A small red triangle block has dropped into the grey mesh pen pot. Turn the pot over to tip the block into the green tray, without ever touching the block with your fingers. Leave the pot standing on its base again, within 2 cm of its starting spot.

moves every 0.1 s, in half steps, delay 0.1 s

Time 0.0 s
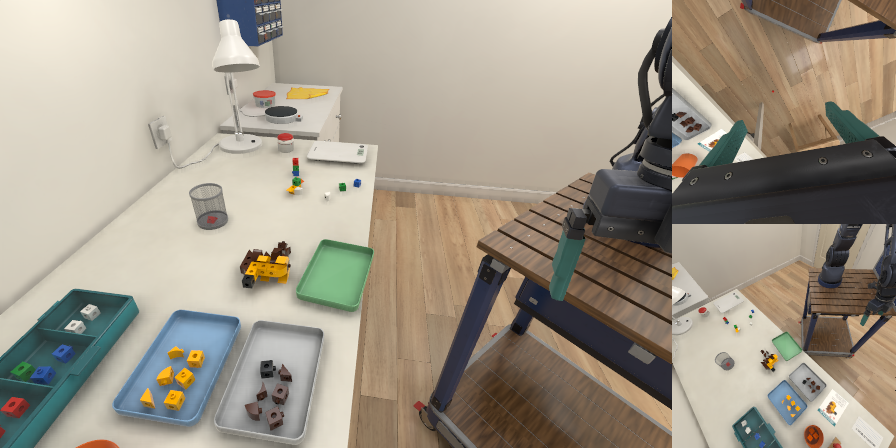C535 R575563306506599487593490464110e646428379

hold
R493502508
R480504520
R460510542499496503500
R441514559496490506500
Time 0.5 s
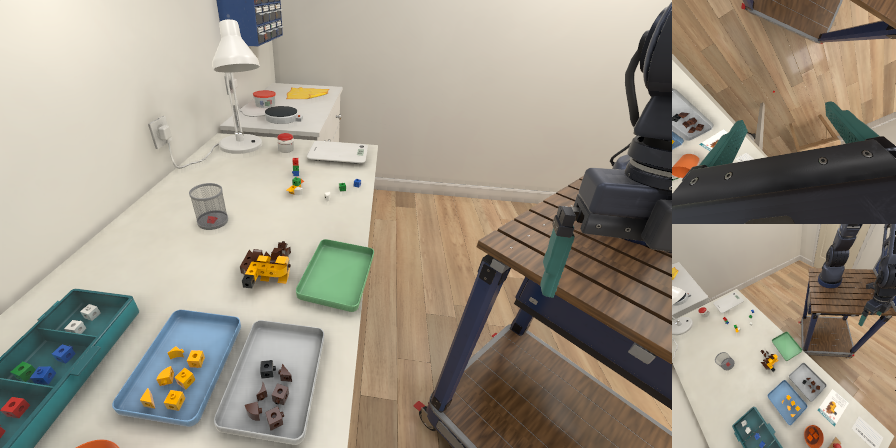C535 R574563307506599487593490464110e645428379

R425520578493484508500
R417522584492478510500
R414524587492476510500
R414522587492476510500
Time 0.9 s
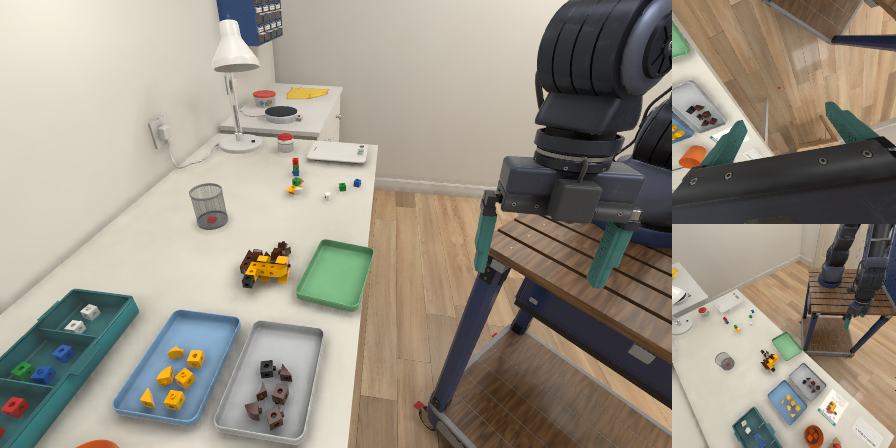C535 R559567322502598483597494476110e640429383

R413522590491476513500
R412522588491476513500
R412524588491474513500
R412524588491474515500
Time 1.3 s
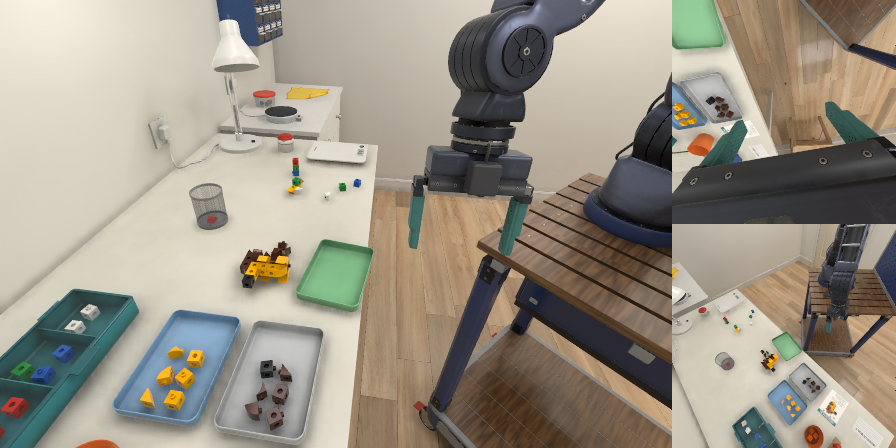C535 R542572339498597477600500492110e631431389

R412522588492476517500
R413522585492476517500
R412522588492476517500
R412524588493476519500e441526549
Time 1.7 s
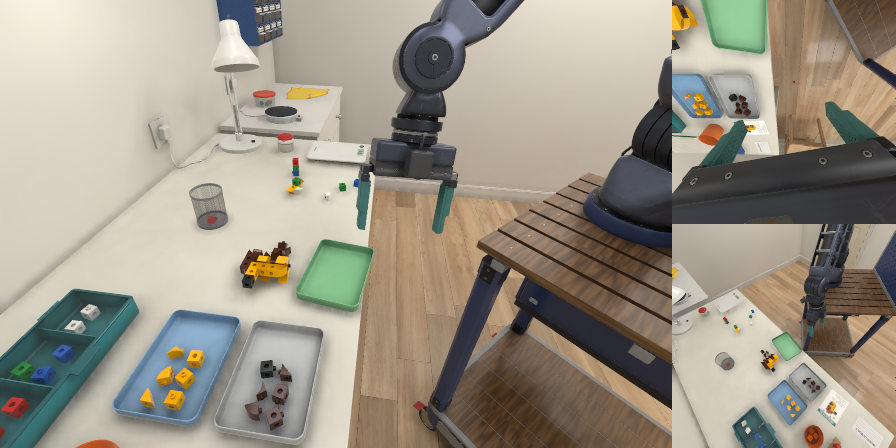C535 R526576356492595471599510508110e620434396

R412524588496476520500
R412524586496474521500
R412524586497474523500
R412524586497476523500
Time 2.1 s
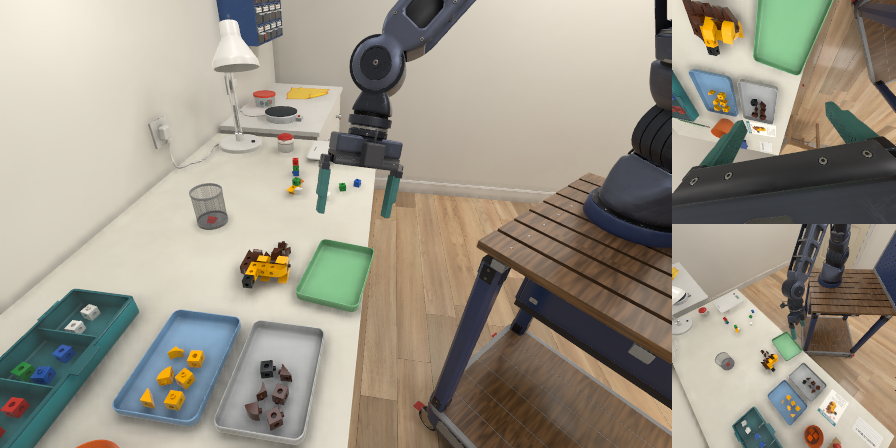C535 R509581373486593466594523524110e609439406

R413524585500476524500
R412526586503476527500
R413526583506476528500
R412526582507476530500
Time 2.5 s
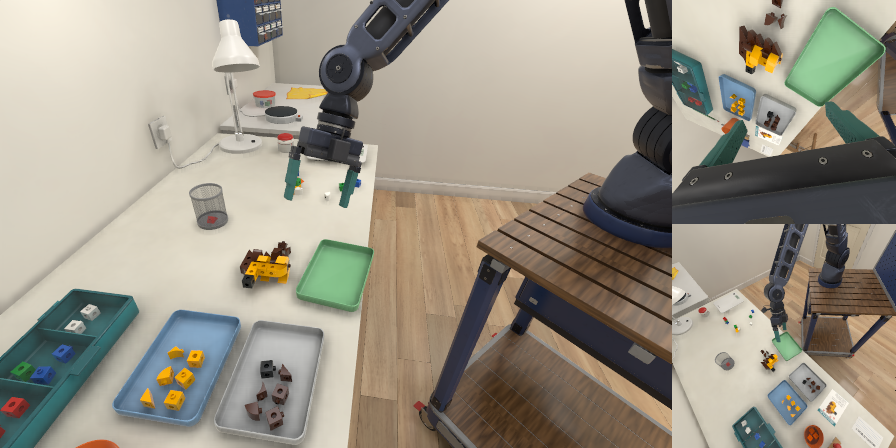C535 R492585389476590463584538539110e599446420

R415526580510476531500
R417526579514476531500
R420526576518478529500
R423524572520480530500
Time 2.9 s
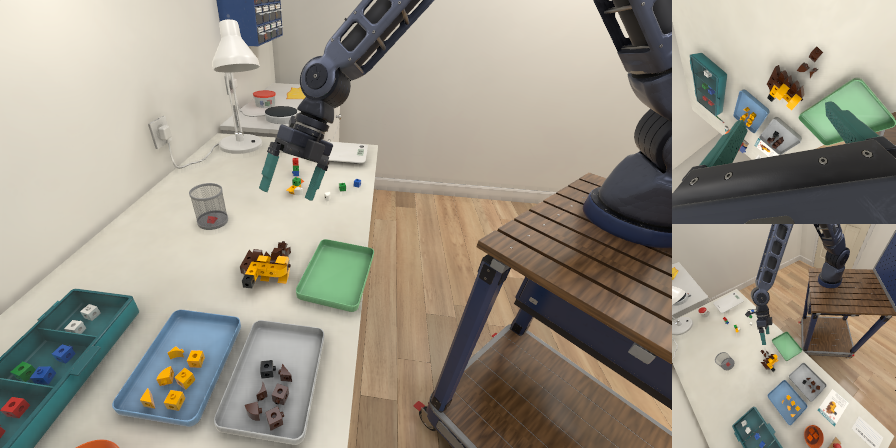C535 R476591404465587465568549555110e591455433

R428524568523480531500
R432524564527482530500
R435524556530484528500
R441522553533484525500
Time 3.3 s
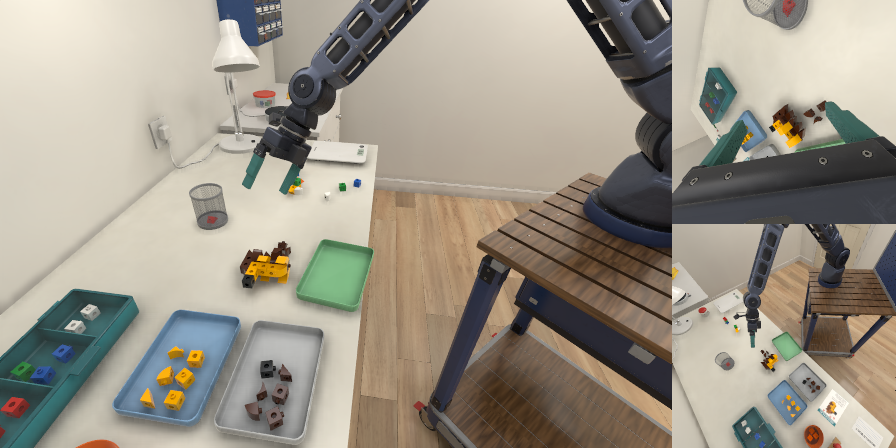C535 R462595417453584473550550570110e585463441

R445522549535486524500
R450520545537486523500
R454522538538488520500
R457520535539488518500
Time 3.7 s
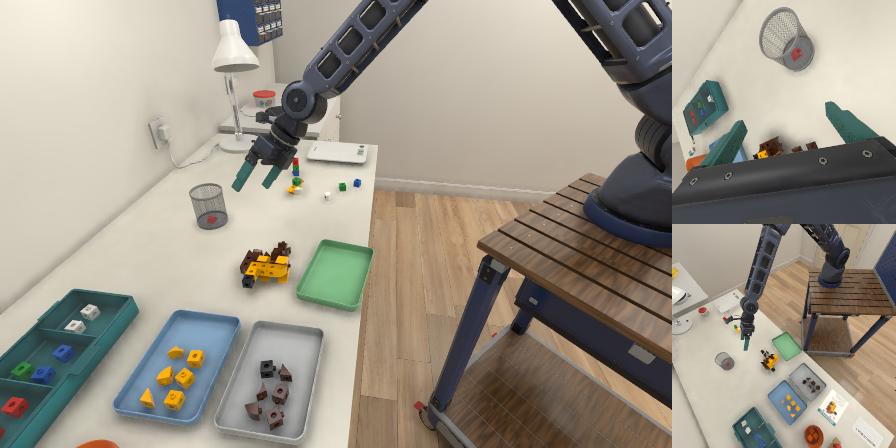C535 R452600427442581487535539585110e580468440

R459520532540488515500
R463520530540488515500
R466520526541490512500
R470518522538490511500
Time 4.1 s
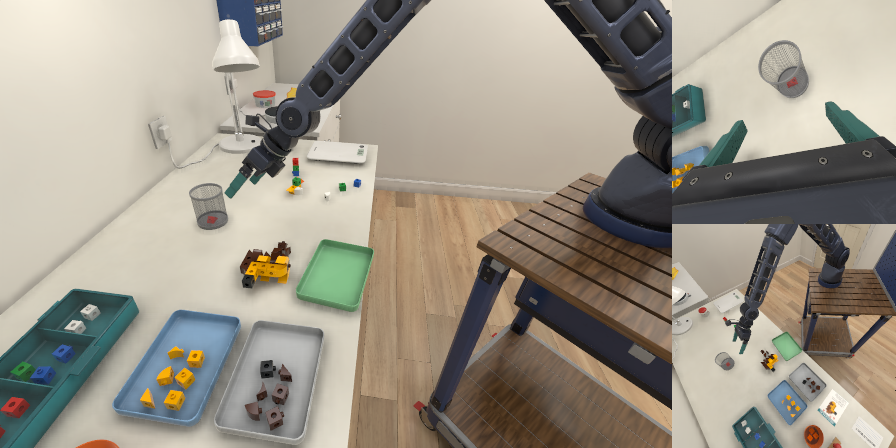C535 R444604433435576502524519595110e574472430

R475516513532492508500
R479516512522494505500
R484510503514496502500
hold
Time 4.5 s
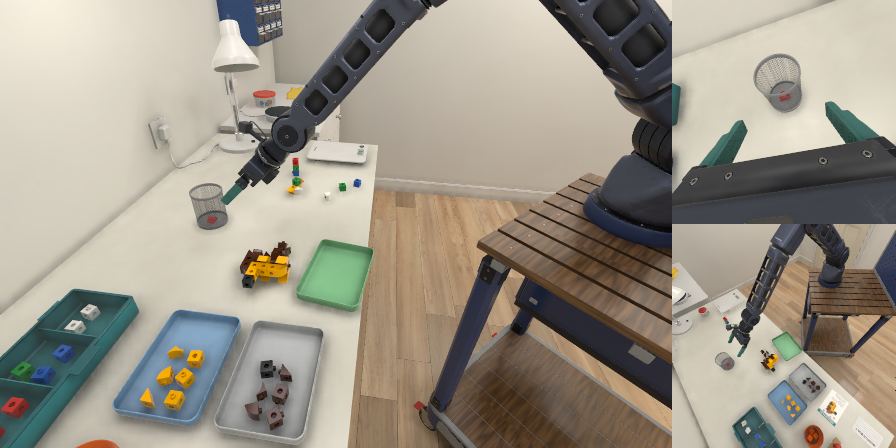C535 R440607436431572512519502598110e569476416

R499502498
hold
hold
R498502501
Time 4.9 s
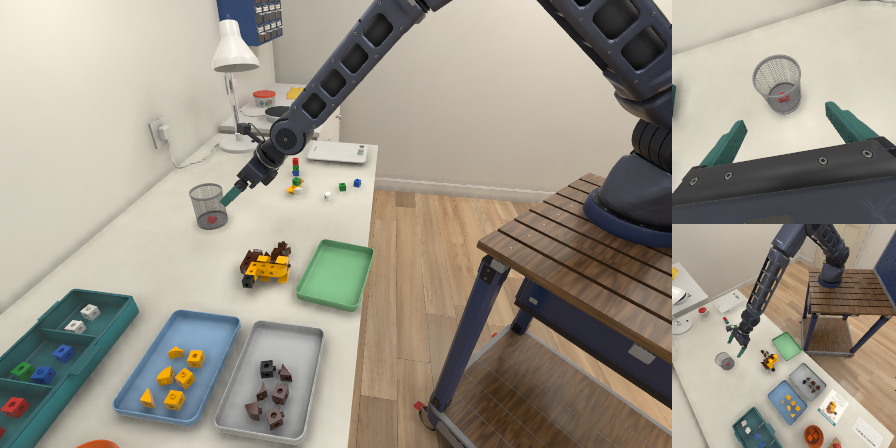C535 R439608436431572513518500598110e568477413

R490508502
R477518504
R454534505
R434548510
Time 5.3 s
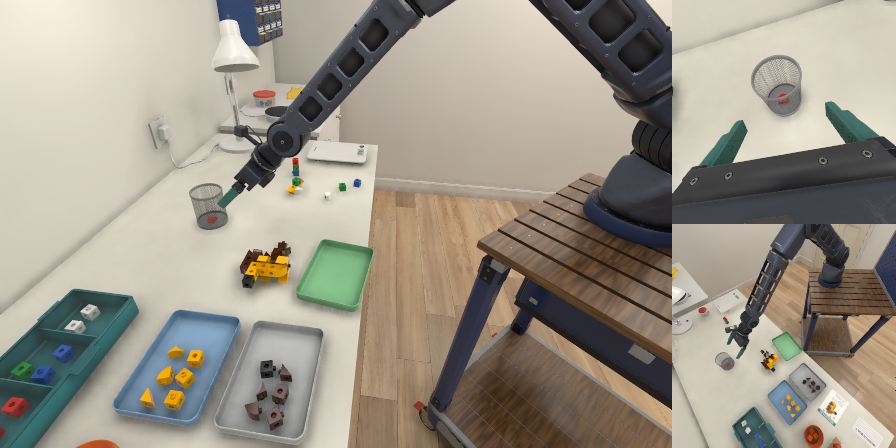C535 R436610437431572513518500598110e566479414

R423556513
R424550512
R439538510
R455526507
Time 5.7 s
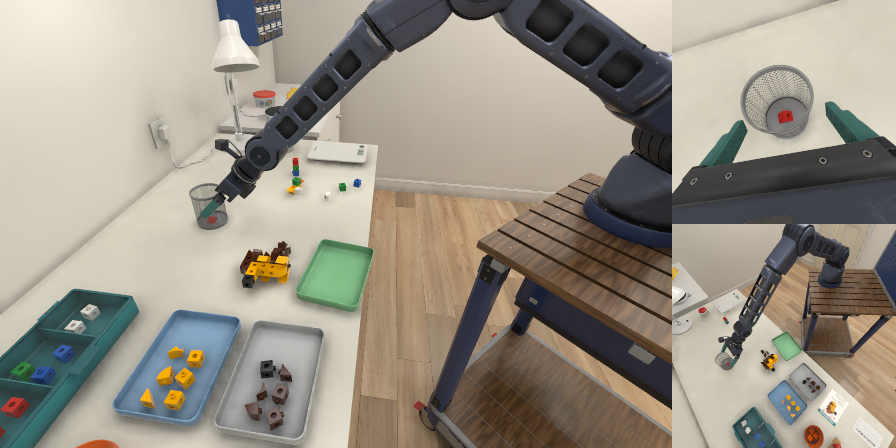C535 R422620439432572513518500598110e557494415

R474514505
R486508502499500503460
R494502501
R496502500500500500500
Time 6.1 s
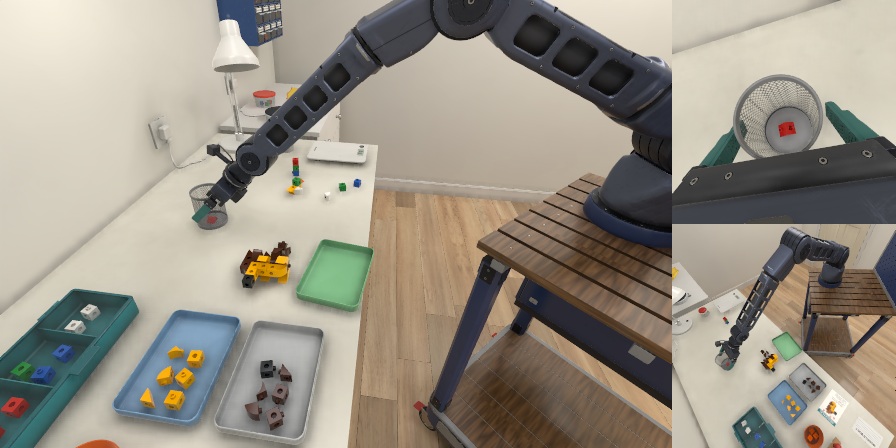C535 R418623440431571513518500598110e554501415

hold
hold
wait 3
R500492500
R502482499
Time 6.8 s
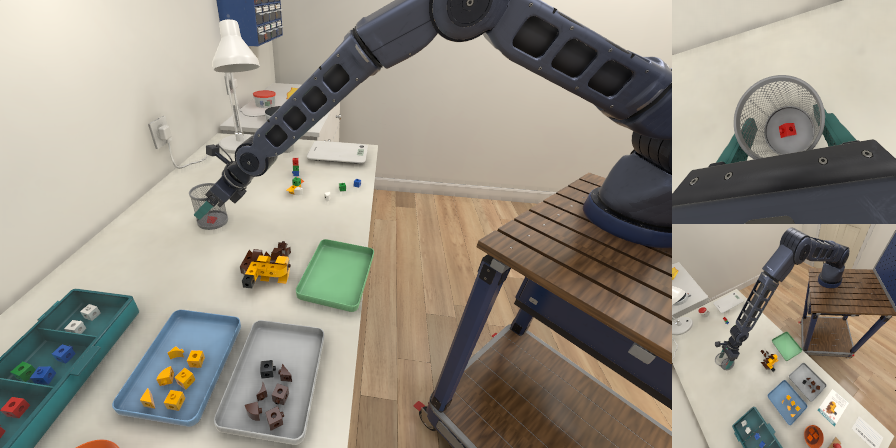C535 R417623440431571513518500598079e554502415

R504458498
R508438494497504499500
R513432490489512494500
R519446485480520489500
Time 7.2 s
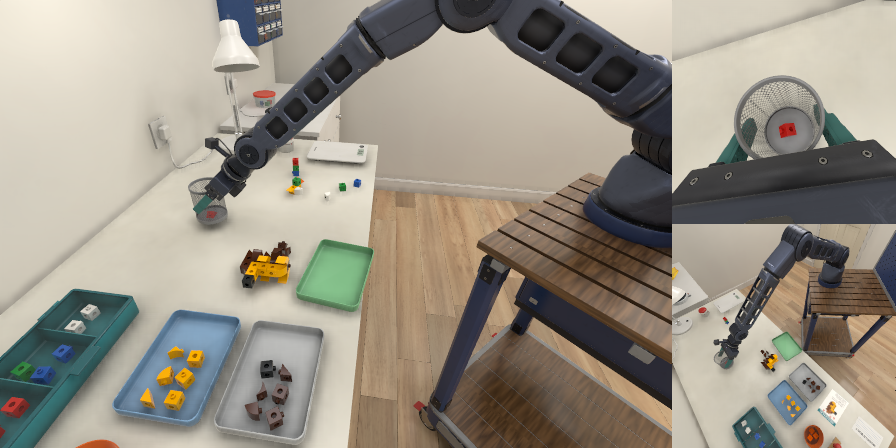C535 R418616439431572513519500598080e556497414

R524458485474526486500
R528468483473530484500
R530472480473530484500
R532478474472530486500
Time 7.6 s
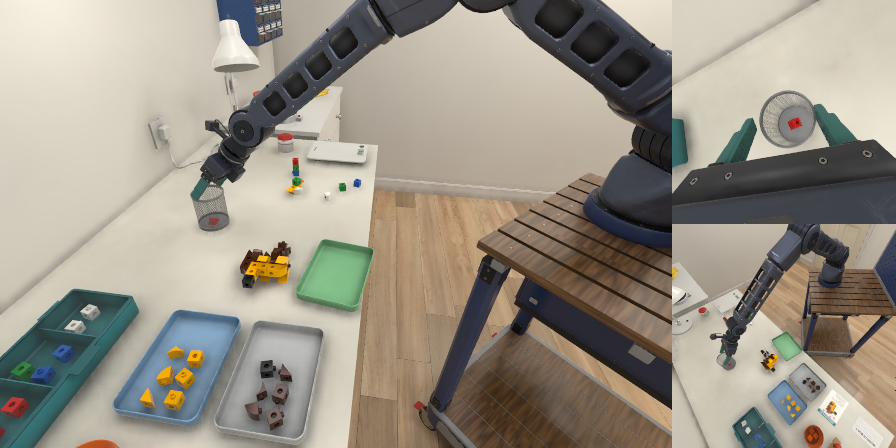C535 R422607437439579512535513593081e559490409

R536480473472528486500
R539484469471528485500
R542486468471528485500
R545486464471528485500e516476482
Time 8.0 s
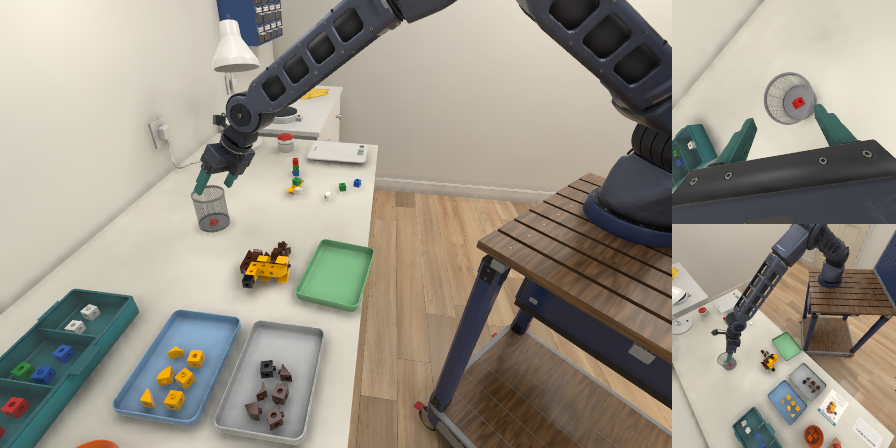C535 R429604431449586507553525581075e562486405

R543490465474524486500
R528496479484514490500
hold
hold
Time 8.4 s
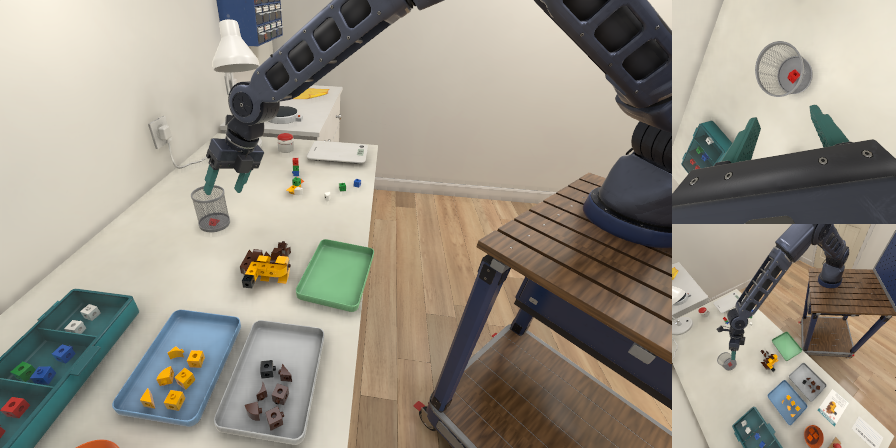C535 R436602425457590500567532567070e565481403

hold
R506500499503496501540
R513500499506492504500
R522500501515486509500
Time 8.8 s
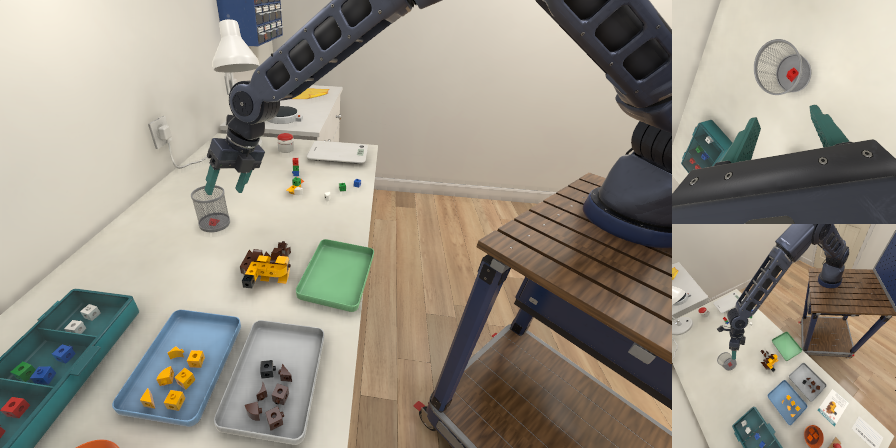C535 R437602425457590500566531568070e565481403

R527502506520480511500
R531506510525476513500
R529508515528472514500
R524512515529470515500
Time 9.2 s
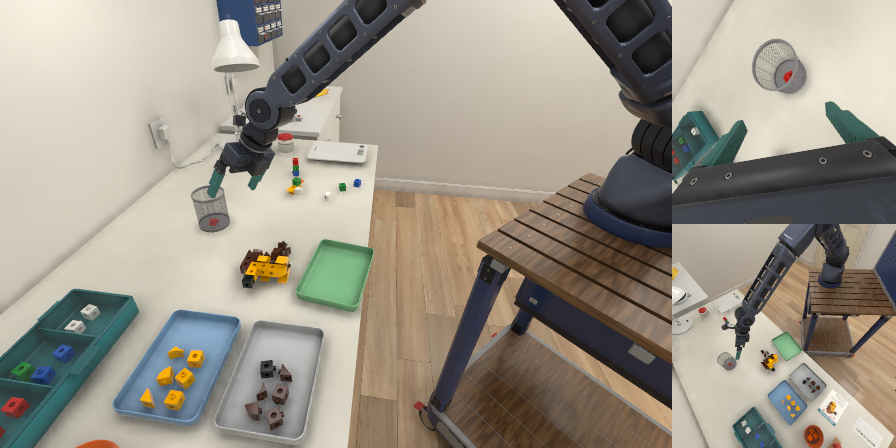C535 R442603427450587506555526580110e569476403

R520512520529470515500
R514516520529472515500
R508518518529472515500
R500520515526472514500
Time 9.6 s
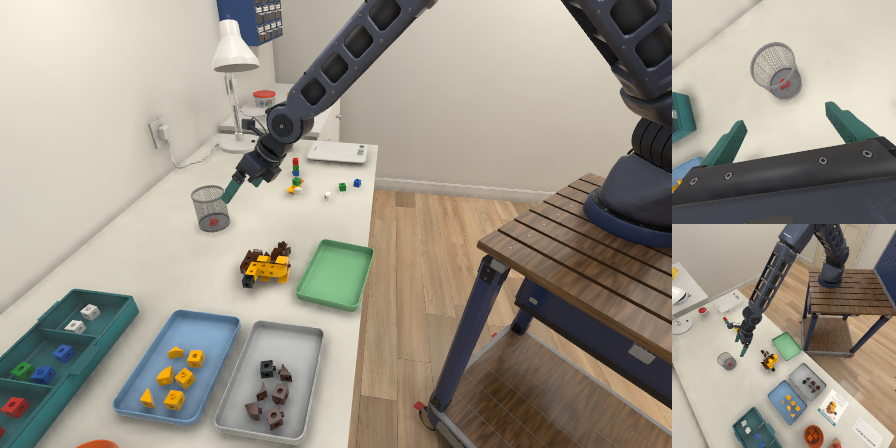C535 R446605430440579511535513593110e571473406

R493518514524474513500
R490516507518480510500
R490512507512488508500
R494506501506494504500
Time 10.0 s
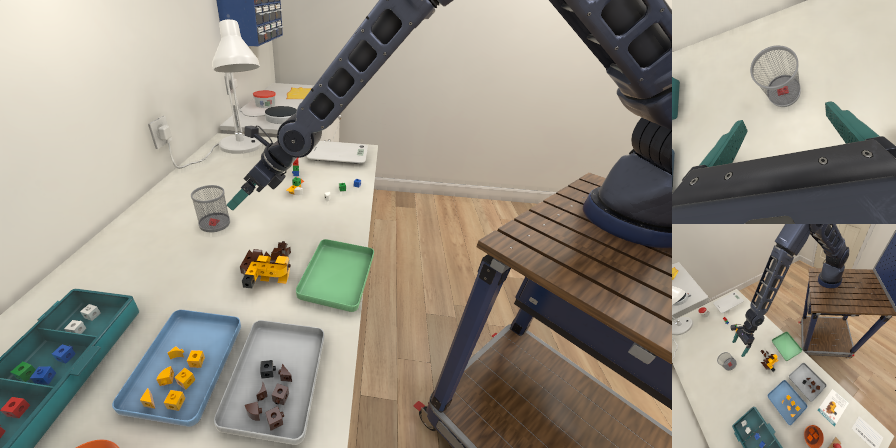C535 R444609432432573512520502598110e570475411

hold
hold
R486506504
R472516506
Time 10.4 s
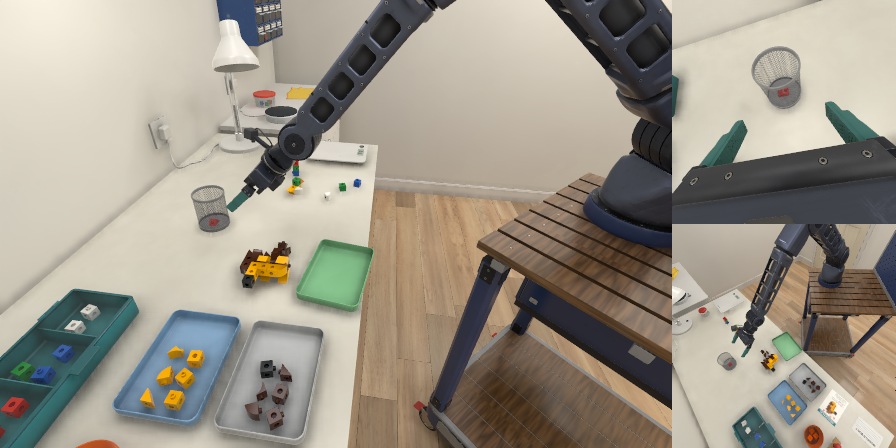C535 R444609432431572513518500598110e569476411

R445532509
R424542512
R413548515
R415546516
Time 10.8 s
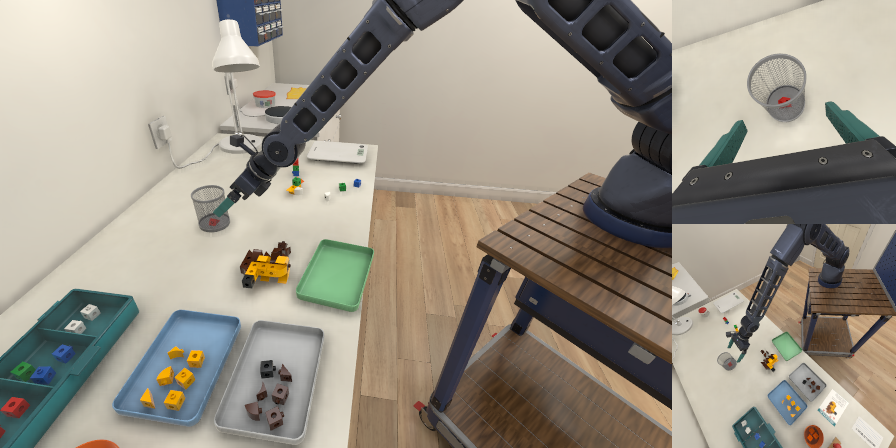C535 R433615434432572513519500598110e563484412

R431538513
R449528510
R471516504
R483508501501500502460
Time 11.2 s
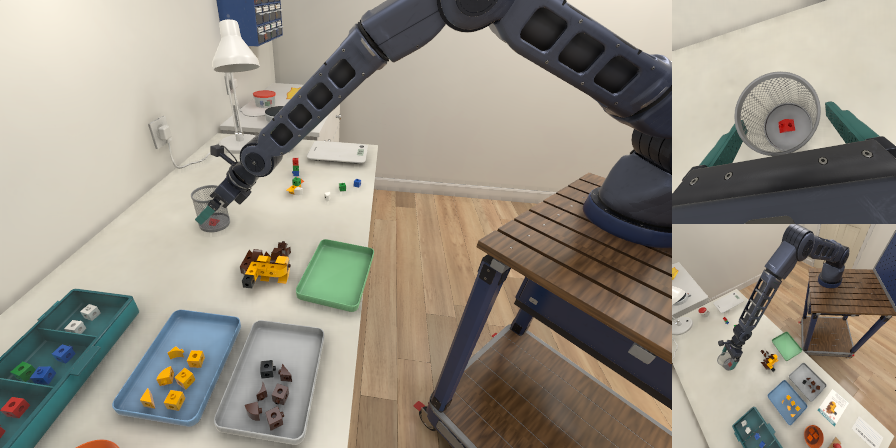C535 R420622437432572513519500598110e555498413

hold
R496500500
hold
hold
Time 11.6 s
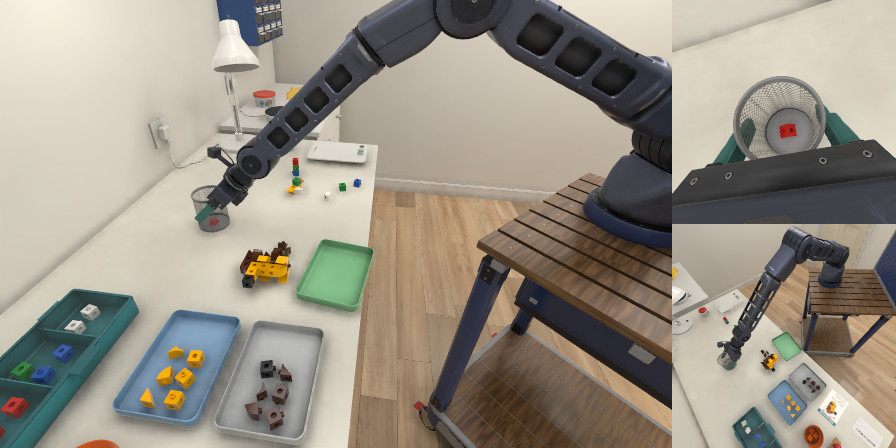C535 R419623437431571513519500598079e554501413

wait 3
R500494500
R502484499
R503458497
R508438494499502498500
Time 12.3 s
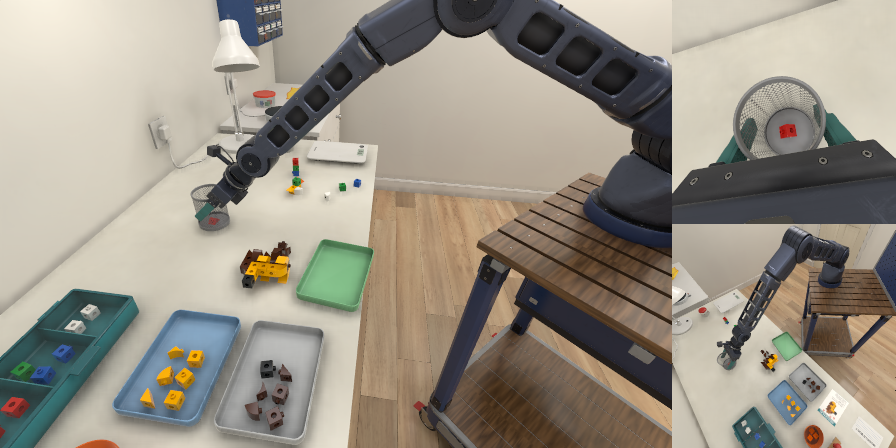C535 R419621437431571513519500598079e555500413

R513434490490512493500
R520444486479520488500
R523458483474526486500
R526464484472528486500
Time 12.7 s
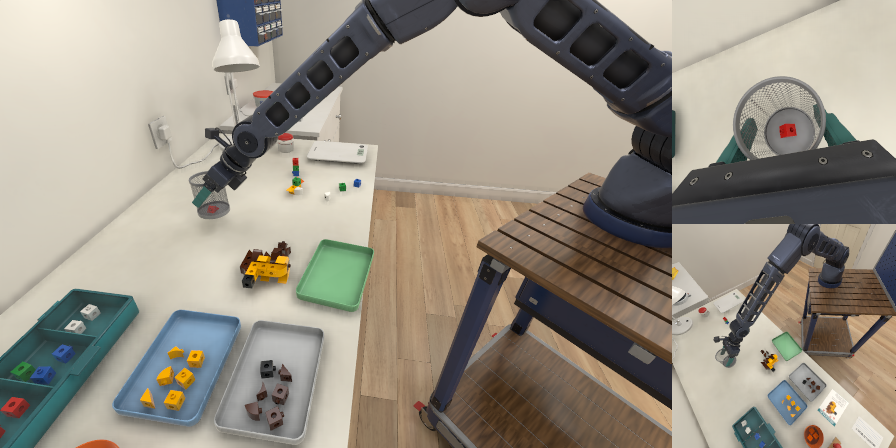C535 R421611435435575513525505597079e558492410

R528474479471528485500
R532476479471528485500
R534480474471528485500
R540484471472528486500
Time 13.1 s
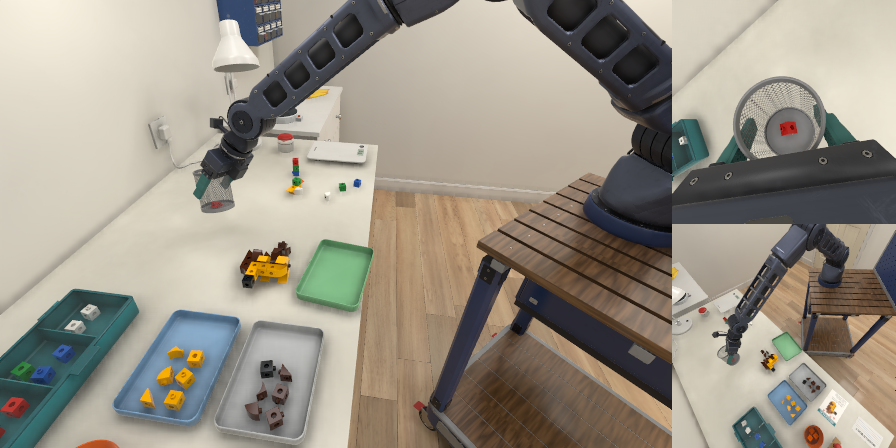C535 R427605431445583508546521586079e561487406

R541484468472528486500
R543486465471526485500
R547488463470526483500
R551490462470526483500
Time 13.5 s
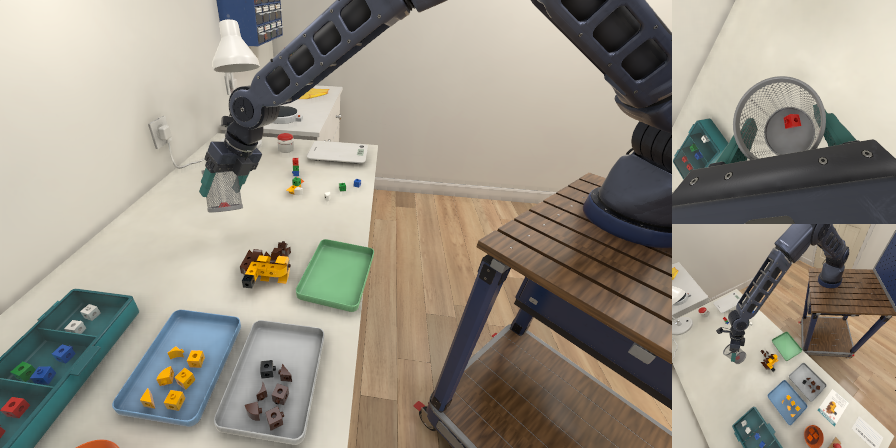C535 R435603425454589501563531572079e565482404

R554492458470526483500
R555494456470526483500
R558494454472526482500
R562494452472524482500
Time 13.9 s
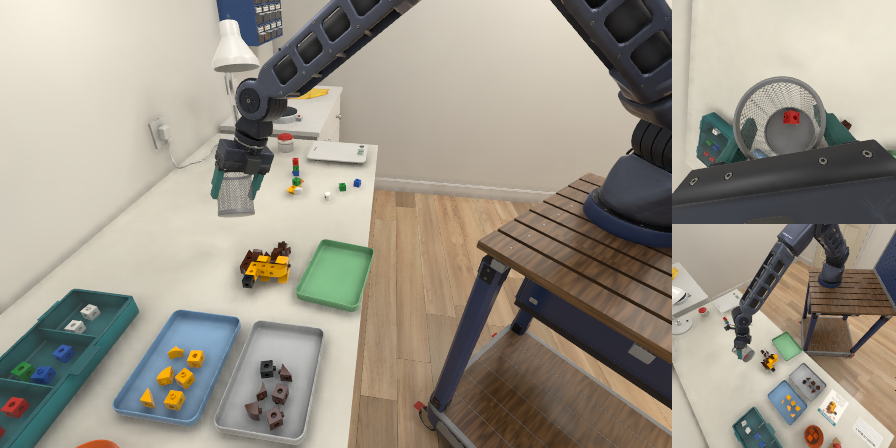C535 R445601417464593491577536552079e568477403

R567498450471524480500e521472497
R569498449471524480500e522472499
R569502445471526480500e522472499
R573502443472526482500e524472505
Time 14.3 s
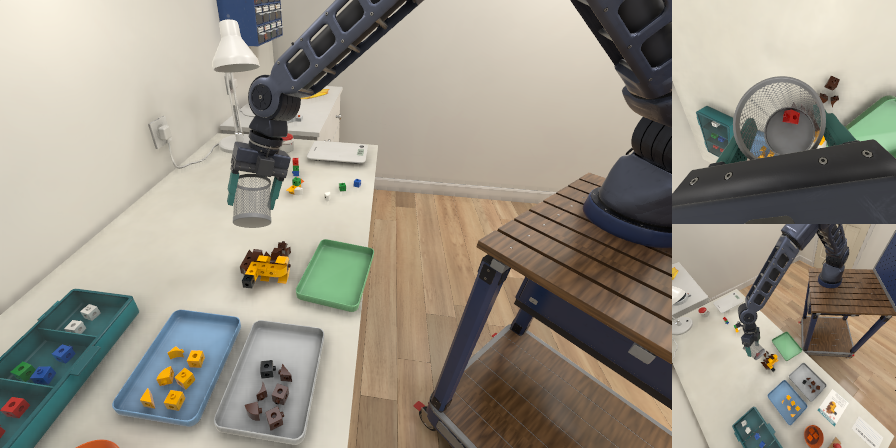C535 R458601407473594478589533532079e572471403

R578504439471524480500e524470505
R582506434472524482500
R587510430474522481500
R591512428475522483500
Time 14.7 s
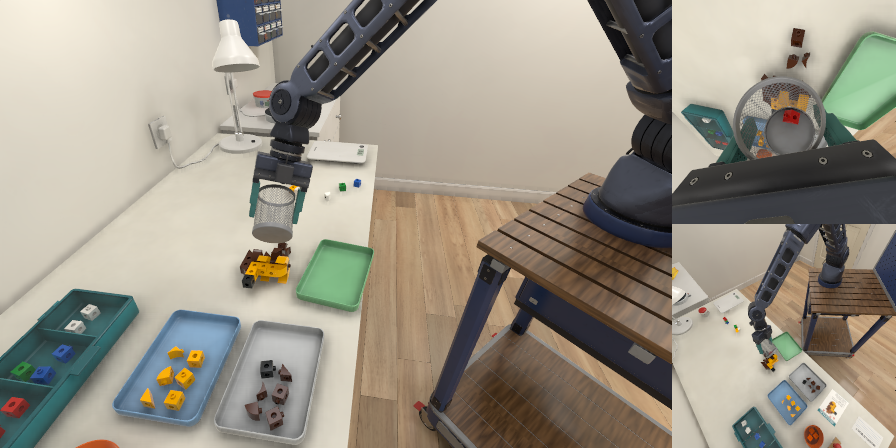C535 R473602395479591465596526511079e577465403

R590514431477516484500
R583514436482512489500
R565512449488506492500
R545510464
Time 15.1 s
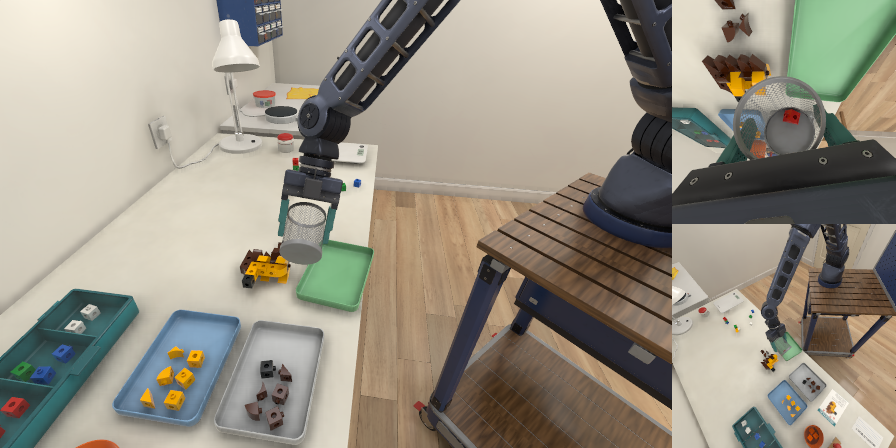C535 R489605382483588455598518498079e582460405

R525506482
hold
hold
hold
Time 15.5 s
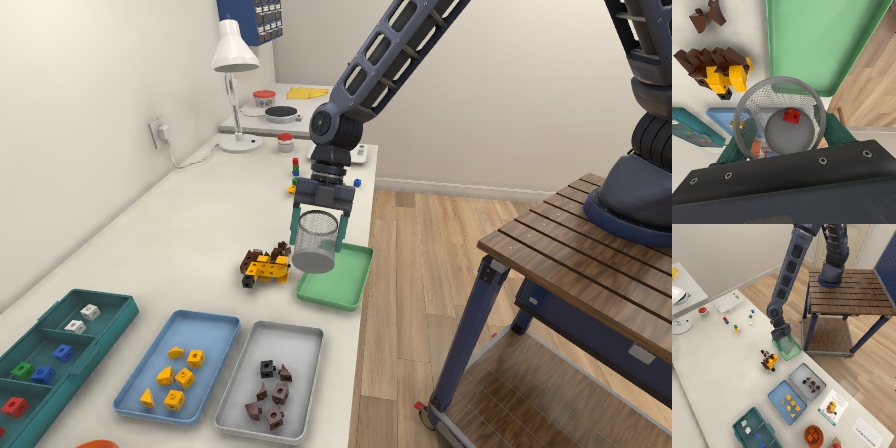C535 R493606379484587454599517497079e584459405

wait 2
R500498500497504497500
R501498497491506495500
R506498493483510492500e493506519
R511498486474512492500e490510531
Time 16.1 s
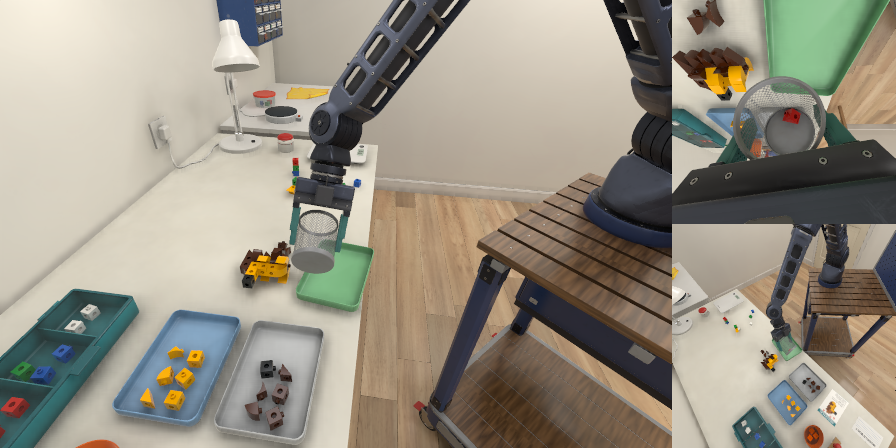C535 R493606378484587452599515495079e583459406

R519504478467512491500
R524512476463512490500
R527522472459510492500
R525524473458508495500
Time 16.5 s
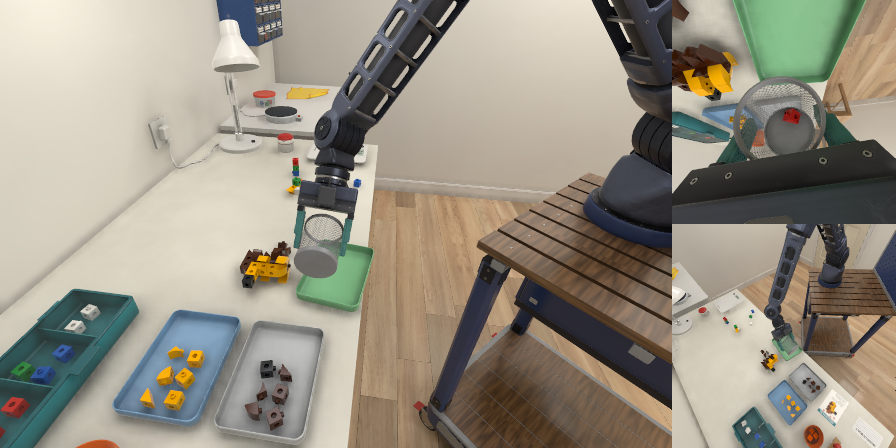C535 R496607375485577438599508485079e581461413

R521524478458506499500
R518524481457506502500
R509522487460504505500
R503518492465502505500
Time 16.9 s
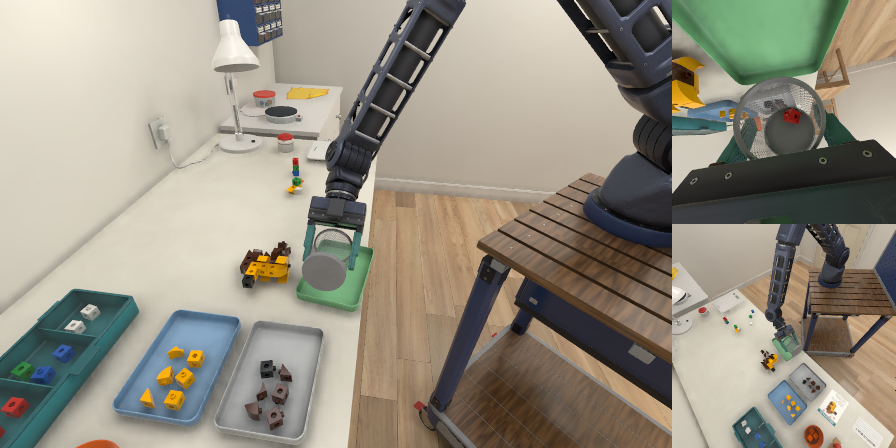C535 R500611370482558421598501479079e575470427

R500514496469500505500
R501512497474500505500
R501508497478500505500
R500504500482500504500
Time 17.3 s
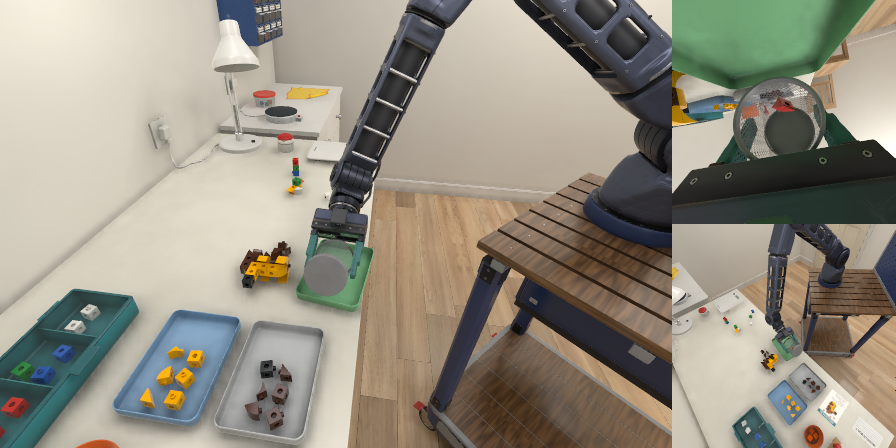C535 R501614369480540411598500478079e569480438

R499500498482500504500
R500498500482500504500
R501498497482500504500
R500496500484500503500
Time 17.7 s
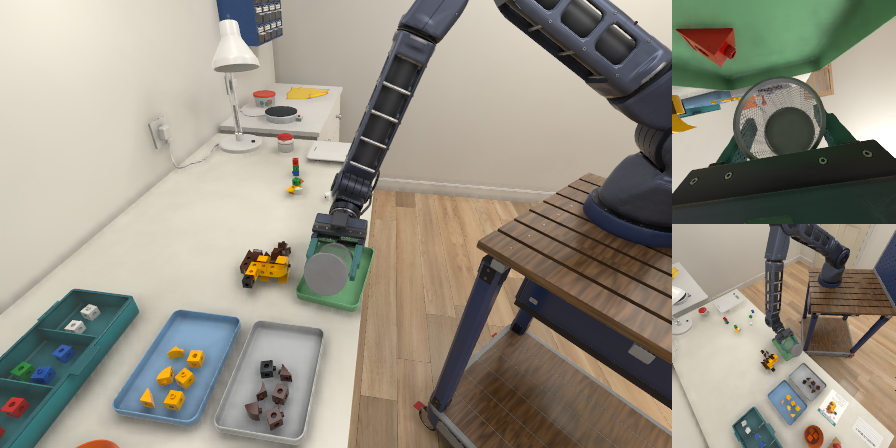C535 R501615369479529407598500478079e567486443

R500496500486500502500
R500496500488500503500
hold
hold
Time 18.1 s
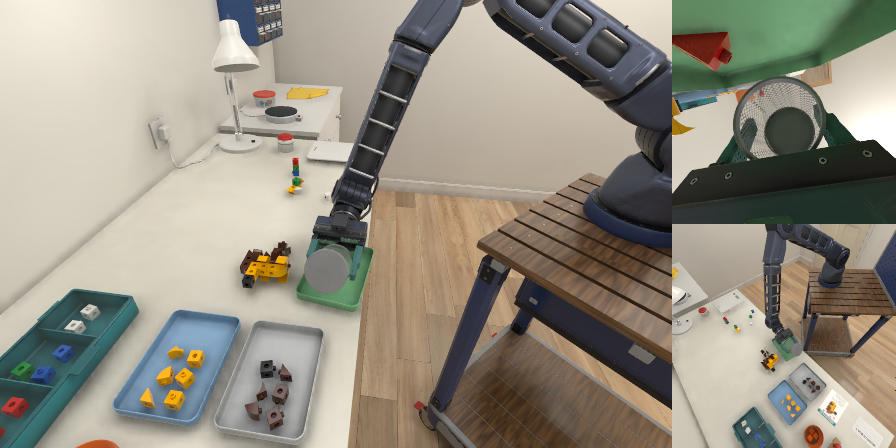C535 R501614369478519404598500478079e565491447

hold
R500482500501500502500
R498468501504498505500e515466484
R495456504515494509500
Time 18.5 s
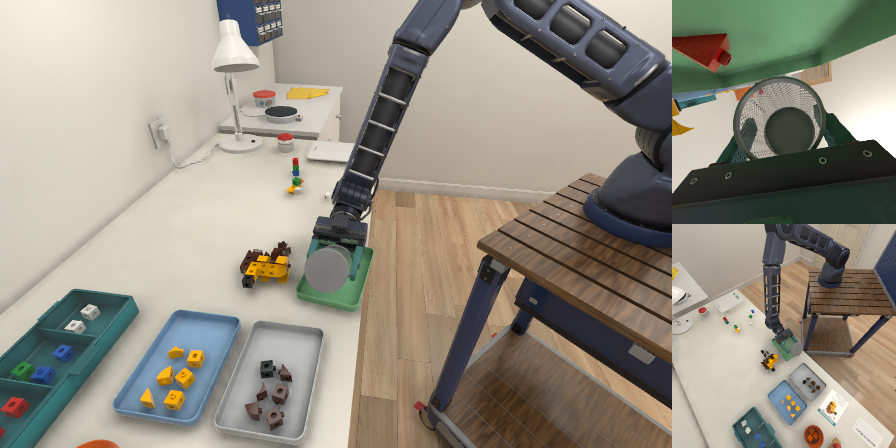C535 R501614369478518404598500478079e565491448

R493454508524488515500
R488456512531486519500
R483462516532484523500
R477468521534484522500
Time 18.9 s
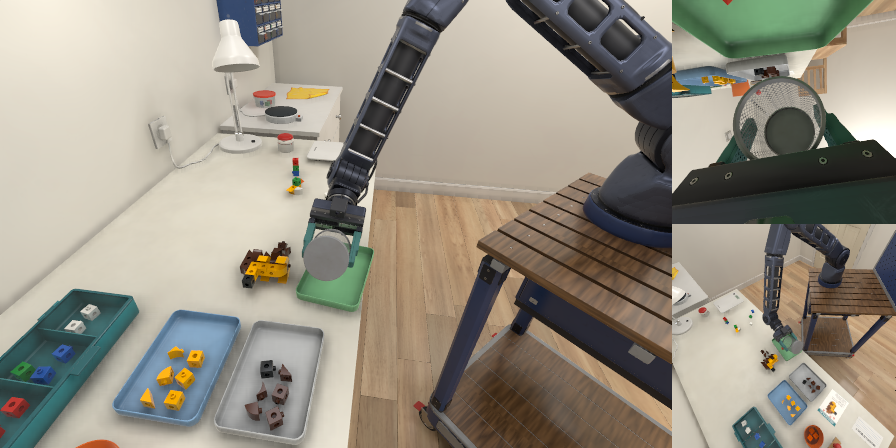C535 R499605370482529406598512485079e571480442

R472474526534484522500
R467480528534484522500
R461486535535486524500
R454490538535486524500
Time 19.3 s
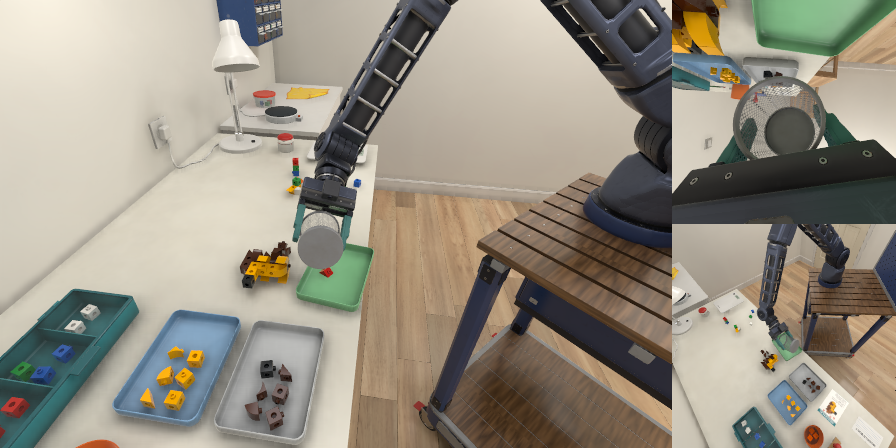C535 R495601375486547413596528500079e575471435

R448494545534486522500
R443496548534484522500
R438496552534484522500e497496464
R434498554535484524500
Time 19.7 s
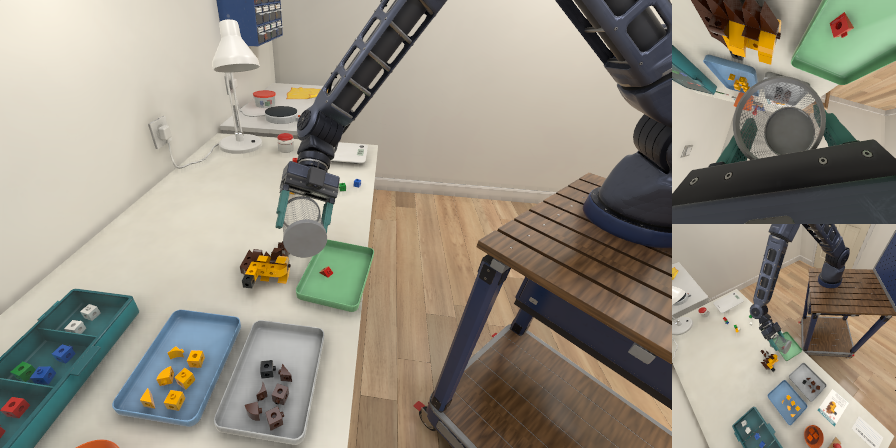C535 R485599383486563424590540517079e577468429

R432498557535486524500
R429500561535486524500
R427500562534486522500
R423502563534484522500
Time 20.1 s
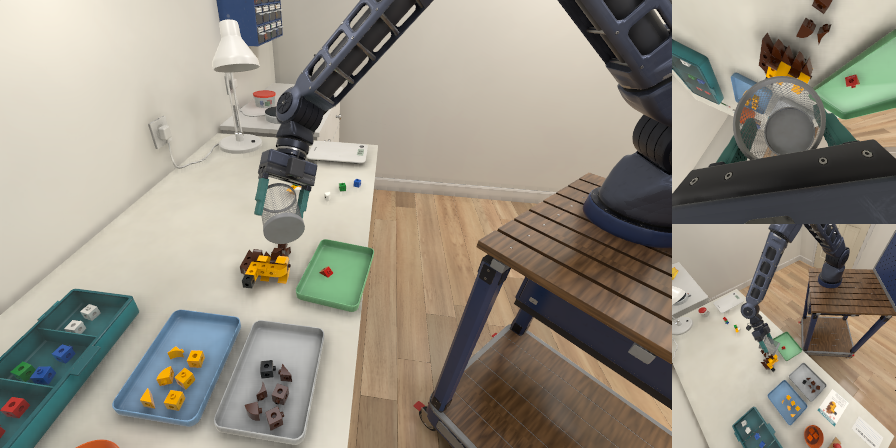C535 R474599393483575436582546533079e575469424

R421502564534484522500
R421502564532486523500e476526476
R421502564532486523500e477528478
R420504567535486524500
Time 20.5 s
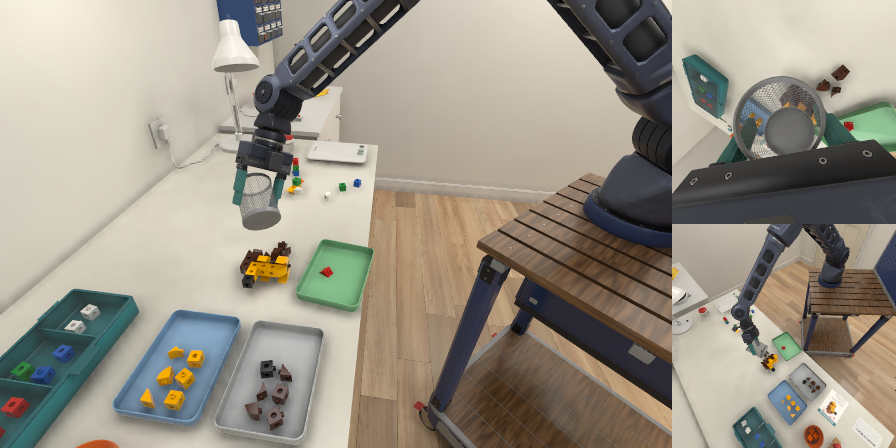C535 R458599406477586454569548554079e571473420

R421504564535486524500
R423502563535486524500
R426506560534484522500
R430506558534484522500
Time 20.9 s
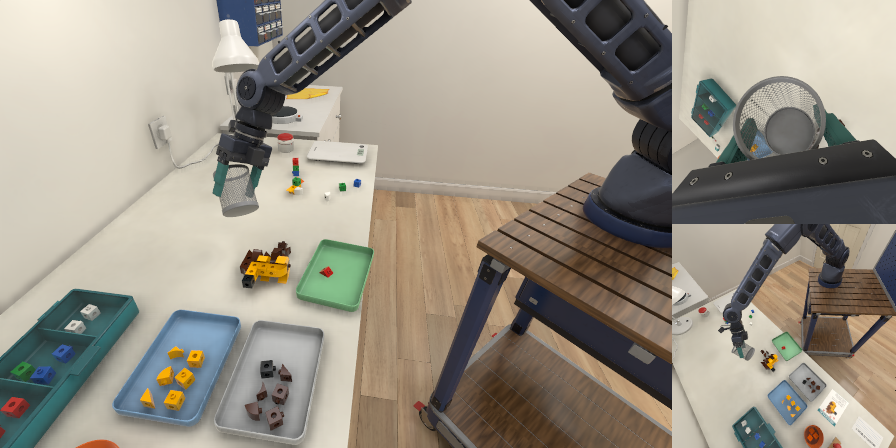C535 R445600417468590469558544569079e566479417

R433510555535486524500
R438510552533486525500
R444516545535484524500
R453520541535484524500
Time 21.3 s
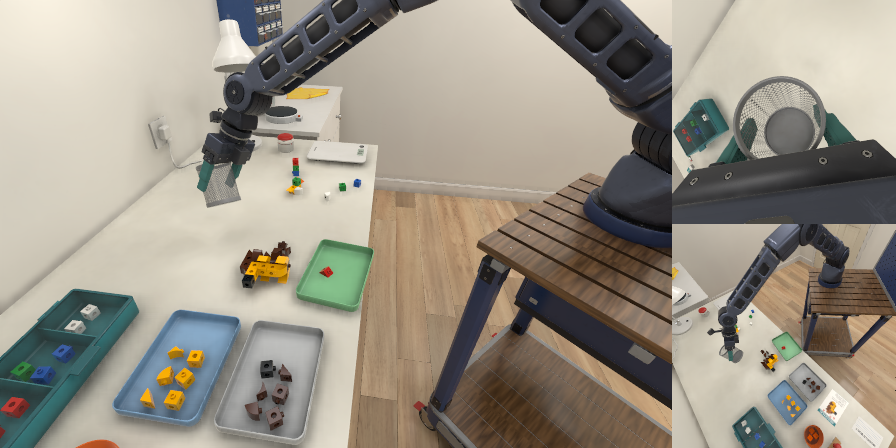C535 R430601429456589488543533584079e562486415

R458524534535486524500
R467528528533486525500
R472532521532486523500
R480540518534484522500
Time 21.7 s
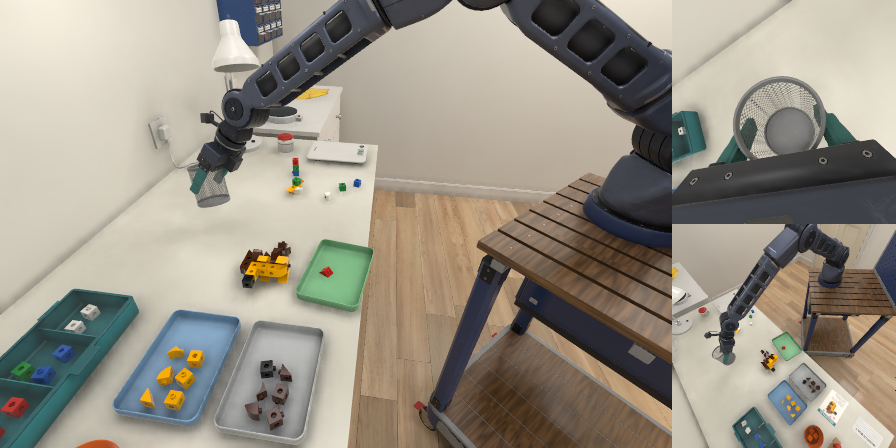C535 R421605436443582502529518594079e559491414

R482548515534486522500
R490556511523490516500
R494566507512496508500
R498558505503498503500
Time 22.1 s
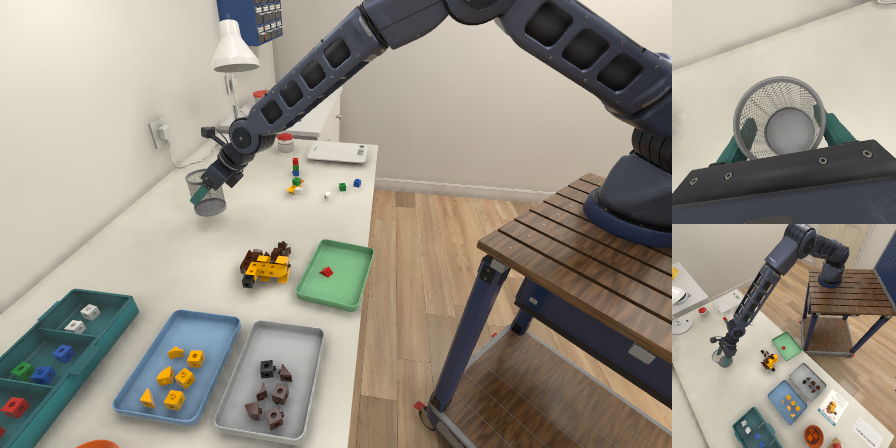C535 R417614439433573512519501598079e556496413

R499544498
R503526501
R501514497
hold
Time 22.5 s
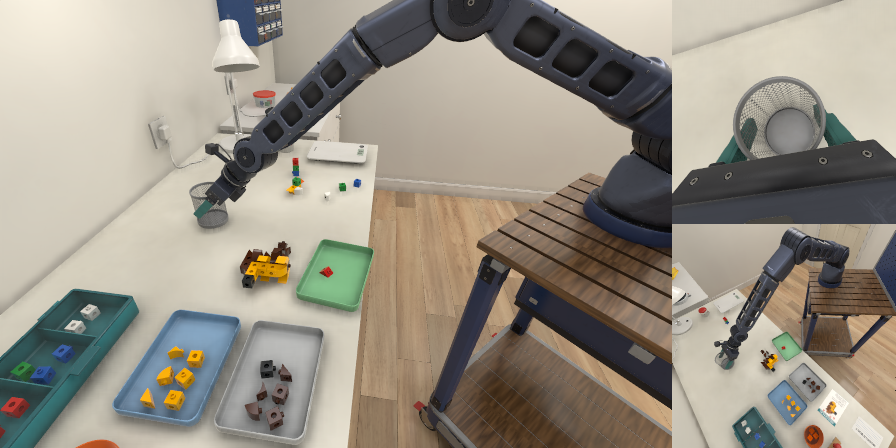C535 R417623440432572513518500598079e554502415

R500502500
hold
hold
R500502500500500500531
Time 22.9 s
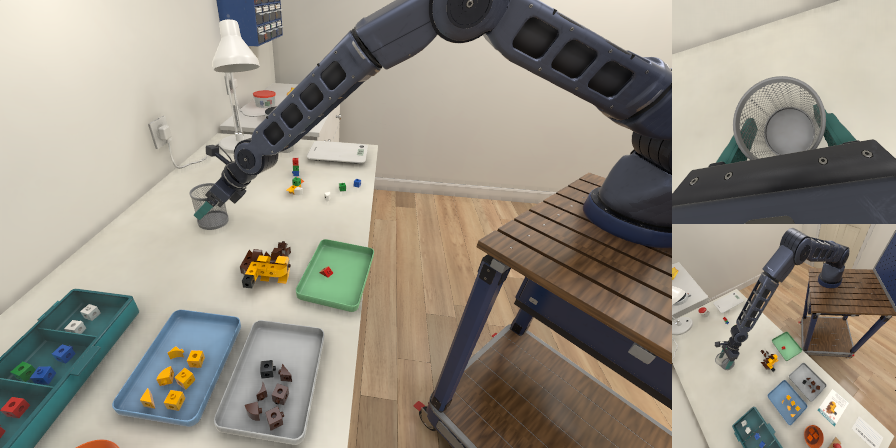C535 R417623440431572513518500598079e554502415

hold
hold
hold
hold
hold
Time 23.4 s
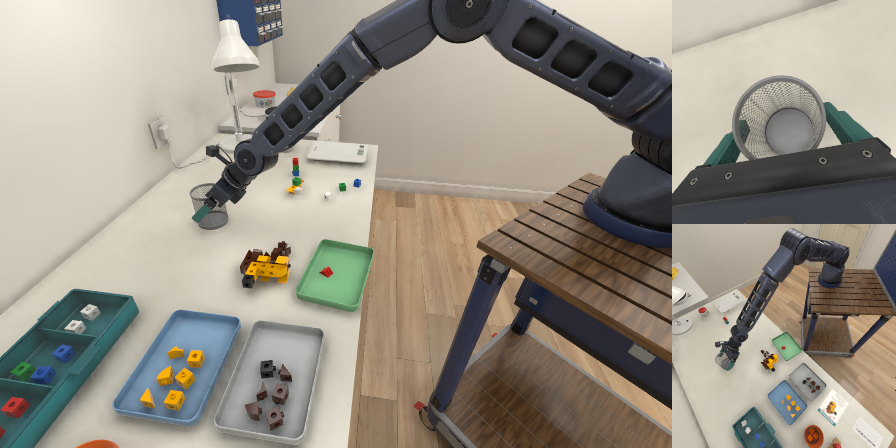C535 R417623440431572513518500598110e554502415

R504496500
R510490498
R523474496
R538452492
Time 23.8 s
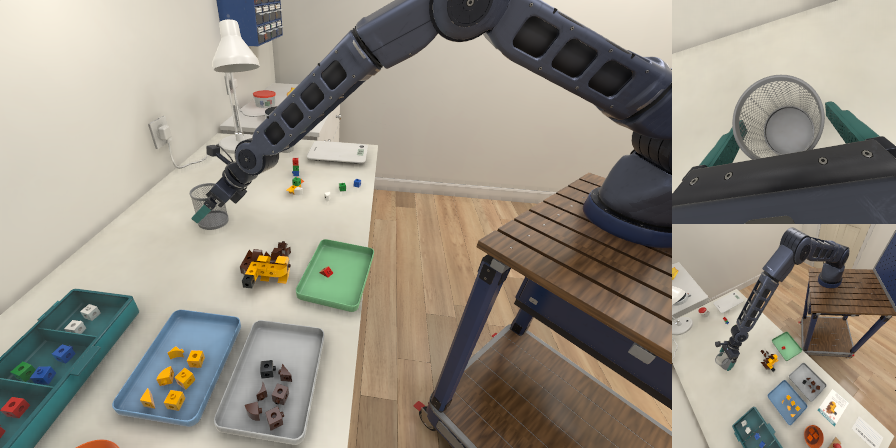C535 R418623440431572513518500598110e554501415

R557428490
R567410487
R571404488
R567404487
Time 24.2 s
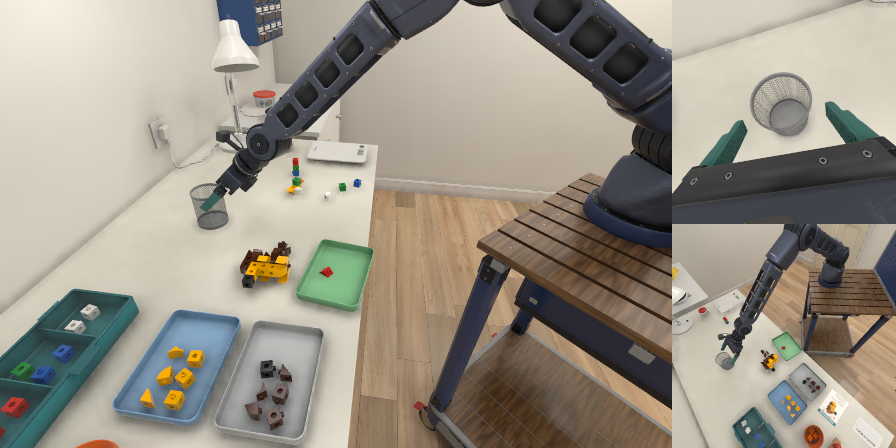C535 R427611438431571513518500598110e561487415

R555420491
R539440493
R523466496
R510484498
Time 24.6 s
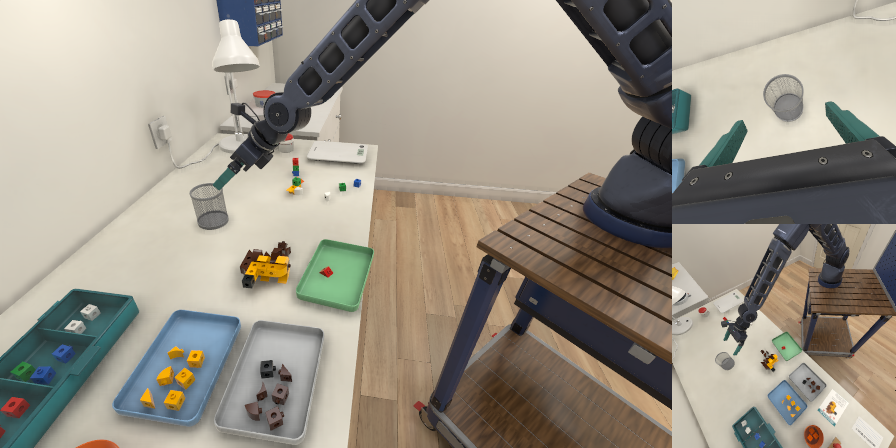C535 R438596436431571513518500598110e572471413

hold
hold
hold
hold
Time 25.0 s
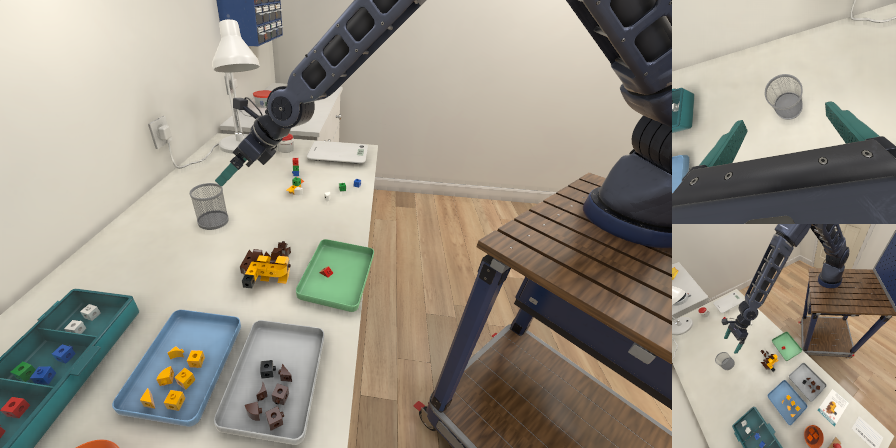C535 R439594435431572513518500598110e574470412

hold
hold
hold
hold
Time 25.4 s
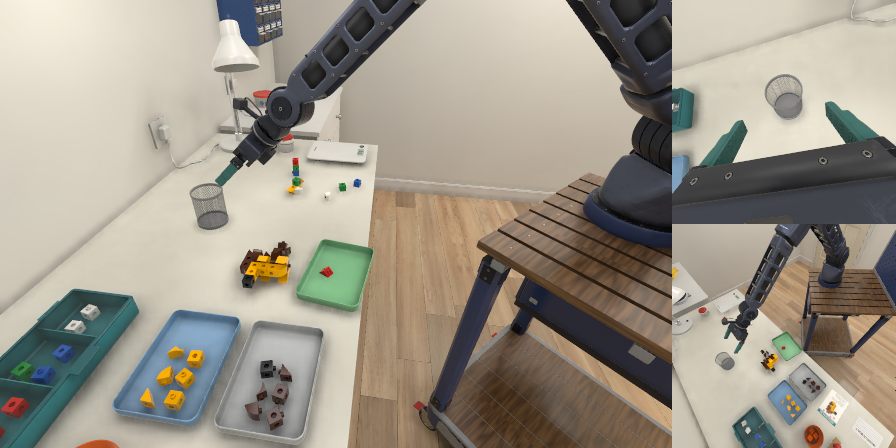C535 R439594435431572513518500598110e573470412

hold
hold
hold
hold
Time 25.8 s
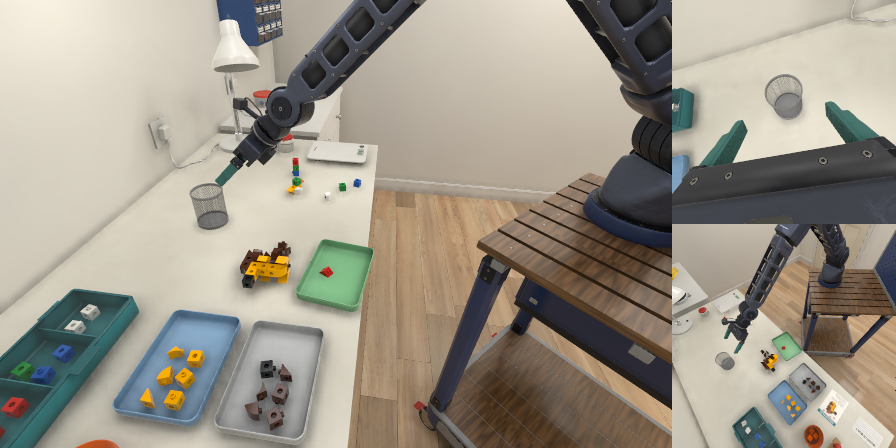C535 R439594435431572513518500598110e573470412

done
